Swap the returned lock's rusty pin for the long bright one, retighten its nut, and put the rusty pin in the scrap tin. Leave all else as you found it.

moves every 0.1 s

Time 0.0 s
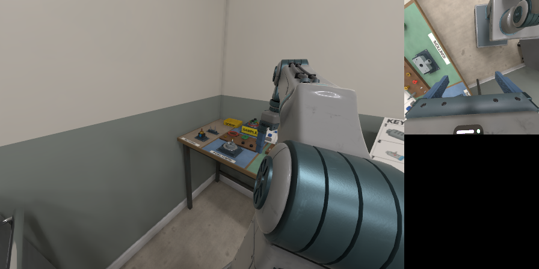C526 R559561352500600499411500454110e526527274

hold
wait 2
R500501500e501495498
Re502491496
Re503487495
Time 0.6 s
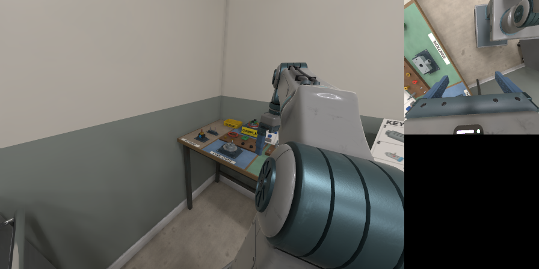C526 R559564352500600499411500454110e526528274

Re503486495
Re503485495
Re503483495
Re503481495
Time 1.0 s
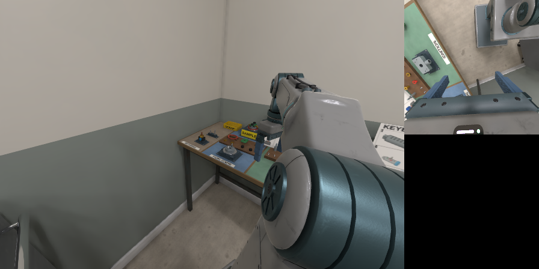C526 R559570352500600499411499454110e527528272

Re502479495
Re502478496
Re502478496
Re502478497
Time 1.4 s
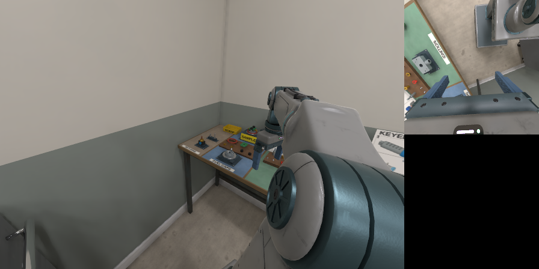C526 R559579352500600499411499454110e528529270

Re501478498
Re501478499
Re501478500
Re500478500
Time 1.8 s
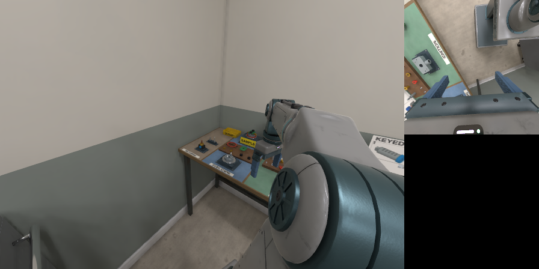C526 R559588352500600499411499454110e529529270

Re499478501
Re499478502
R500499501e499479502
R500499501e499482502
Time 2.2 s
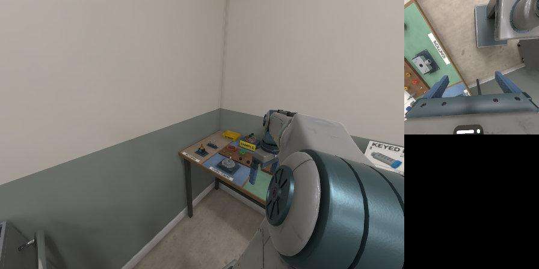C526 R559597352500600499411499454110e528528270

Re499486502
Re499489501
hold
R500499500e500494501
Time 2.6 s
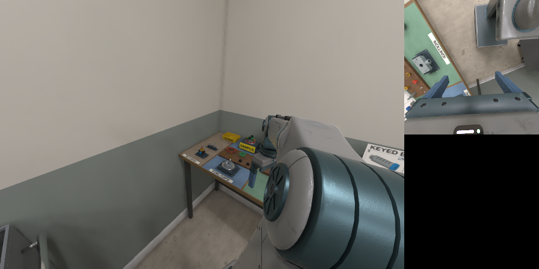C526 R559600352500600499411499454110e528527271

hold
hold
hold
hold
hold
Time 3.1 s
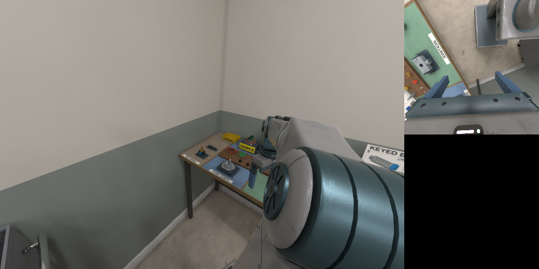C526 R559601352500600499411500454110e528527271

B506500497
B516500491
B530500483
B542499476
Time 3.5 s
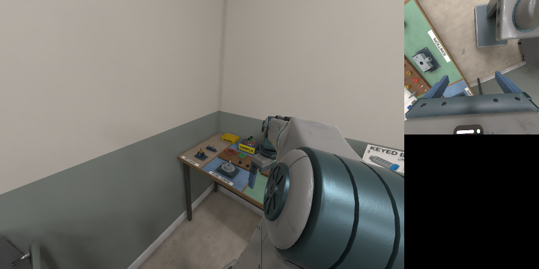C526 R559601352500600500411500454110e529527270

R500500501 B553498470
B561498465
B567498464
B570498463
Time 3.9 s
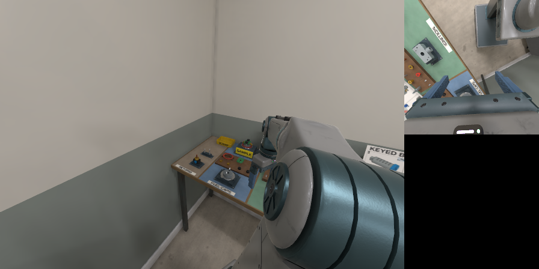C526 R559601352500600500411500454110e529527268

R500500500 B569497461
B566497462
B561498467
B553499474
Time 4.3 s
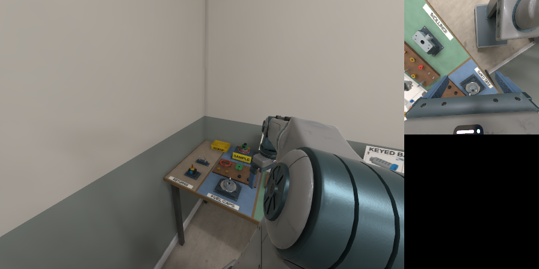C526 R559601352500600499411500454110e529527269

B542499478
B530499482
B517500491
hold
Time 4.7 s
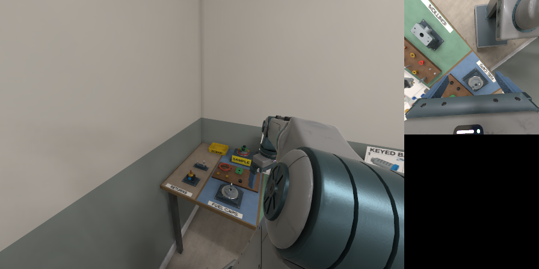C526 R559601352500600499411499454110e528527271

hold
hold
hold
hold
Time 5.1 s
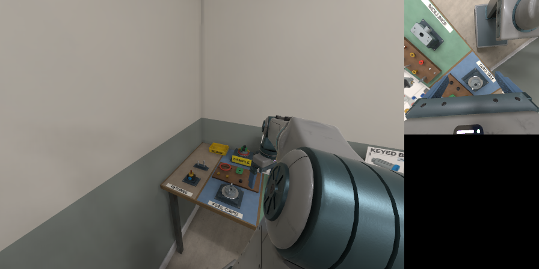C526 R559601352500600499411500454110e528527271

hold
R491502507500512500460
R479504516501527500460
R466506526500543500462
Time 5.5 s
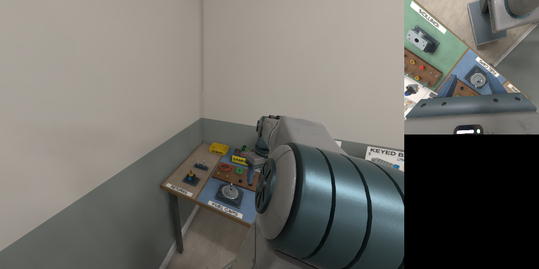C526 R554602356500600500403500476060e526527273

R458507532500554500500
R453508536500560500500
R452509537501562500500
R452509535501562501500
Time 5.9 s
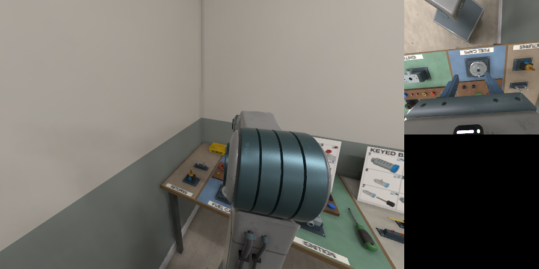C526 R536606370501600500416501555060e519527285

R452509536501562501500
R451508536501562501500
R452508536501562501500
R452509536500562501500e466511533
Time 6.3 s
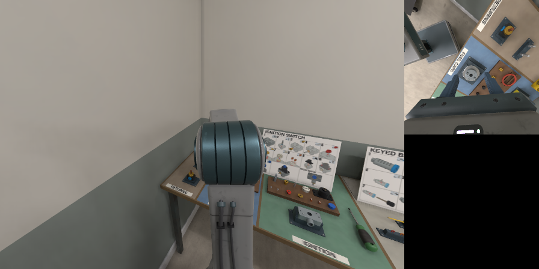C526 R517609385500600500486500599060e509529298

R453509536500562501500e462514534
R452509536500562500500
R453508536501563500500
R453509536501563500500
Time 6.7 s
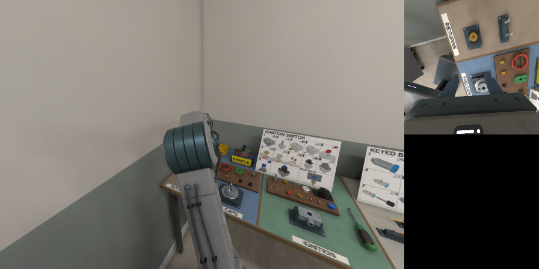C526 R498612399500600500567500575060e493536312

R453510536501561500500
R457514532501556501500
R464517527501547501500
R479519516500529501500
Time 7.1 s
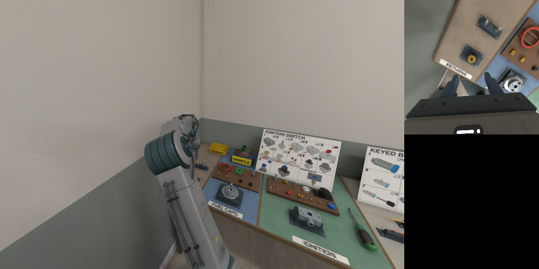C526 R482618412500600500599500512060e479547323

R492517506500512500500
R501510500
hold
R500500500
hold
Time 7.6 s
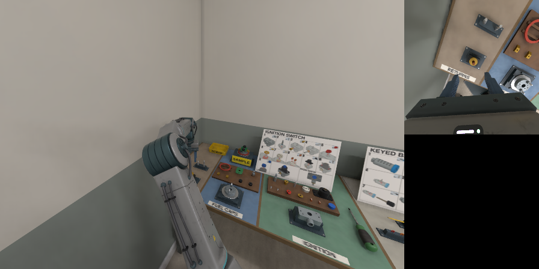C526 R481622412500600500600500507060e476550325

hold
R501513502500500500490
R503527504
R504541506500501500500
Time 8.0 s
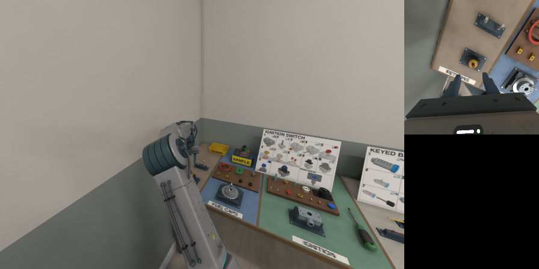C526 R482629413500600500600500507050e476551326

R504545506
R503545503500501500500
R502540502
R501530500
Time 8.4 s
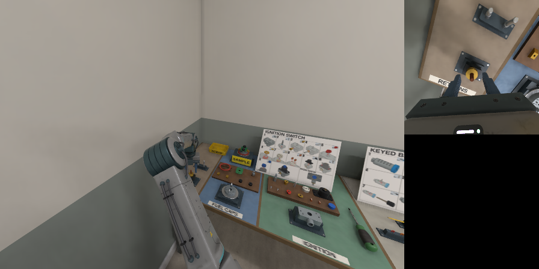C526 R483646414500600500600500506050e473557332

R500521500
R500510500
R500504500
hold
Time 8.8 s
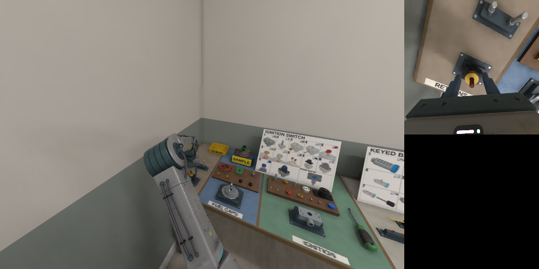C526 R483650414500600500600500506050e472558333

R500500500500500500460
R500499500500500500460
R500499500500500500461
hold
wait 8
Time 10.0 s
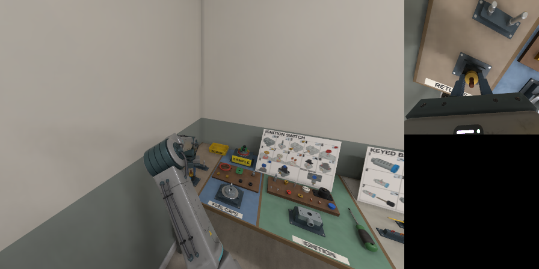C526 R483650414500600500600500506030e472558333

R500499500500484500500
R500499500500466500500
R500499500500450500500
R500499500500442500500
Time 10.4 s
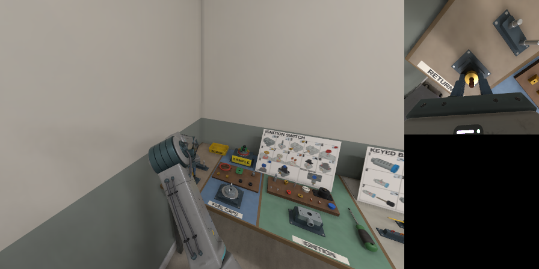C526 R483650414500600500585500552030e476557334

R500498500500438500500
R500498500500437500500
R500498500500437500500
R500498499500437500500
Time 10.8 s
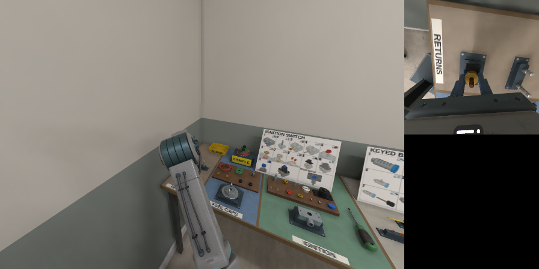C526 R483650414500600500515500599030e483553334

R500498499500437500500
R500498499500437500500
R500498500500437500500
R500498500499437500500
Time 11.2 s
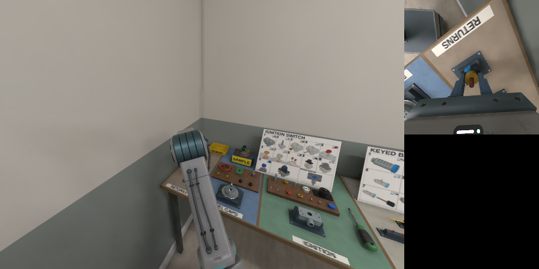C526 R483650414500600500434500575030e490551335

R500498500499437500500
R500498499500437500500
R500498499500437500500
R500498499500437500500
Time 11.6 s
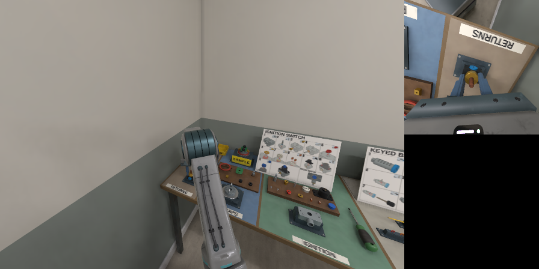C526 R483650414500600500400500497030e497550337

R500498500500437500500
R500498500500437500500
R500498500500437499500
R500498500500437499500
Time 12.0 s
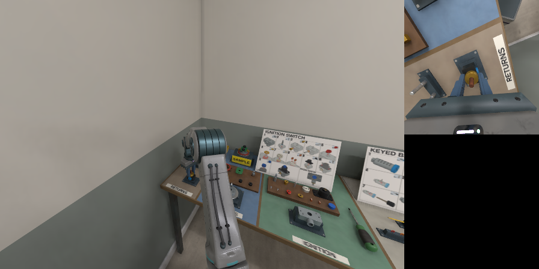C526 R483650414501600500438500422030e503550339

R500498500500437500500
R500498500500437500500
R501498500500437500500
R501499500500437500500
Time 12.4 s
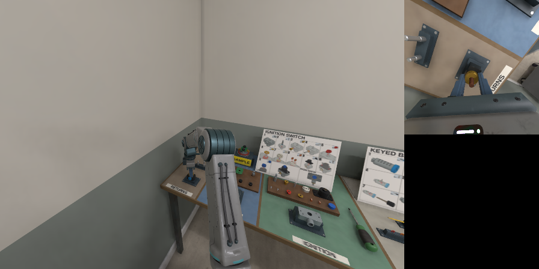C526 R483650414500600499520499402030e510551341

R501499500500437500500
R500499500501437500500
R500498500501437500500
R500498500501437500500
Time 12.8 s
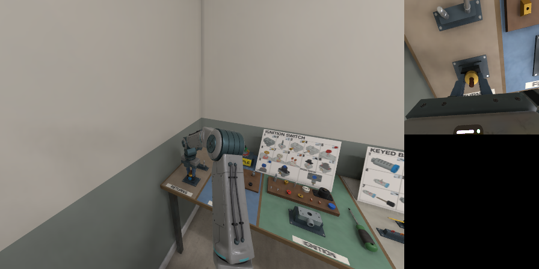C526 R483650414500600500588500453030e517553342

R501498500500437500500
R501499500500439499500
R500498500500449500500
R500498500500462500500
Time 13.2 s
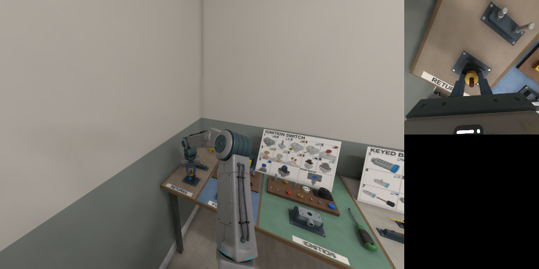C526 R483650414500600500596500527030e523555345

R500498500500478500500
hold
hold
hold
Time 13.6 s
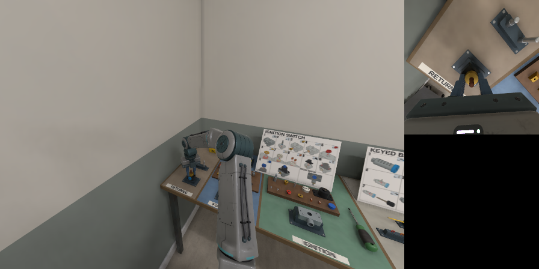C526 R483650414500600499592500540030e525556345

R500499500501500500512
hold
hold
hold
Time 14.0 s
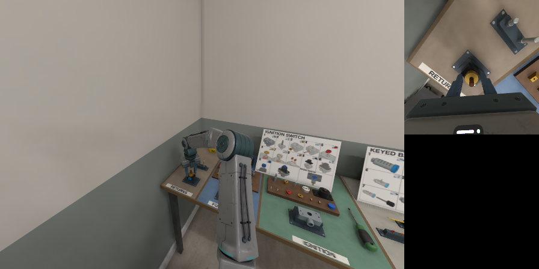C526 R483649414500600500592500540042e525556345

R500500500500509500500
R500500500500524500500
R499500500500541500500
R499500499500554501500
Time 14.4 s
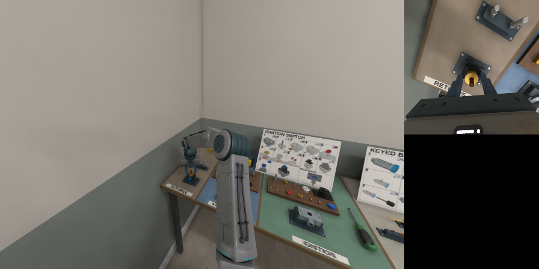C526 R483649414500600500600500502042e522555344

R500500499500560501500
R501499500500562501500
R500499500499563500500
R500500500500563500500
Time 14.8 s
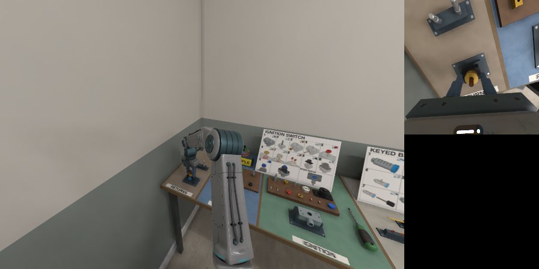C526 R483649414500600500566500425042e516552342

R500500500500563500500
R500500500500563500500
R500500500500563500500
R500500500500563500500
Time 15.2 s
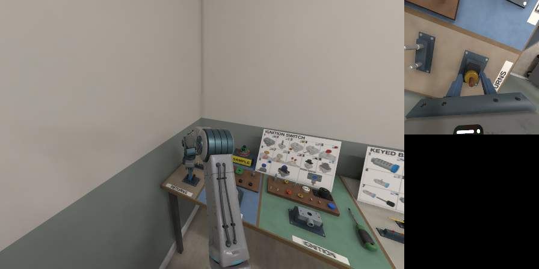C526 R483649414500600500485500401042e509551340

R500500499500563501500
R500500500500563501500
R500500500500563500500
R500499500500563500500
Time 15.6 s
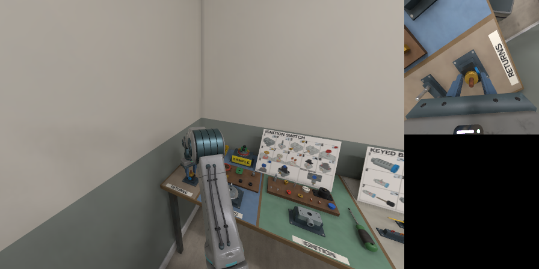C526 R483649414500600500414500448042e502550338

R500500500500563500500
R501500500500563501500
R500501500500562501500
R500500500500562500500
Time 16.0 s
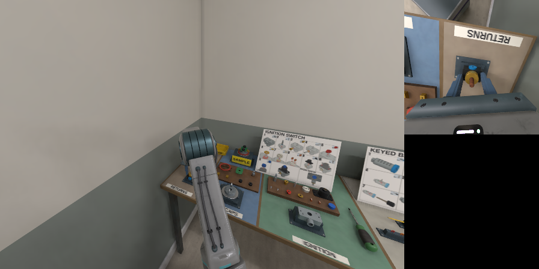C526 R483649414500600500405500532042e496550337

R500500499500563500500
R500500500500563500500
R501500499500563501500
R500500500500563501500
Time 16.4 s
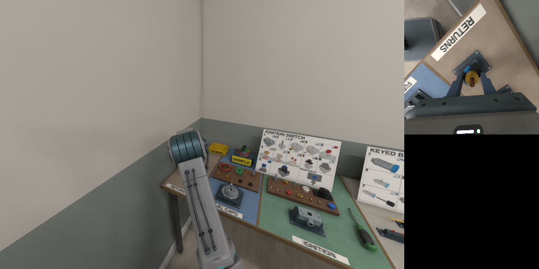C526 R483649414500600500464500593042e489551335

R500500500500563500500
R500500500500563500500
R500500500500563500500
R500500499500563500500
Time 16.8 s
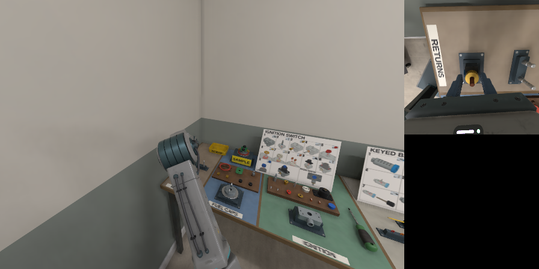C526 R483649414500600500548500588042e482554334

R500500500500562500500
R500500500500562500500
R500501500500557500500
R500500500500546500500
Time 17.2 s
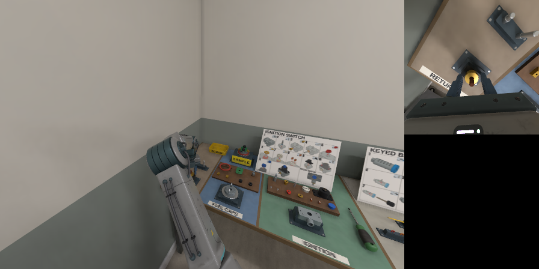C526 R483649414500600500597500525042e474557333

R500500500500530500460
R500500500500514500460
R500500500500504500469
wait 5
R500501500
hold
hold
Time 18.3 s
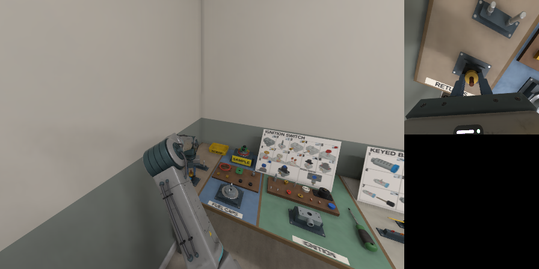C526 R483649414500600500600500506030e472558333

R500501500500484500500
R500501500500466500500
R500501500500450500500
R500501500500442500500
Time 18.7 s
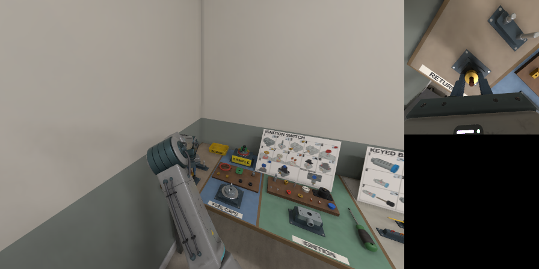C526 R483649414500600500590500543030e475556333

R500501500500438500500
R500501500500437500500
R500501500500437500500
R499501499500437500500
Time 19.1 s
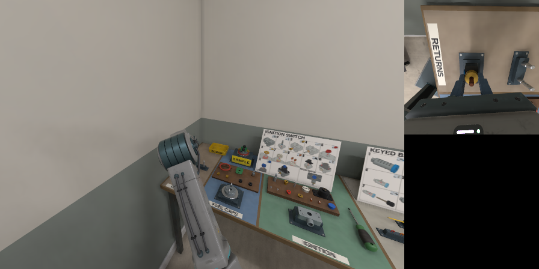C526 R484649414500600500526500597030e483553334

R499501499500437500500
R499501499500436500500
R500501499499436500500
R500501499499437500500
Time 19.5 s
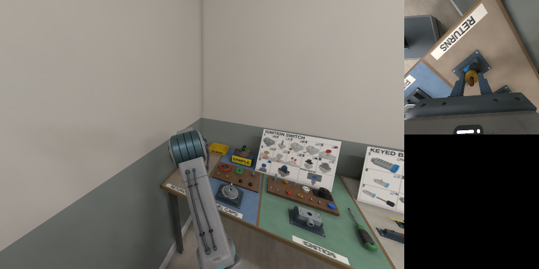C526 R483649415500600501442500581030e490551335

R500501499499437500500
R500501498500437500500
R500501498500437500500
R500502498499437500500
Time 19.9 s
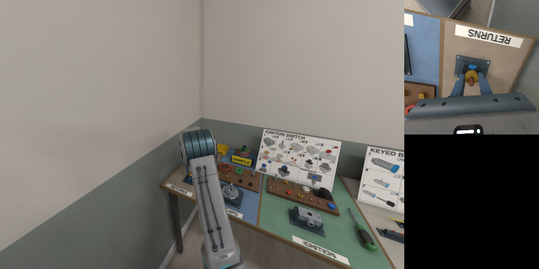C526 R483649415500600501400500508030e497550337

R500502499499437499500
R501502499499437499500
R502502499500437500500
R502502499500437500500
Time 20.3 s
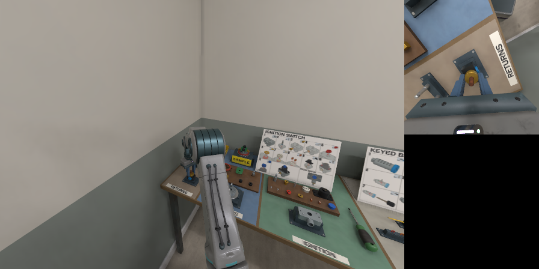C526 R483649415500600500430500429030e503550338

R502502499500437499500
R502502499500437499500
R502502499500437499500
R502502500500437499500
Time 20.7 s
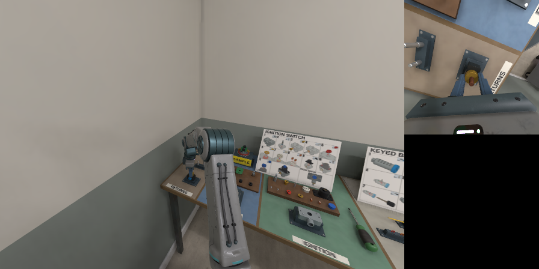C526 R483649414500600500510500400030e510551340

R502502500500437499500
R502502500500437499500
R502502500500437500500
R502502501500437500500
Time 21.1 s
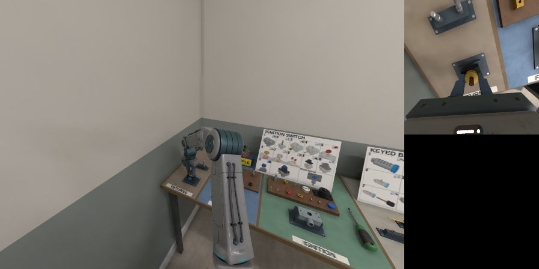C526 R483649414500600500582500443030e517552342

R502502501500437500500
R502502501501439500500
R501502501501449500500
R500502501500462500500
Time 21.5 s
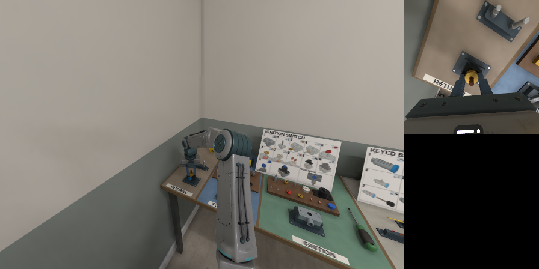C526 R483649414500600500598500521030e523555344

R500502500500478500500
hold
hold
hold
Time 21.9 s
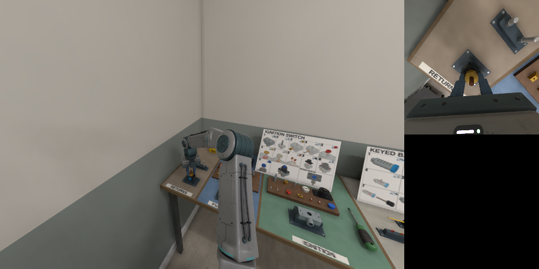C526 R483649414500600500592500540030e525555345

R500502500500500500512
hold
hold
hold
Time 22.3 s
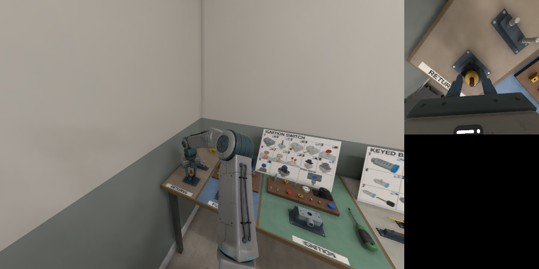C526 R483649414500600500591500540042e525556345

R500500500500510500500
R500500500500525500500
R500499500500541500500
R500499500500553500500
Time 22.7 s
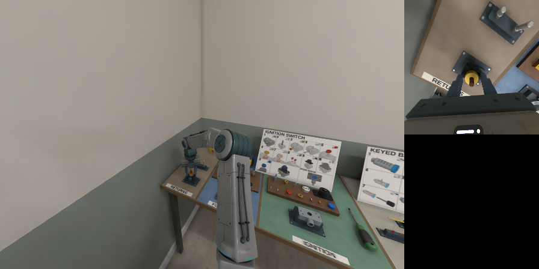C526 R483649414500600500599500511042e522554344

R500500500500560500500
R500500500500563500500
R500500500500563501500
R501500501500563501500
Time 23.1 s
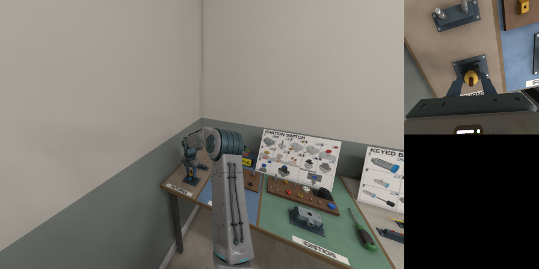C526 R483649414500600500574500433042e515552342

R501500500500563500500
R500499500500563500500
R500500500500563500500
R500500500500563501500
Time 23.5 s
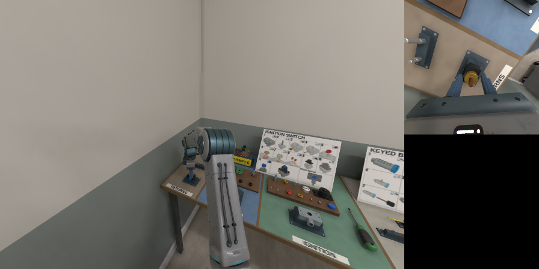C526 R484649414500600500496500400042e509551340

R500500500500563501500
R499499500500563500500
R500500500499563500500
R500500500500563500500
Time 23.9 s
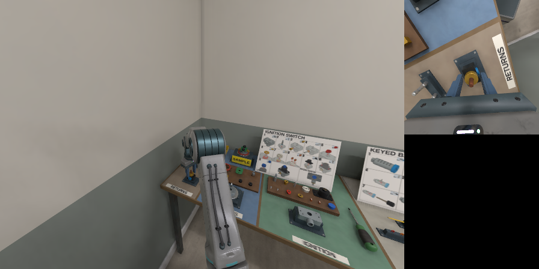C526 R483649414500600500421500439042e502550338

R500500500500563501500
R499499500500563501500
R500500500500563500500
R500500500500562500500
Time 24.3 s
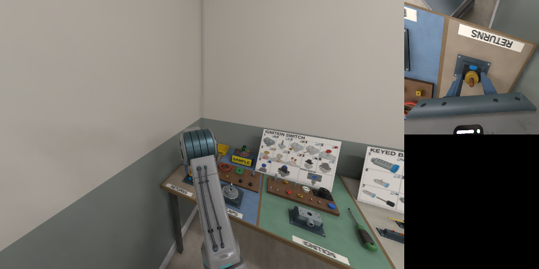C526 R483649414500600500402500522042e495550337

R500500499500562500500
R500500500500563501500
R500501500500563500500
R500500500500563500500
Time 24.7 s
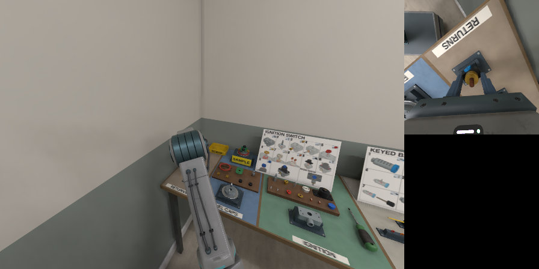C526 R483649414500600500454500589042e489552335

R500500500500563500500
R500500500500563501500
R500500500500563501500
R500500500500563500500
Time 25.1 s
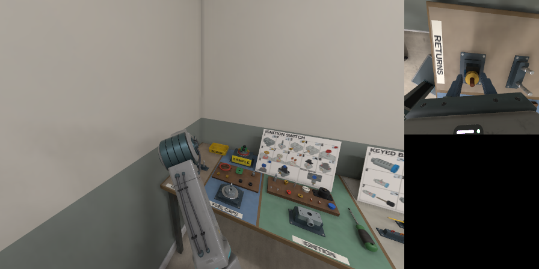C526 R483649414500600500538500592042e482554334

R500500500500563500500
R500500500500562500500
R501500499500556500500
R500500500500546500500
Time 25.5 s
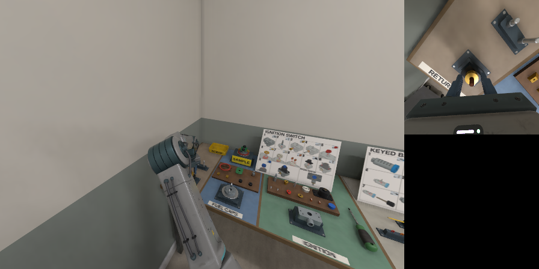C526 R483649414500600500594500533042e474557333

R500500500500530500460
R500500500500514500460
R500500500500504500470
hold
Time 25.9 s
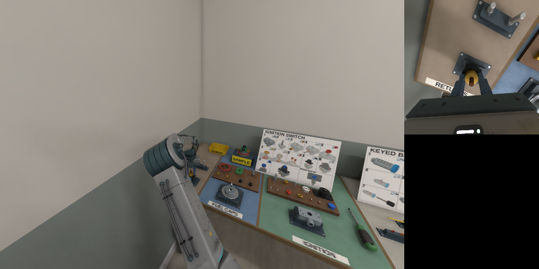C526 R483649414500600500600500506030e472558333

hold
hold
R500500500500484500500
R500500500500466500500
R500500500500450500500
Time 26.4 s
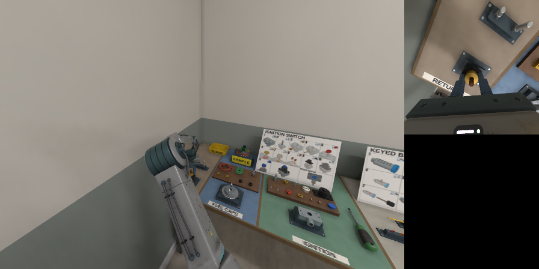C526 R483649414500600500596500527030e474557333

R500500500500443499500
R500500500500439499500
R500500500500438500500
R500500500500437500500
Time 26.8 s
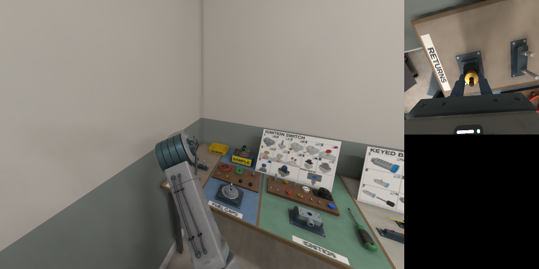C526 R483649414500600500547500588030e481554334

R500500500500437500500
R500500499500437500500
R500500499500437500500
R500500499500438500500
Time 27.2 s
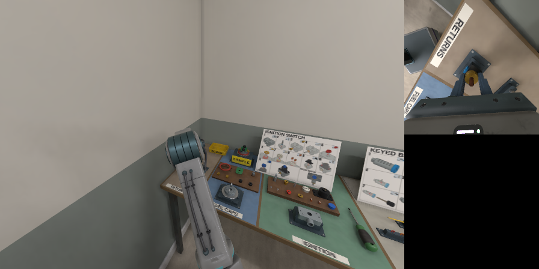C526 R483649414501600500462500593030e488551335

R500500499499438500500
R500500499499438500500
R500500499499437500500
R500500499500437500500
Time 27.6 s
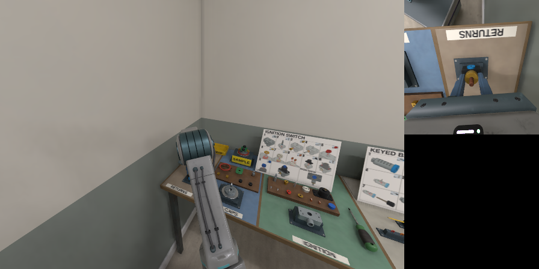C526 R483649414500600500405500531030e495550336

R500500499500437500500
R501500499500438500500
R501500499499438500500
R501501499499438500500
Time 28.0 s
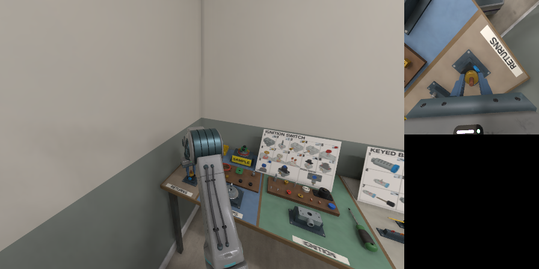C526 R483649414500600500415500448030e502550338

R501501499500437499500
R501500499500437499500
R502500500500438499500
R502501500499438500500
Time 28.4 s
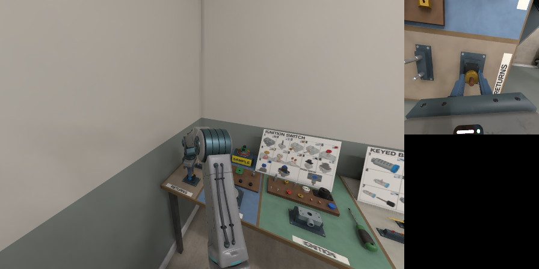C526 R483649414500600500485500401030e508550340

R502500500500438500500
R502500500500437500500
R501501500500437499500
R501501500500438499500
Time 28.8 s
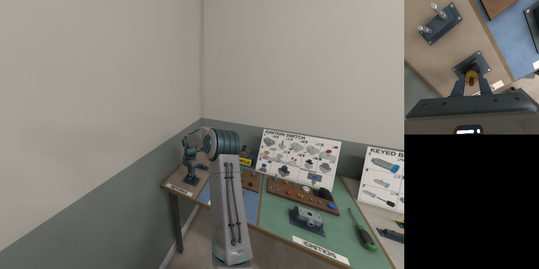C526 R483649414500600500566500425030e515552342

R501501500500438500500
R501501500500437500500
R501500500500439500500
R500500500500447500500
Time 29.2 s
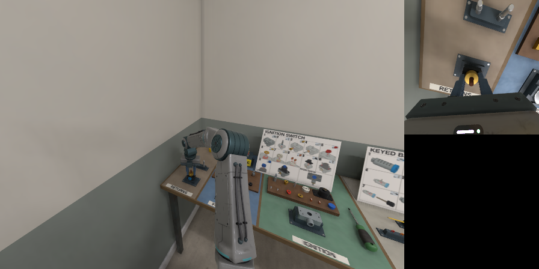C526 R483649414500600500600500501030e521554344

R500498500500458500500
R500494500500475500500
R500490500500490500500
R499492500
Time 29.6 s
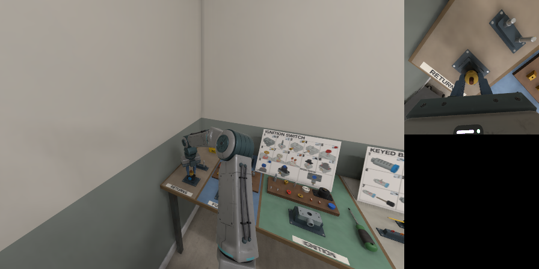C526 R483647414500600500592500540030e525555344

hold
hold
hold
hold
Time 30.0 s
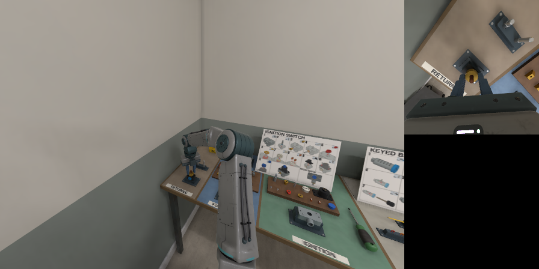C526 R483646414500600500592500539030e524555344

R500500500
R503503501500500499528
R501501500
hold
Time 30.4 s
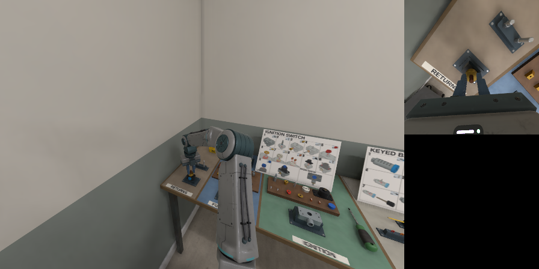C526 R484646414500600500592500540038e524555344

R500501500
R500503500
R500508500
R500509500
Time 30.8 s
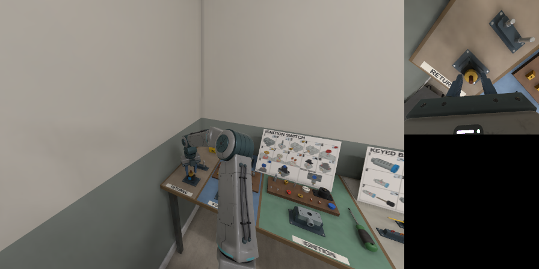C526 R483647414500600500592500540042e524555344

R500506500
hold
hold
hold
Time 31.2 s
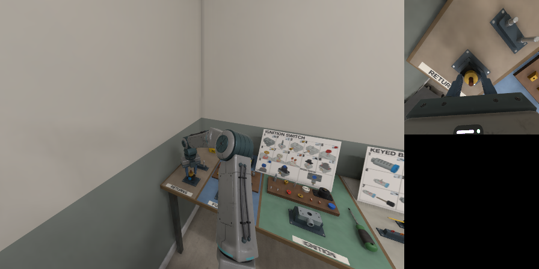C526 R483649414500600500592500540042e524555345

R500500500500500500460
R500500500500500500460
R500500500500500500470
hold
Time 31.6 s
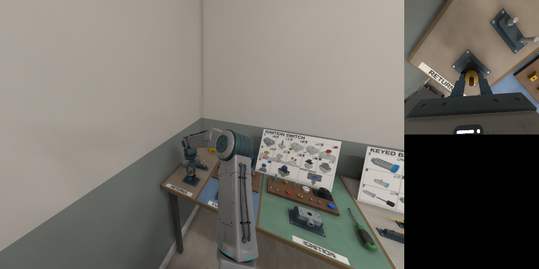C526 R483649414500600500592500540030e524555345

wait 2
R500494500
R500489500
R500489500
R500494500
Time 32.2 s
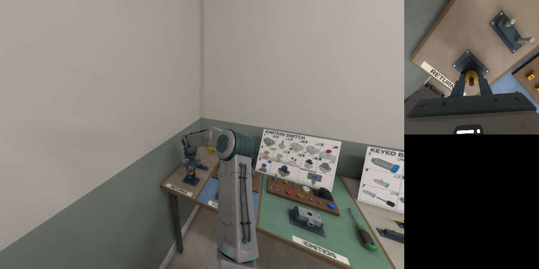C526 R483646414500600500592500540030e524555344

R500497500
hold
hold
hold
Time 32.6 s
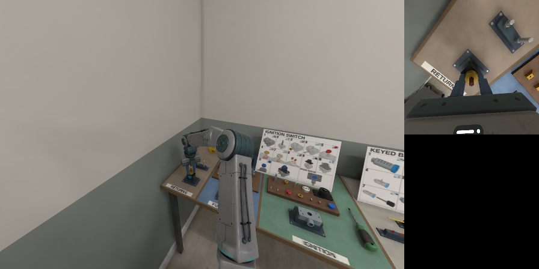C526 R483646414500600500592500540030e524555344

hold
R500501500
R500504500
R500506500
R500506500
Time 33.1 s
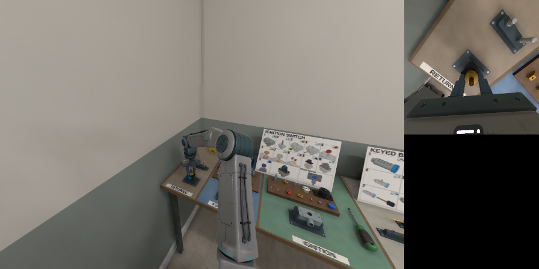C526 R483648414500600499592500540030e524555344

hold
R500502500501500500512
R500500500
R500500500500503500500
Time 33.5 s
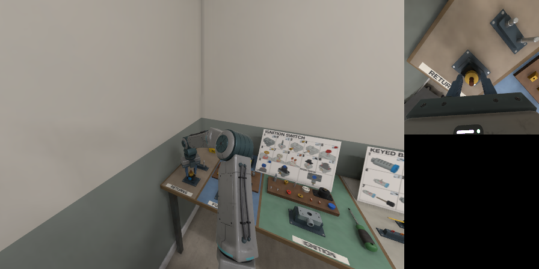C526 R483649414500600500592500540042e524555345

R500500500499515500500
R500500500500529500500
R500500499500544500500
R500500499500553501500
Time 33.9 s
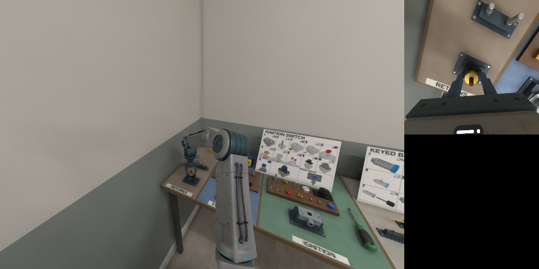C526 R483649414500600500600500495042e521554344

R500500500500558501500
R500500501500559500500
R500499500500559500500
R500500500500558500500
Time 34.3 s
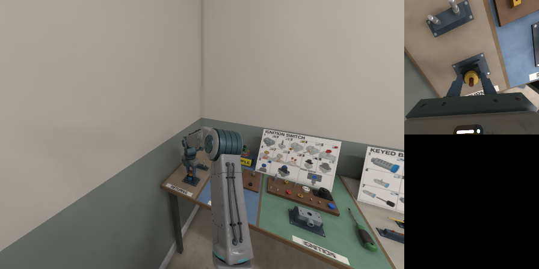C526 R483649414500600500565500424042e515552342

R501499500500558500500
R500500500500559500500
R500500500500559500500
R500500499500559500500
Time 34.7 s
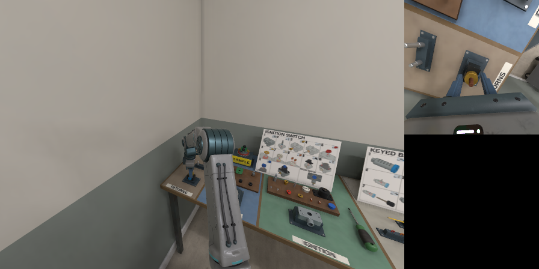C526 R483649414500600500490500401042e509551340

R500499500500558500500
R500500500500558501500
R500500500500558501500
R501500500500559500500
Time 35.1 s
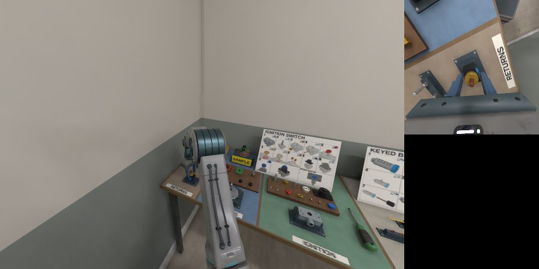C526 R483649414500600500421500439042e503550338

R500499500500559500500
R500500500500559500500
R500500500500559500500
R500500500500558500500
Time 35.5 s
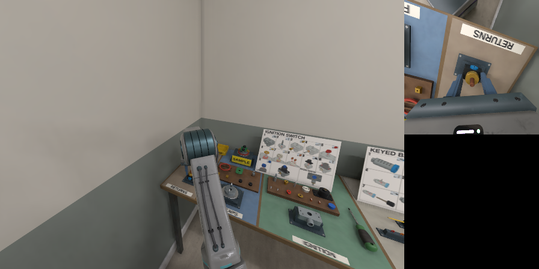C526 R483649414501600500401500516042e496550337

R500500500500558501500
R500500499500557501500
R500500499500547500500
R499500500500535500460
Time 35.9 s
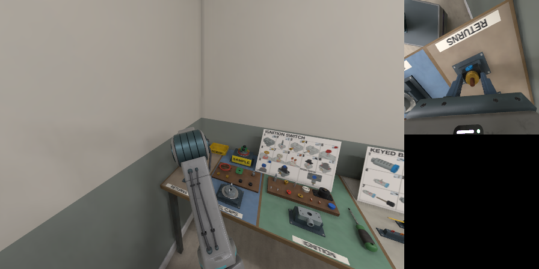C526 R483649414500600500436500577042e491551335

R500500500500519500460
R501500500500507500463
R501500500
hold
R502500500500500500500
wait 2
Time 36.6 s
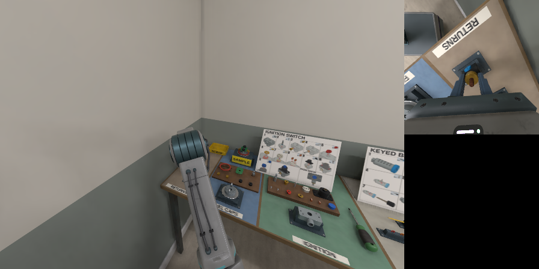C526 R483649414500600500445500584030e490551335

R501500500500484500500
R501500500500466500500
R501500500500450500500
R502500500500443499500
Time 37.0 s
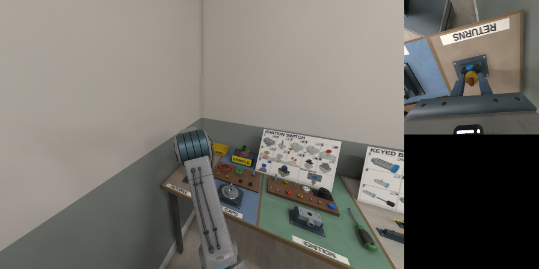C526 R483649414500600500413500549031e493551336

R501500499500438499500
R501500499500436499500
R500500499500436499500
R500500500500435499500
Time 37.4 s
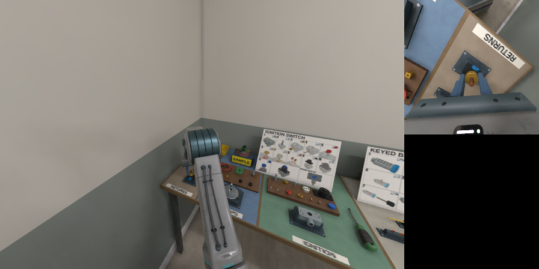C526 R483649414500600500406500466030e499550337

R500500500500436499500
R500500500500436499500
R500500500500436500500
R500500500500436499500
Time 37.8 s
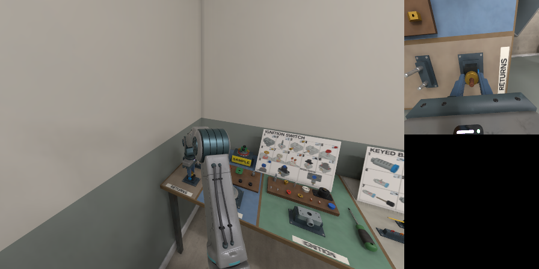C526 R483649414500600500466500406031e506550339

R500500500500436499500
R499500500500436499500
R500500500500436500500
R500500499500436500500
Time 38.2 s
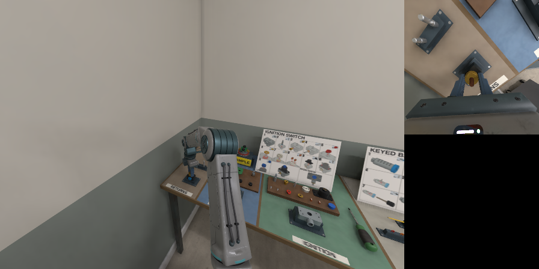C526 R483649414500600500550500413031e512551341

R500500499500436500500
R500500499500436499500
R501500500500436500500
R501500500500437500500
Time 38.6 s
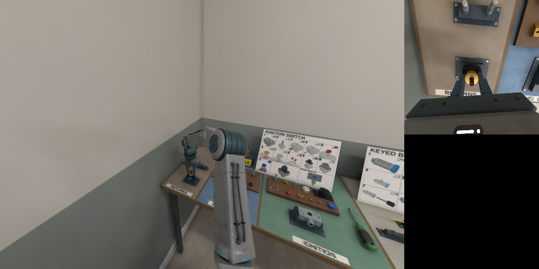C526 R483649414500600500598500482030e519553343

R501500500500442500500
R501499500500450499500
R501495500500468500500
R501491500500486500500
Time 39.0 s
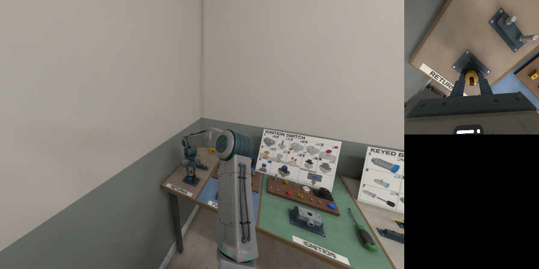C526 R484648414500600499592500538031e524555344

R501491500
hold
hold
R500500500500500500500
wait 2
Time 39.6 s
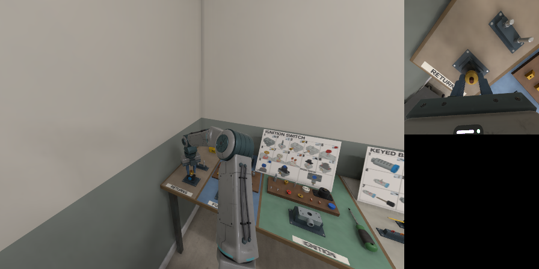C526 R484646414500600500592500539030e524554344

R500489500e505500499
R500478501e508499498
R502470507500504500500e506499499
R505471517500509500500
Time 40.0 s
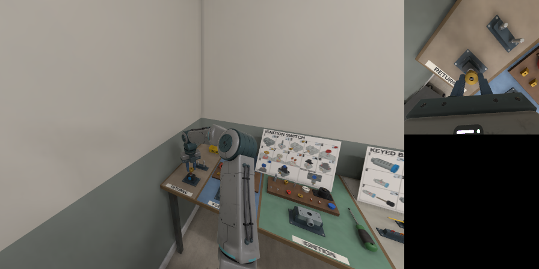C526 R484639415500600500592500538030e526554343

R510482533500517500500
R514497544500522500500
R512518540500520500500
R508533527500514500500
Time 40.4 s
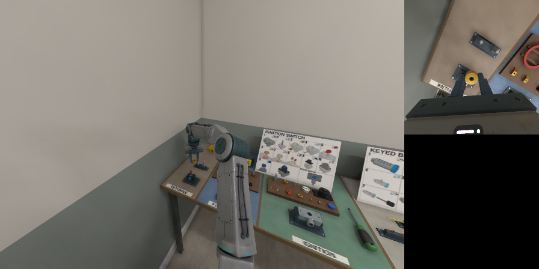C526 R488637430500600499599500513030e524562351

R504543513501507500500
R501546505
R500542500
R500533499
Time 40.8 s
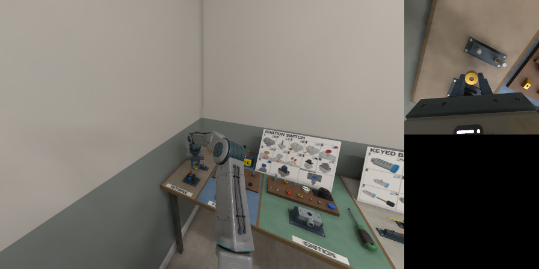C526 R489655433500600500600500507030e523570356

R500522500
R500514500500500500516
hold
hold
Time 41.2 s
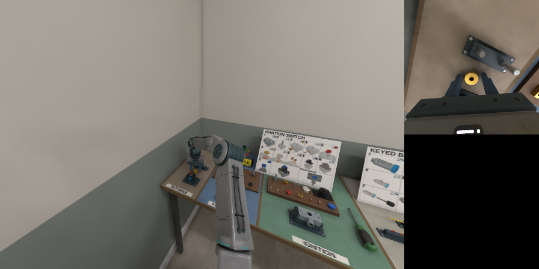C526 R489661433500600500600500507046e524572358

hold
R500500500
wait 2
R500488500
R500473500
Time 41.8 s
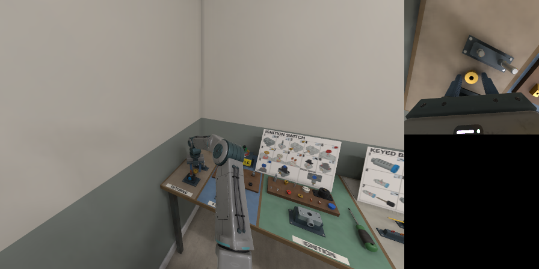C526 R489658433500600500600500507046e524572357

R500455500
R499448497
R495452484
R491464468500500500484
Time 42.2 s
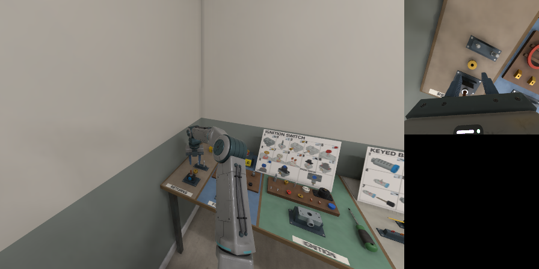C526 R488640429500600500600500507045e523564352

R487482456
R486497455
R490516468
R495527485
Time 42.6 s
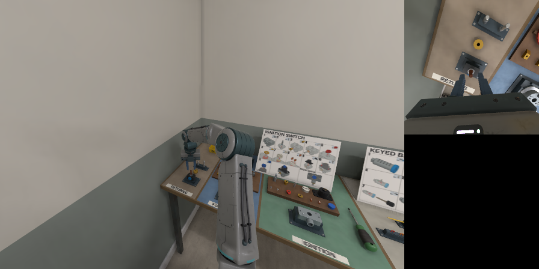C526 R484640415500600501600500507030e524552342

R499528497
R500520500
R500509500
hold
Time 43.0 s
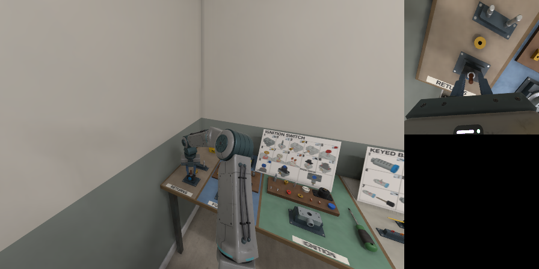C526 R483648414500600500600500507030e524554344

hold
R500500500500500500470
hold
hold
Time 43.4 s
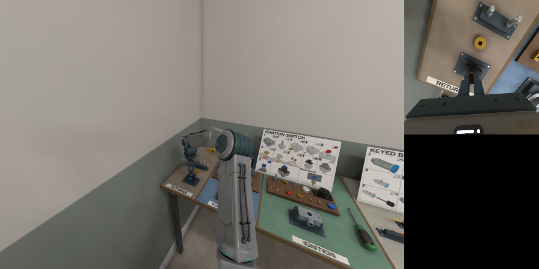C526 R483648414500600500600500507008e524555344

hold
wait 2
R500491500
R500481500
R501468500
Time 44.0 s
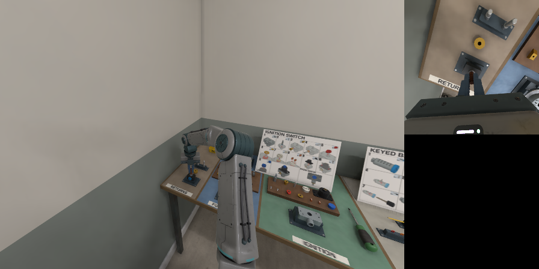C526 R483643414500600500600500507008e524554343

R506464502
R522472512
R539487521
R549502527
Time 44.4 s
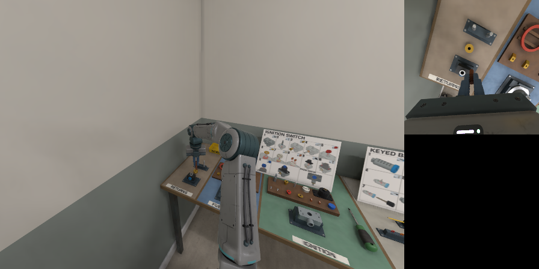C526 R494634420500600500600500507008e527552341

R547511525
R531526516
R514538508
R503539502
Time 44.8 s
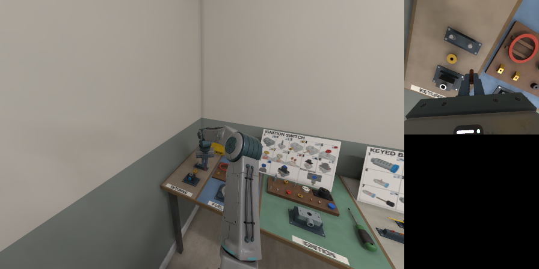C526 R505645426500600500600500507008e532558346

R500531500
R500520499
R499512499500500500522
R499506500
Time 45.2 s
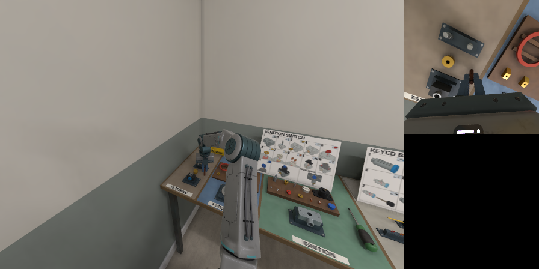C526 R505653425500600500600500507026e533561348

R500502500
hold
hold
hold
R500487500
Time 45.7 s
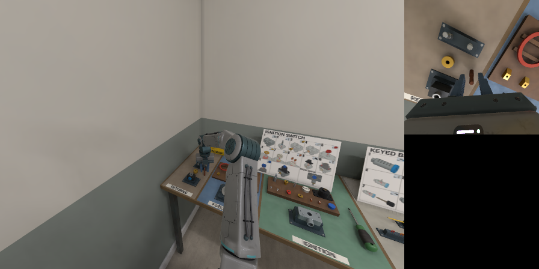C526 R505653425500600500600500507030e533561349

R500473501
R500463509
R500466519
R499478537
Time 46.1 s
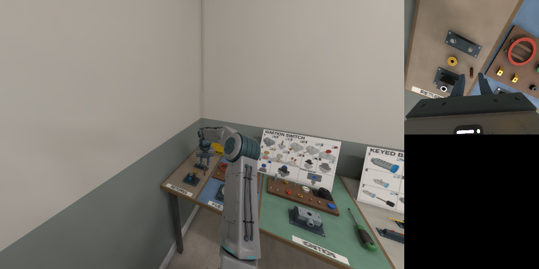C526 R505641429500600500600500507030e531560348

R498493547
R499508537
R499514519
R500510504
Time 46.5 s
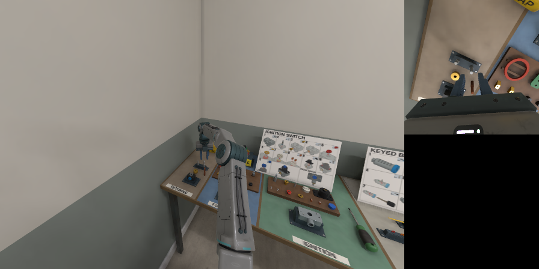C526 R504641442500600500600500507030e526573358

hold
hold
hold
hold
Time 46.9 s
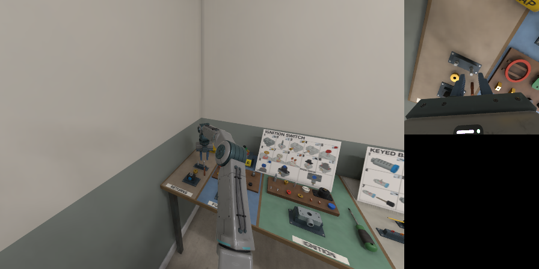C526 R504642443500600500600500507030e526573358

R500512500
R500523500
R500526500
R500519500
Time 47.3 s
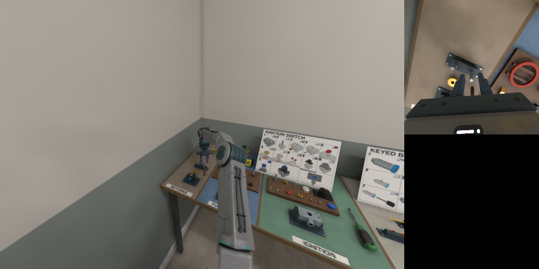C526 R504650443500600500600500507030e527575359

R500509499
R500504500
hold
R499500500500500500470
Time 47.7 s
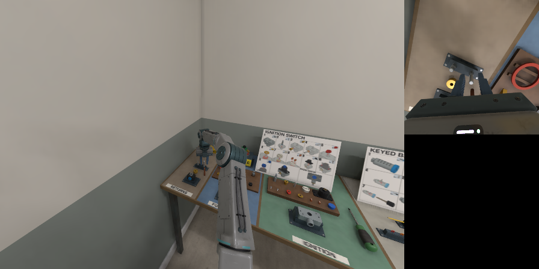C526 R504652443500600500600500507030e527576360

hold
hold
hold
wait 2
R500490500
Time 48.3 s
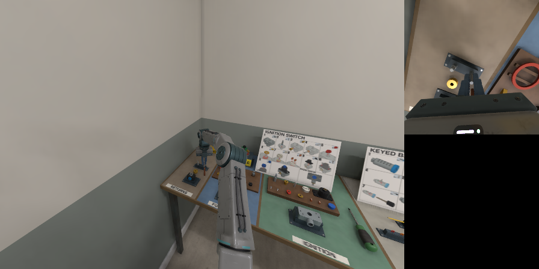C526 R504652443500600500600500507008e527576360

R500479500
R499463498
R497456494
R486463480e500475483
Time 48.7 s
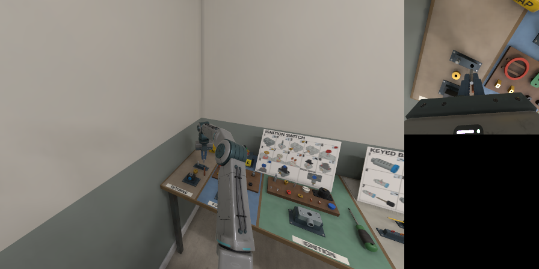C526 R503637441500600500600500507008e526571357

R474478465e502467476
R467491454
R465496451
R467500452
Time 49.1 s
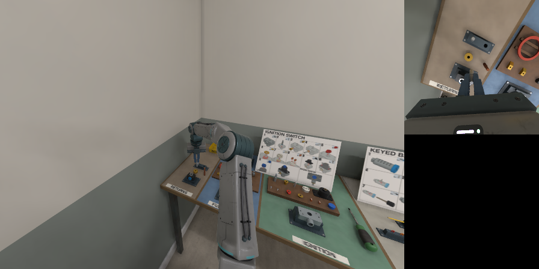C526 R490634424500600501600500507008e526557346

R470502457
R480507473
R491511488
R499510498
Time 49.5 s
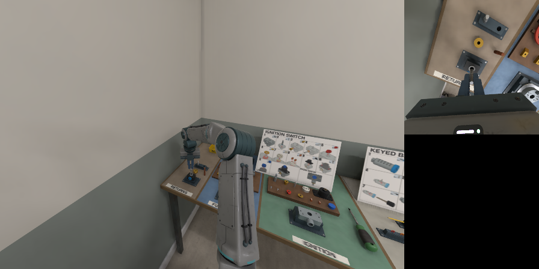C526 R483637414500600500600500507008e524551340

hold
hold
hold
hold
R500503500
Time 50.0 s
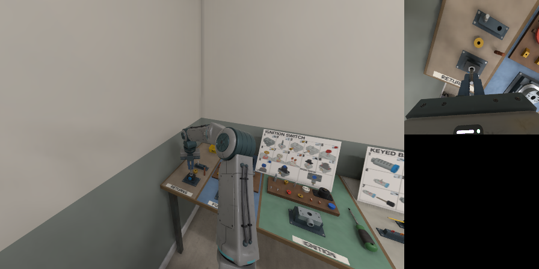C526 R483637414500600500600500507008e524552341

R500507500
R501510500
R501511500
R500513500
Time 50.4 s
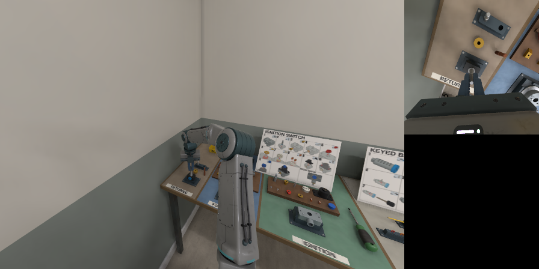C526 R483640414500600500600500507008e524552342

R500517500
R500517500
R500515500
R500509500
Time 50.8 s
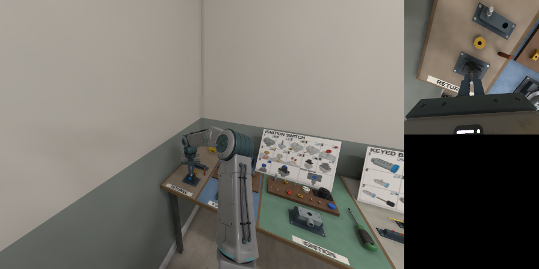C526 R483647414500600500600500507008e524554344

hold
R500501500
hold
hold
R500501500500500500522
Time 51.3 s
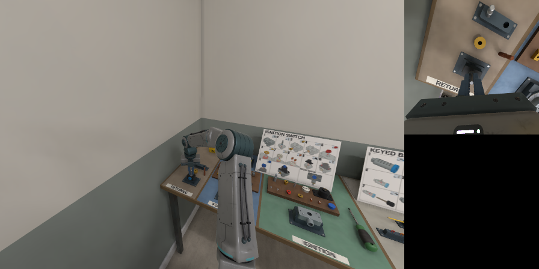C526 R483648414500600500600500507013e524555344

hold
hold
hold
R500492500
R500479500
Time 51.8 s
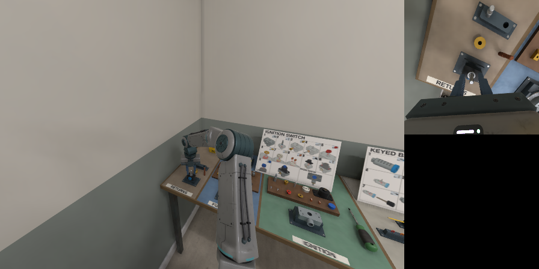C526 R483646414500600500600500507030e524554344

R503472510
R508475526
R513489541499500500520
R515504547
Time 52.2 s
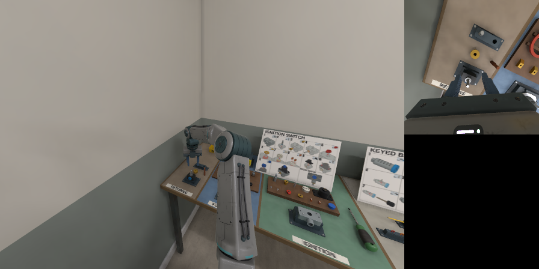C526 R487638425500600499600500507050e524557347

R512515538
R506519521
R501515505
R500508499
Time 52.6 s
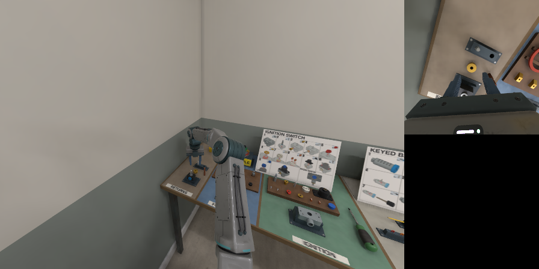C526 R489645433500600499600500507050e523567354

hold
hold
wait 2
R500511500
R500523500
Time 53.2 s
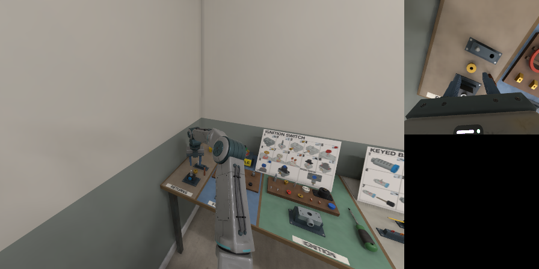C526 R489646433500600500600500507050e523567354

R500534500
R500535501
R500529500
R500518500
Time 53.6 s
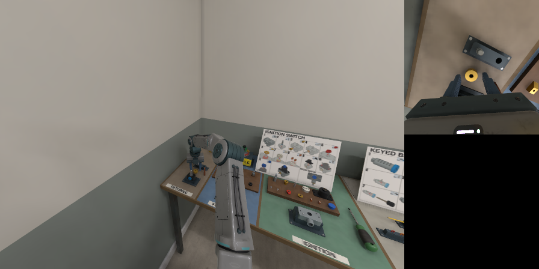C526 R489659433500600499600500507050e523571357

R500508500
hold
hold
R500499500501500500460
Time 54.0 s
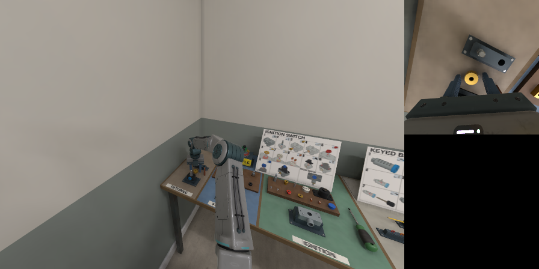C526 R489661433500600500600500507050e523572358

R500500500501500500460
R500500499500500500464
hold
R500500500
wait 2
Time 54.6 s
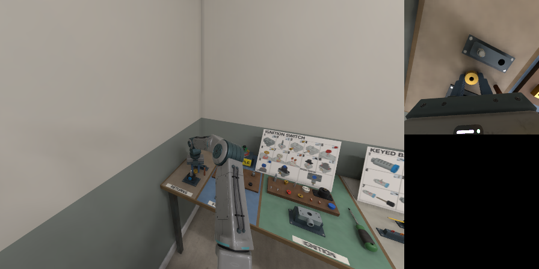C526 R489661433500600500600500507030e523572358

R500487500
R500472500
R500454500
R499446497500499500500
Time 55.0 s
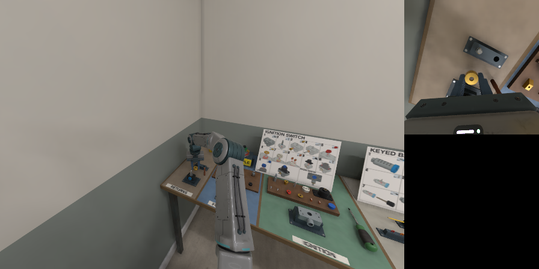C526 R489652433500600500600500507030e523568355

R495447486500493500500
R491458471500486500500
R487476457500479500500
R486492453499476499500
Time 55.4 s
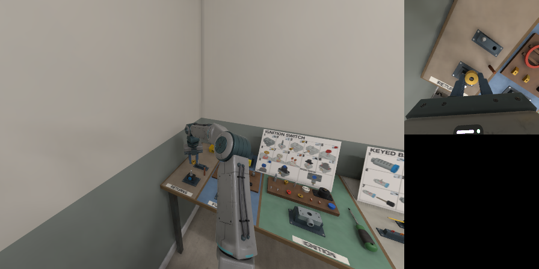C526 R486635423500600501597500524030e524557346

R490506466499482499500
R495512484499491500500
R498510496
R500505499
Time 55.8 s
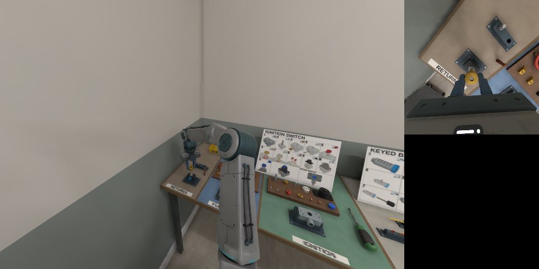C526 R483638414500600500592500540030e526553342

hold
hold
hold
R500505501
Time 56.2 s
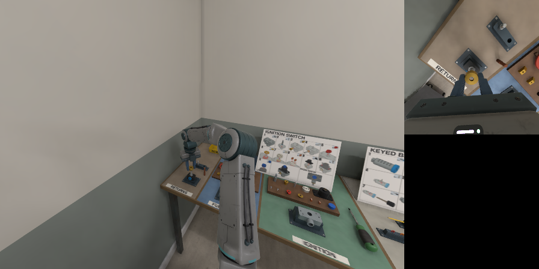C526 R483638414500600500592500540030e526553342

R500511501
R500514501
R500513500
R500514499
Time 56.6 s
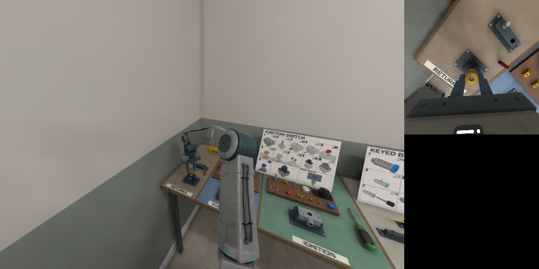C526 R483643414500600500592500540030e526554343

R500516500501501500500
R500515500500504500500
R500513500500511500500
R500508500500529500500
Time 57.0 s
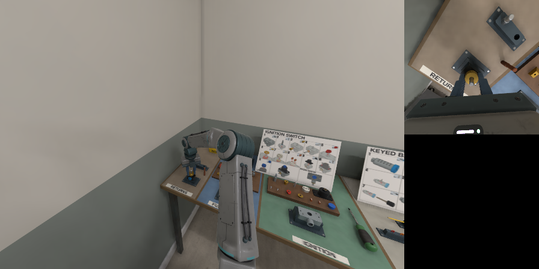C526 R483649414500600500595500530030e525556345

R500503500500547500500
R500502500500558500500
R500502500500561500500
R500502500500561500500
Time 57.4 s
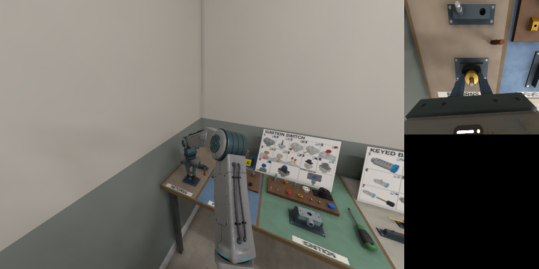C526 R483649414500600500589500454030e519553343

R500502500500561501500
R500502500500562501500
R501502500500562501500
R501502500500562500500
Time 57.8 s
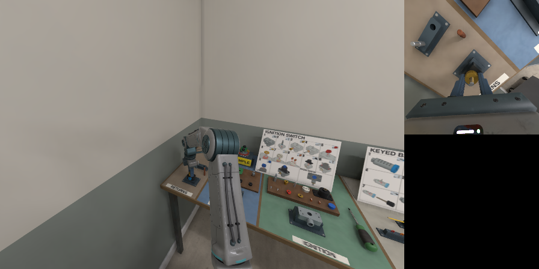C526 R483649414500600500525500403030e513551341

R501502500500562500500
R501502499500562500500e487498496
R501502499500562500500
R501502499500562500500
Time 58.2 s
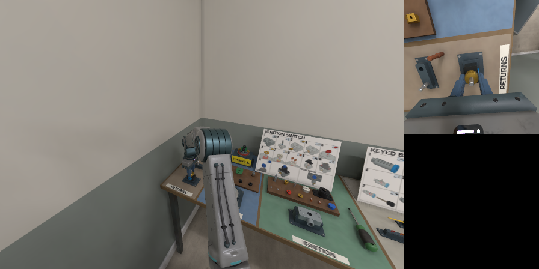C526 R483649415500600500443500418030e507550339

R501502499500562500500
R501501499500562500500
R501501499500561501500
R500501499500561501500
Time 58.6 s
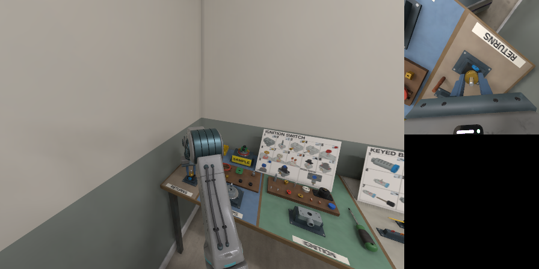C526 R483649415500600501401500488030e501550338

R500501499499562501500
R500502499499562501500
R500501499500562501500
R500501499500561500500
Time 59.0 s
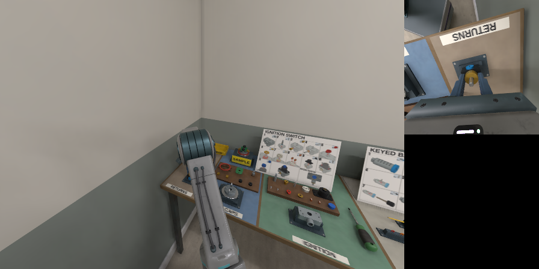C526 R483649414500600500425500567030e494550336

R500501499500561500500
R500501499500561501500
R500501499500562501500
R500501500500562501500
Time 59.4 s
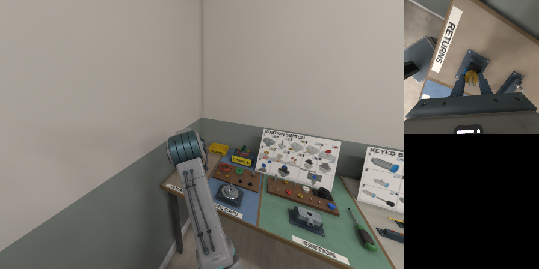C526 R483649414500600500501500600030e488552335

R499501500500561500500
R499501500500561500500
R500501500500561500500
R500501500500561500500
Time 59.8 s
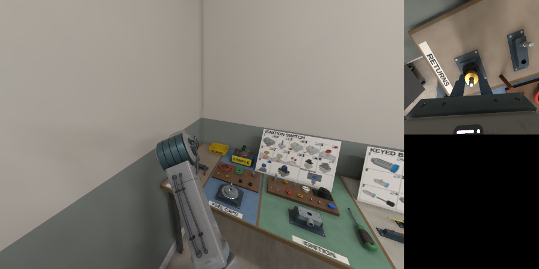C526 R483649414500600500575500566030e481554334

R500501500500559500500
R500501500500550500500
R500501500500537500500
R500501500500521500500
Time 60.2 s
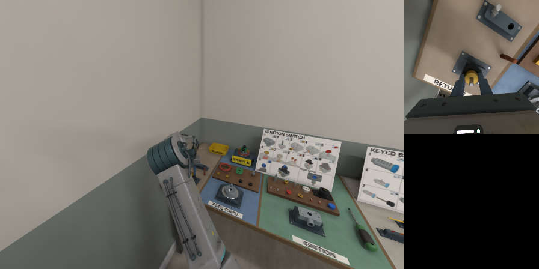C526 R483649414500600500600500509030e475557333

R501501500
hold
hold
R501501500500500500512
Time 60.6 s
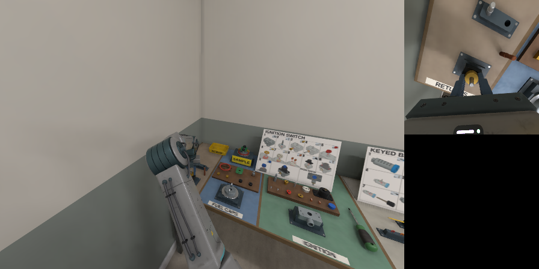C526 R484649414500600500600500505035e474557333

hold
hold
hold
R500500500500491500500
R499500500500475500500
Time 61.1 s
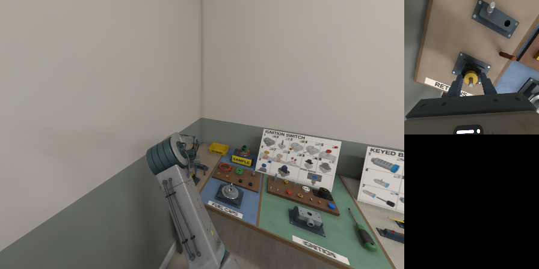C526 R484649414500600500600500509042e475557333

R499500500500458500500
R500500500500446499500
R500500500500440499500
R500499500500437500500
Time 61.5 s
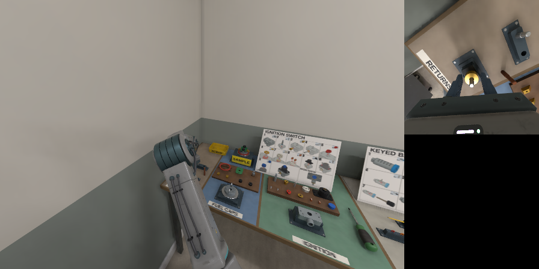C526 R483649414501600500572500570042e480554334

R500499500500437500500
R501499500500437500500
R500500500500437500500
R500500500500437500500
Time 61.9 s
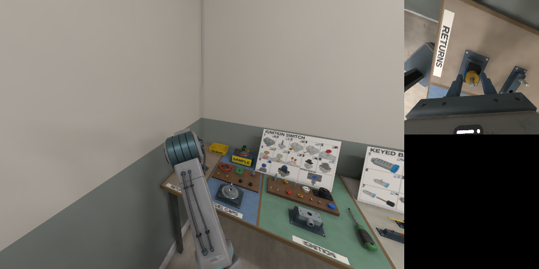C526 R483649414500600500492500600042e487552335

R500500500500437500500
R500500500500437500500
R501500500500438500500
R500499500500438500500
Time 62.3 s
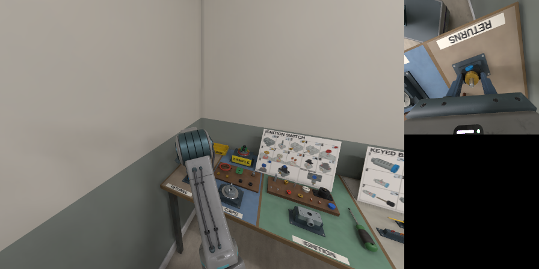C526 R483649414500600500419500558042e494550336

R500499500500437499500
R500500500500437499500
R500500500500437500500
R500500500500437500500
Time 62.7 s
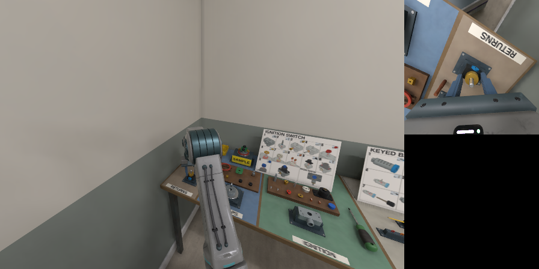C526 R483649414500600500403500476042e501550338

R500500500500437499500
R500501500500437499500
R500500500500437500500
R501500500500437500500
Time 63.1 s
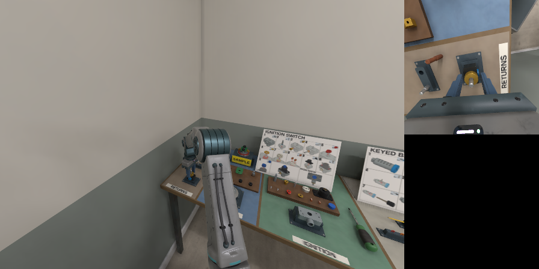C526 R483649414500600500457500410042e507550339

R500500500500437500500
R500500500500437499500
R500500500500438499500
R500500499500438499500
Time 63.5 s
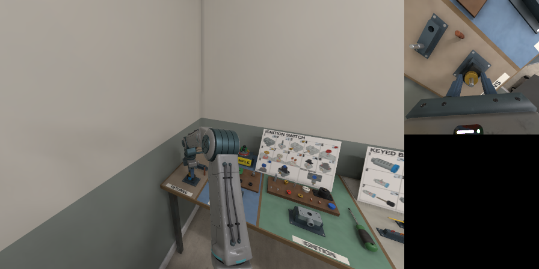C526 R483649414500600500541500409042e514552341

R500500500500437500500
R500500500500437500500
R501500500500437500500
R500500499500437500500
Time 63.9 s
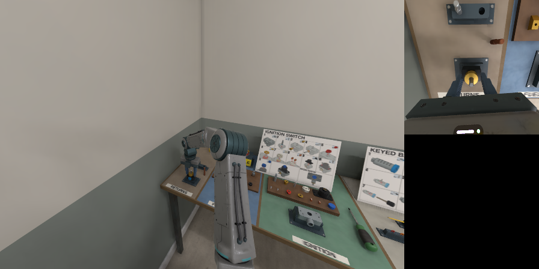C526 R483649414500600500596500473042e520554343

R500500500500443500500e519509507
R500500500500454500500
R500500500500470500460
R500500500500486500460
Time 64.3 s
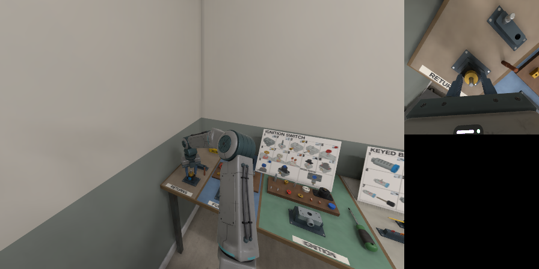C526 R483649414500600500593500537034e527556345

R500500500500497500466
hold
hold
hold
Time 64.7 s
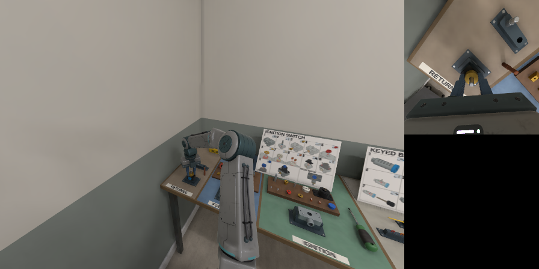C526 R483649414500600500592500540030e527557345

R500500500500516500500
R501500500500534500500
R501500500500550500500
R501500500500557500500
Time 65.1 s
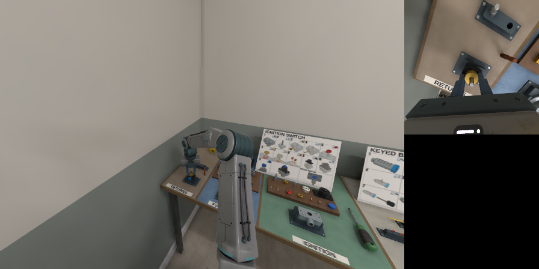C526 R483649414500600500600500501030e524555344

R501501500500562500500
R501501500500563500500
R501501500500563500500
R501501500500563500500
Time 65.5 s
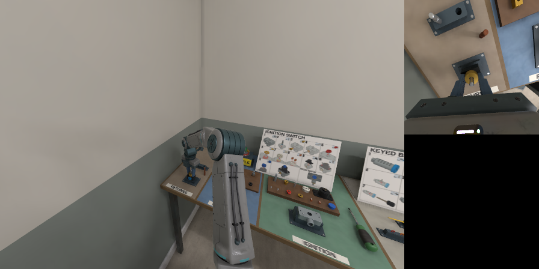C526 R483649414500600500566500425030e517552342

R501501500500563500500
R502501500500563500500
R502501500500563500500
R502501500500563500500
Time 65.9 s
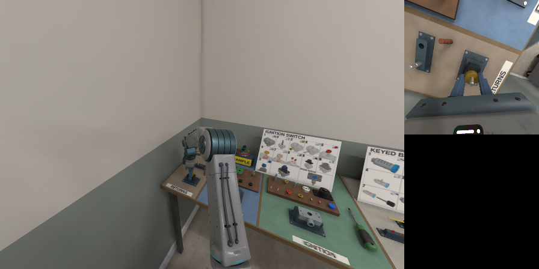C526 R483649414500600500485500401030e510551340

R502501500500563500500
R502501499500563500500
R502501499500563500500
R501501499500563499500
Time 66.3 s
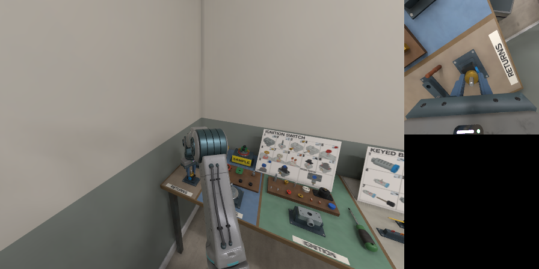C526 R483649414499600500415499448030e503550338

R501501499499563499500
R501501499499563500500
R501501499500563500500
R500501499500563500500
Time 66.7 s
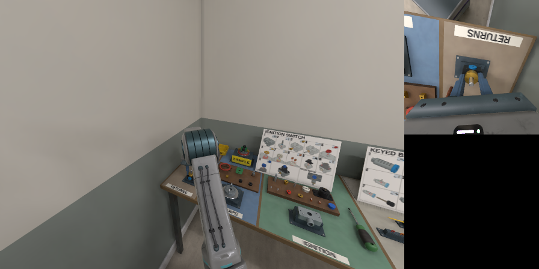C526 R483649414500600500405500531030e496550337

R500501499500563500500
R500501499500563500500
R500501499500563500500
R500501499500563500500
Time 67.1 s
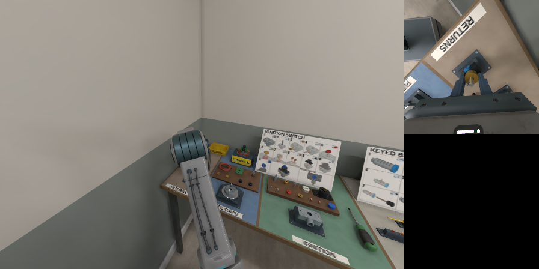C526 R483649414500600500463500593030e489551335

R500501500500563500500
R500501500500563500500
R499501500500563500500
R499501500500563500500
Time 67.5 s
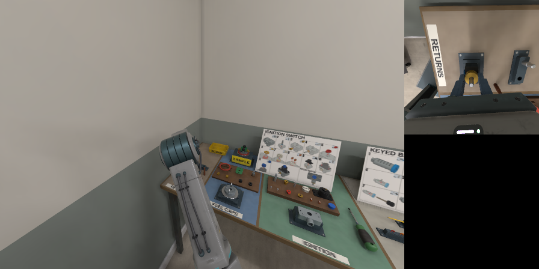C526 R483649414500600500548500588030e482554334

R500501500500563500500
R500501500500561500500
R500501500500552500500
R500501501500539500500
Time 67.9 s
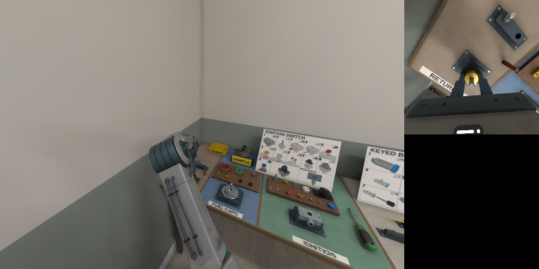C526 R483649414500600500597500525030e475556333

R500501501500522500500
hold
R501501501
hold
hold
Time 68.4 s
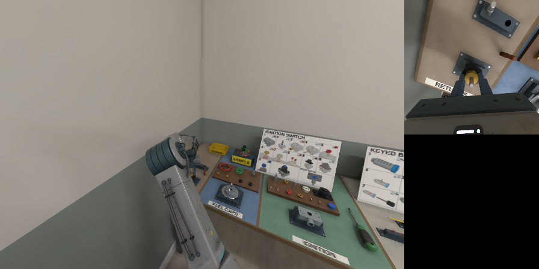C526 R483649414500600500600500506030e474558333

R501501501500500500512
hold
hold
hold
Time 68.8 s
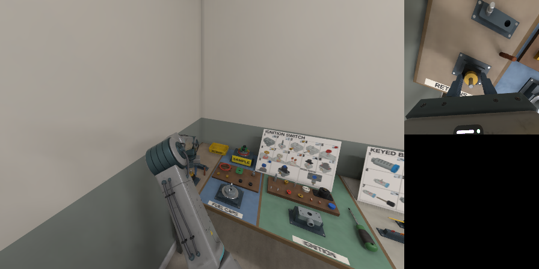C526 R484650415500600500600500505042e474558333

R500500500500491500500
R499500500500475500500
R499500500500458500500
R500499500501446500500
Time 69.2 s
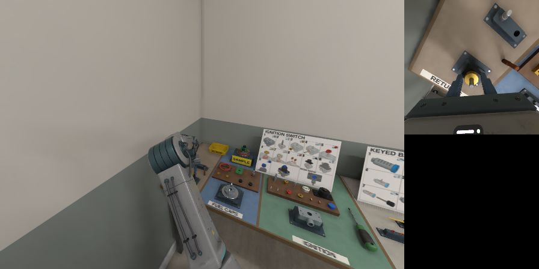C526 R483650415500600500594500535042e476556334

R501499500501440500500
R501499499500438500500
R500500500500437499500
R500500500500437500500
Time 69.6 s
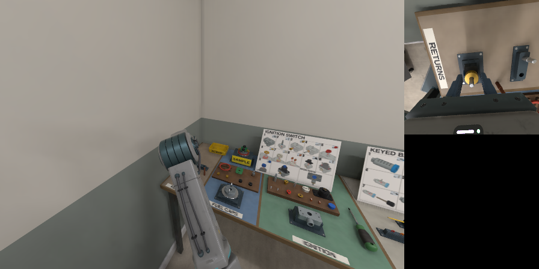C526 R483650414500600500536500593042e483553334

R500500500500437500500
R501500500500437500500
R500500500500437500500
R500499500500437499500
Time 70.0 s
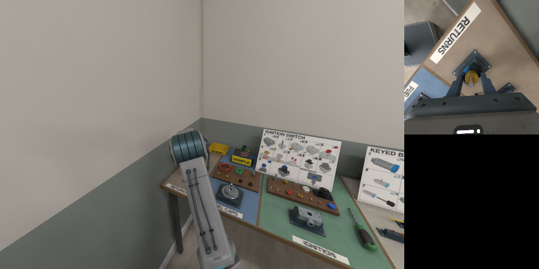C526 R484650414500600500451500587042e491551336

R500500500500437499500
R500500500500437500500
R500500500500437500500
R500499500500437500500
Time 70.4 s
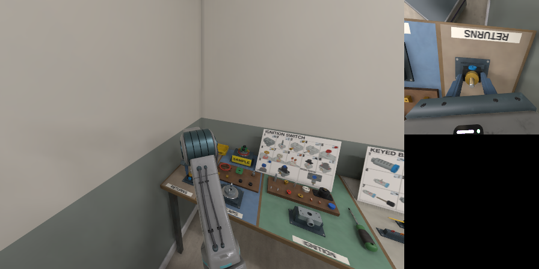C526 R484650414500600500402500518042e497550337

R500500500500437499500
R500500500500438499500
R500500500500438500500
R500500500500437500500
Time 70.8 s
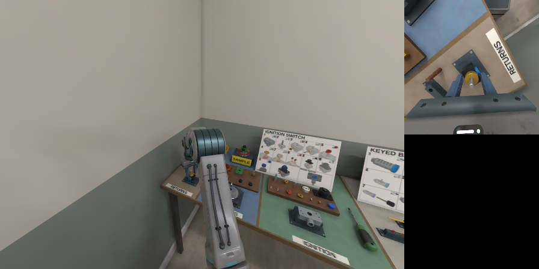C526 R483650414500600500422500437042e504550339

R501500500500437499500
R500500500500437499500
R499500500500437500500
R500500500500437500500
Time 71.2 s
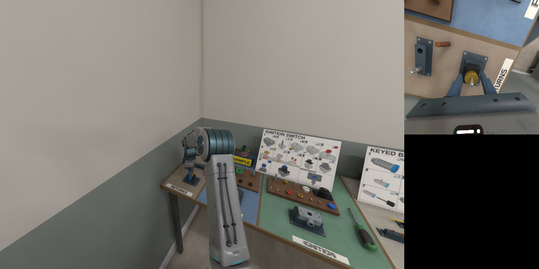C526 R483650414500600500499500400042e510551340

R501500500500437500500e520504506
R500500500500437499500
R500500500500437499500
R500500500500437500500
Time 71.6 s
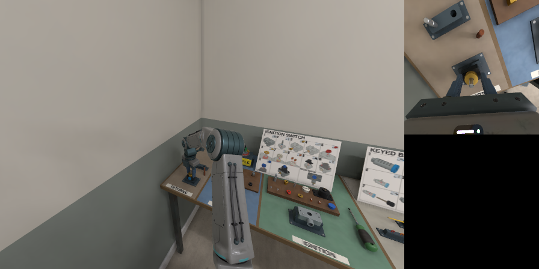C526 R483650414500600500576500435042e517553343

R500500500500438500500
R501500500500438500500
R500500500500443500500
R500500500500454500500
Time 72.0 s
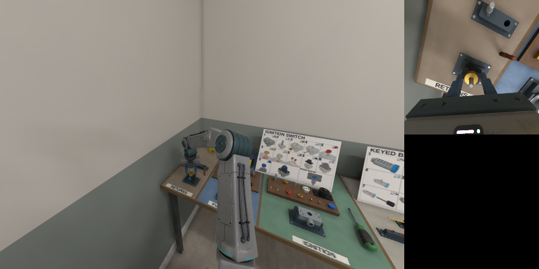C526 R484650414500600500599500514042e524556345

R500500500500470500460
R500500500500486500460
R499500500500496500460
hold
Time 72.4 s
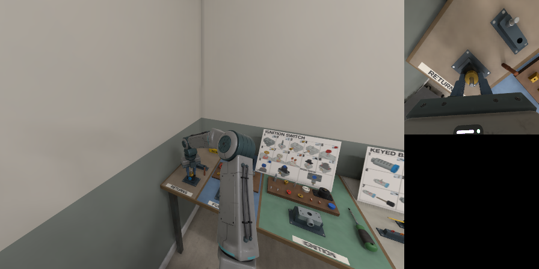C526 R483650414500600500592500540030e526557346

hold
R500500500
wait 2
R500500500500517500500
R500500500500535500500
R500500500500551500500
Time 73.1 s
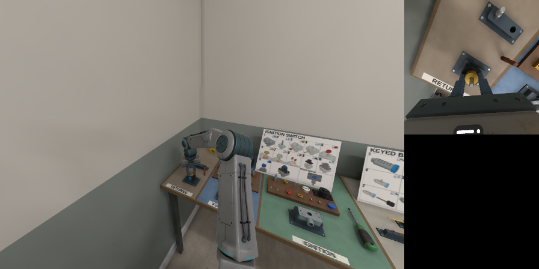C526 R483650414500600500599500511030e524556345

R500500500500558501500
R500500500500563501500
R500500500500564501500
R500500500500564500500
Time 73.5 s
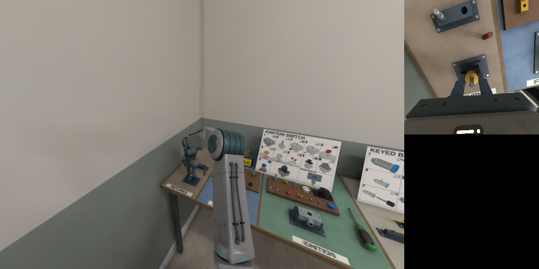C526 R483650414500600500572500431030e518553343

R500500500500564500500
R501500501500564500500
R501500500500564500500
R501500500500564500500
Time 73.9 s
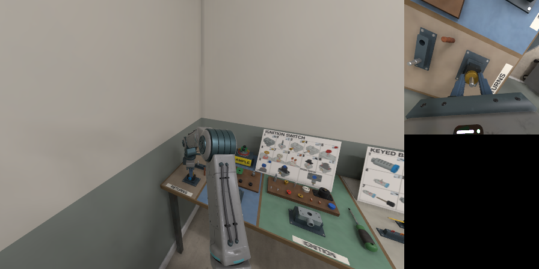C526 R483650414500600499492499400030e511551341

R501500500501564500500
R501501500501564500500
R501501500500564500500
R501501500500564500500
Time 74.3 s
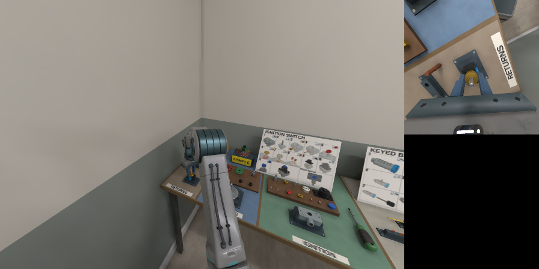C526 R483650415500600500418499443030e504550339

R501501500500564500500
R501501500500564500500
R501501500500564500500
R501501500500564500500
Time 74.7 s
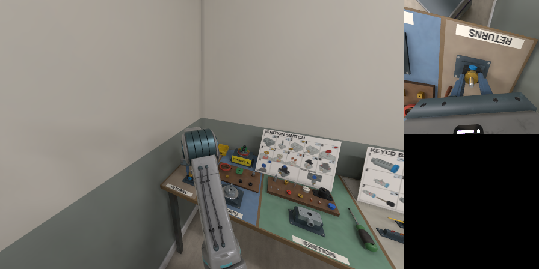C526 R484650415500600500404500528030e497551337

R501500499500563500500
R500500499500563500500
R500501499500564500500
R500501499500564500500
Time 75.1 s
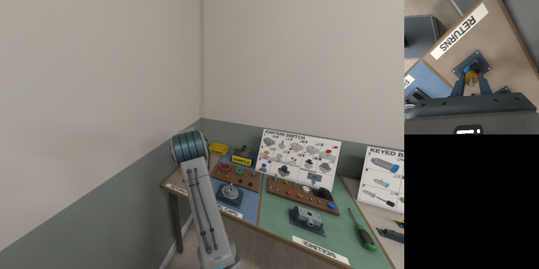C526 R484650415500600500460500592030e490551336

R500501499500564500500e486504498
R500501499500564500500
R500501500500564501500
R500501500500564501500
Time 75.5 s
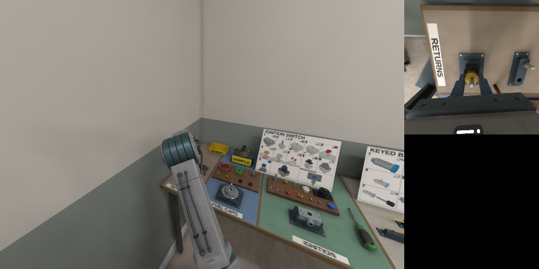C526 R484650415500600500546500589030e484553335

R500501500500563500500
R500501500500557500500
R500501500500549500500
R500500500500537500500
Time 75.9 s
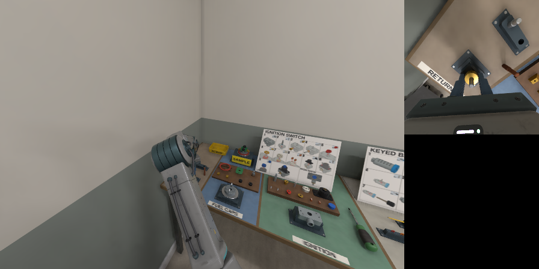C526 R483650414500600500593500536031e477556334

R500500500500528500500
R500500501500521500500
R501500500500518500500
R501500500500512500500
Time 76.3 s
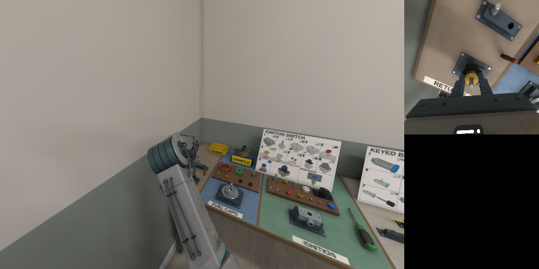C526 R483650414500600500600500509030e475557333

hold
hold
R501500500500506500500
R501500500500511500500e491505499
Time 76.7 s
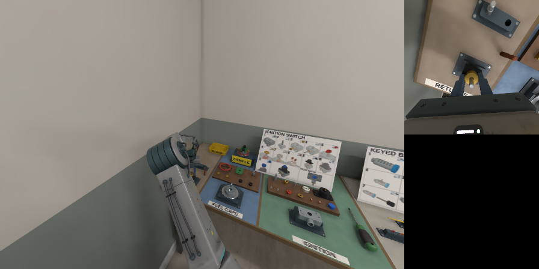C526 R483650414500600500600500503030e474557333

R501501500500514500500e485509499
R501501501500514499500e481512499
R501501500500514499500e476517499
R501501500500512500500e473521498
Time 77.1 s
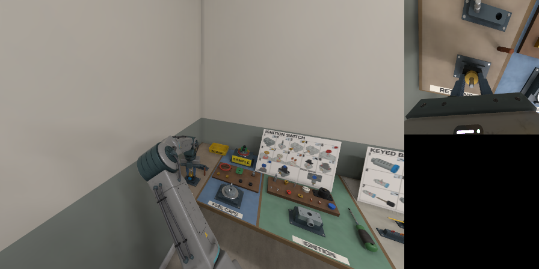C526 R483650414500600500599500485030e468562333

R501501500500508500500
hold
hold
R502502500499509499500e478523500
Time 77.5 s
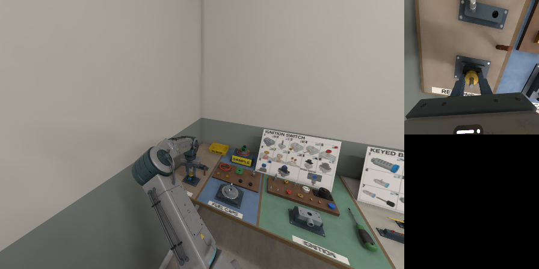C526 R483650415499600500598500481030e463565333

R502502500500514499500e462544501
R501501500500512499500e467540501
hold
hold
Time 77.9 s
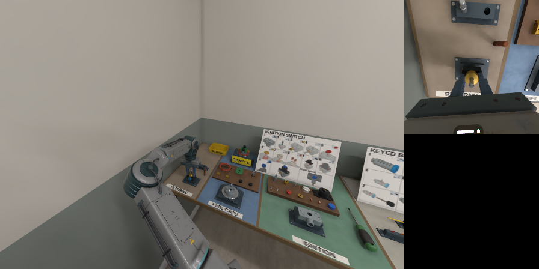C526 R483650414500600500595500469030e453577333

hold
R501501500500501499512
hold
hold
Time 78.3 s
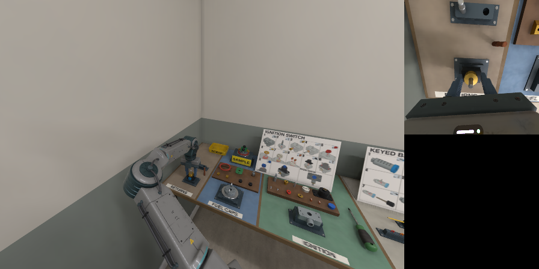C526 R484650415500600500595500468042e453577333

hold
R499498500
R499489500e499500498
R500478500500499500500e499499498
R506470502500497500500e505494500
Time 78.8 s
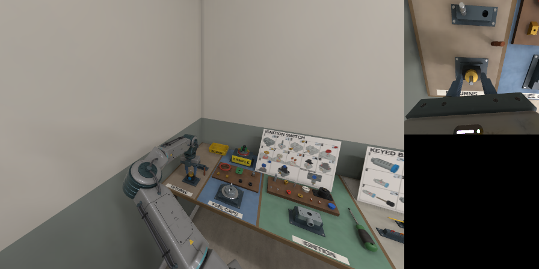C526 R483646415501600500595499469042e452577332

R514469507500493501494e513489506
R530479516500485501500
R542492522500479500500
R546502525500477500500
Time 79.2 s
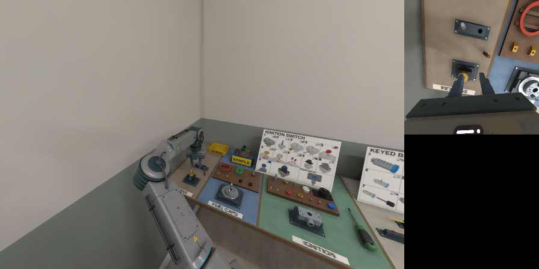C526 R494637420500600500599500486036e460574338

R541506522500479500500
R525510514500487500500
R510513505
R500509500
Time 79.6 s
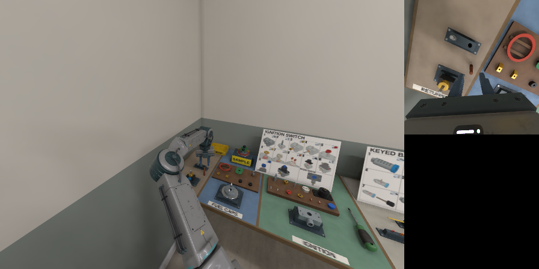C526 R505641426500600500600500506036e468576345

hold
R500500500
hold
hold
hold
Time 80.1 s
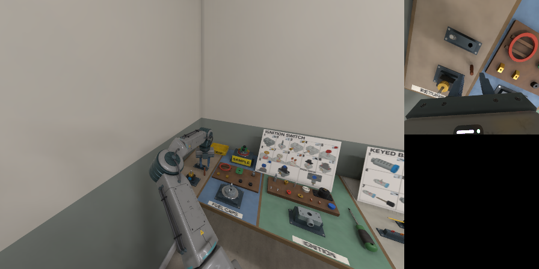C526 R505642426500600500600500506036e468576345

R500512500
R500524500
R500528499e494513504
R500521499
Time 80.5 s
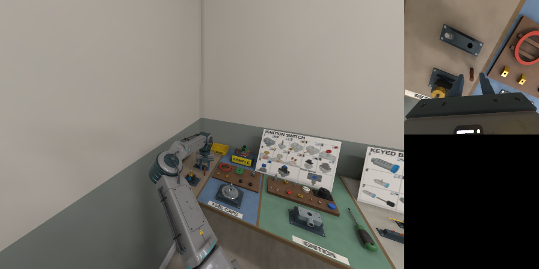C526 R505650425500600500600500506036e467579346

R501511499
R500505500
hold
R499500500500499500464
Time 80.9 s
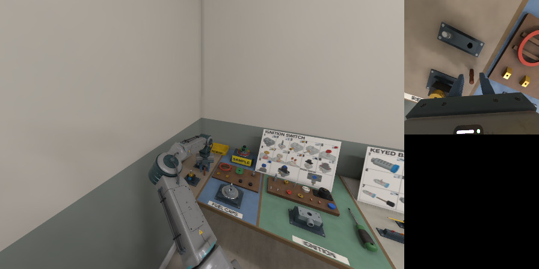C526 R505652425500600500600500506036e466580347

R500499500
hold
hold
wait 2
R500489500
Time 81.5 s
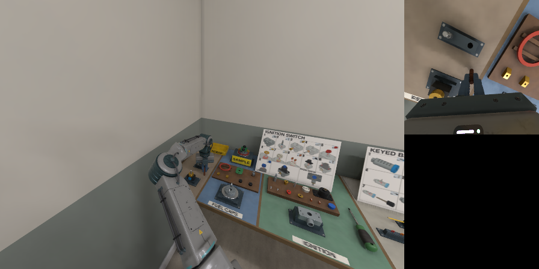C526 R505652425500600500600500507008e466580347

R500476500
R501459501
R502452505502501500500
R511460524509502499500e512491501
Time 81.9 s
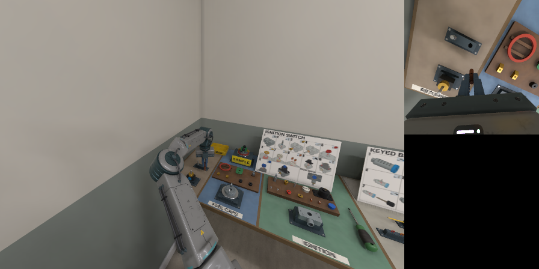C526 R505639426500600501600500506008e469574345

R520477544518503499500e513501509
R526493560523504499500
R528499565525505499500
R530502565525504499500
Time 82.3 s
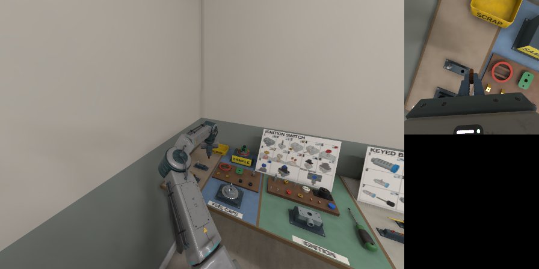C526 R514632447503596527600497500008e476576350

R529504565525503499500
R530506564523502499500e525522523
R529507563521501499500e529527525
R530508561520500499500e534529525
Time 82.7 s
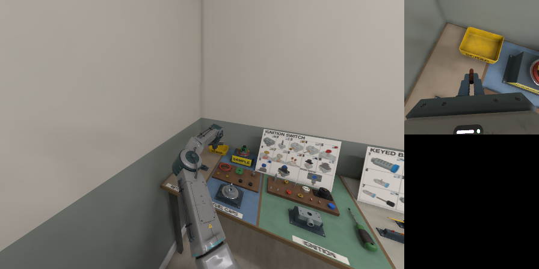C526 R526635472506584554600496496008e486585360

R528508557519500499500e537530524
R523507546515500499500
R516506535511500499500
R508504524
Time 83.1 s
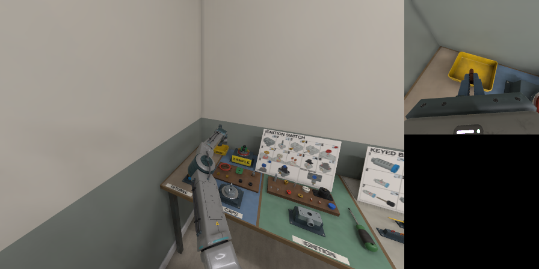C526 R536637491507571570600495495008e500596367

R503505516
R501504508
R500502503
hold
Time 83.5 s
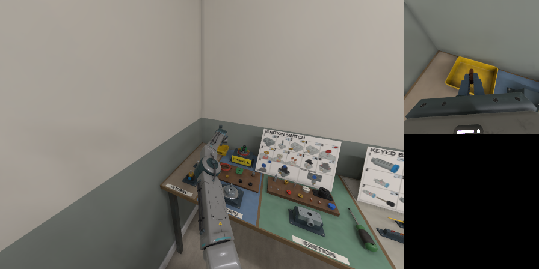C526 R536639495507570571600495495008e505600369

hold
hold
hold
R502511501
R504522504499500500500
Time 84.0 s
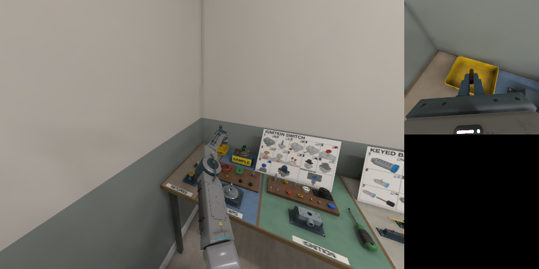C526 R537641495507570571600495495008e506601369

R504531507
R503529508
R502523505
R501514503500500500516
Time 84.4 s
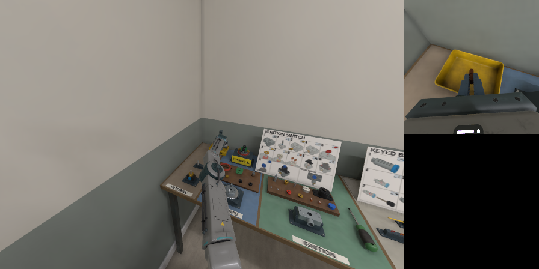C526 R538652498507571570600495495008e511609371

R500506501
hold
hold
hold
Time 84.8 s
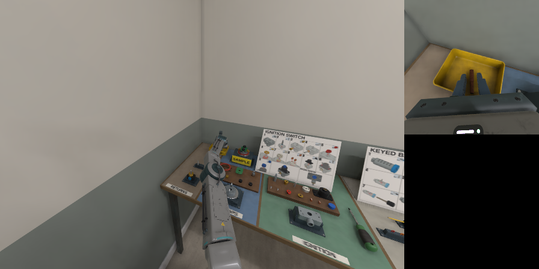C526 R538653498507571570600495495024e511610371

hold
hold
R499490495
R499480489
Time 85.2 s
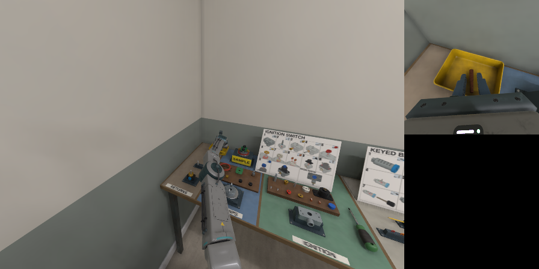C526 R538651497507571570600495495024e510609371

R497469481499500500500
R498466475496500500540e474466489
R497464467492500501540e476465487
R497464460488500501540e481465486
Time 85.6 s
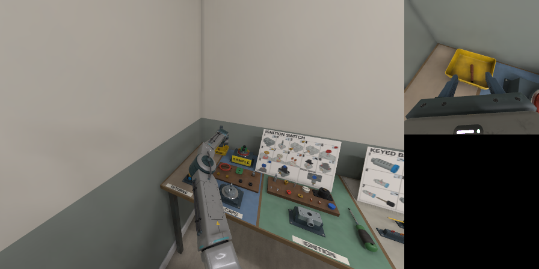C526 R537638486506575566600496496079e500595367

R497464456486500501540e485467485
R498467457485500501528
R498475466488500501500
R499483477492500500500
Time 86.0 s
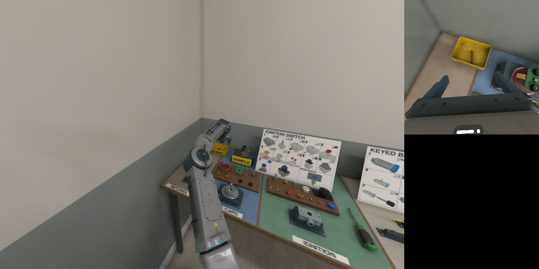C526 R535625471504585552600497497110e495583361

R500491489495500500500
hold
hold
hold
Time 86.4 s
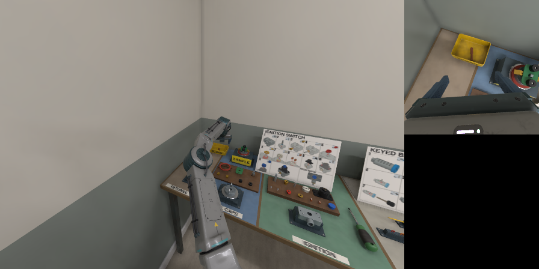C526 R535624469504587550600496497110e495581361

hold
hold
hold
hold
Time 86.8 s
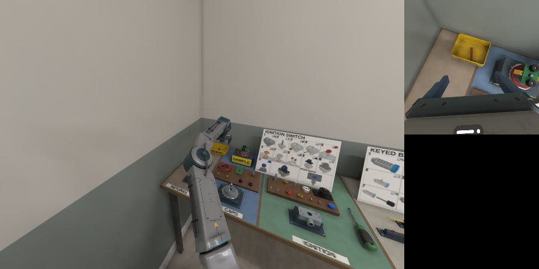C526 R535624469505587550600496497110e495581361

hold
hold
hold
hold
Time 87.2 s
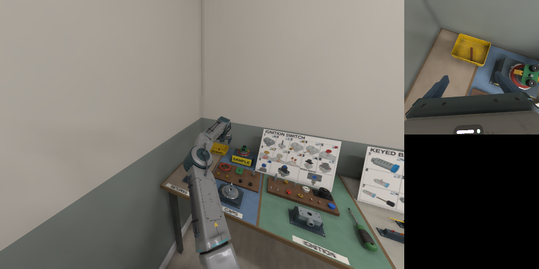C526 R535624469505587550600496497110e495581361

done
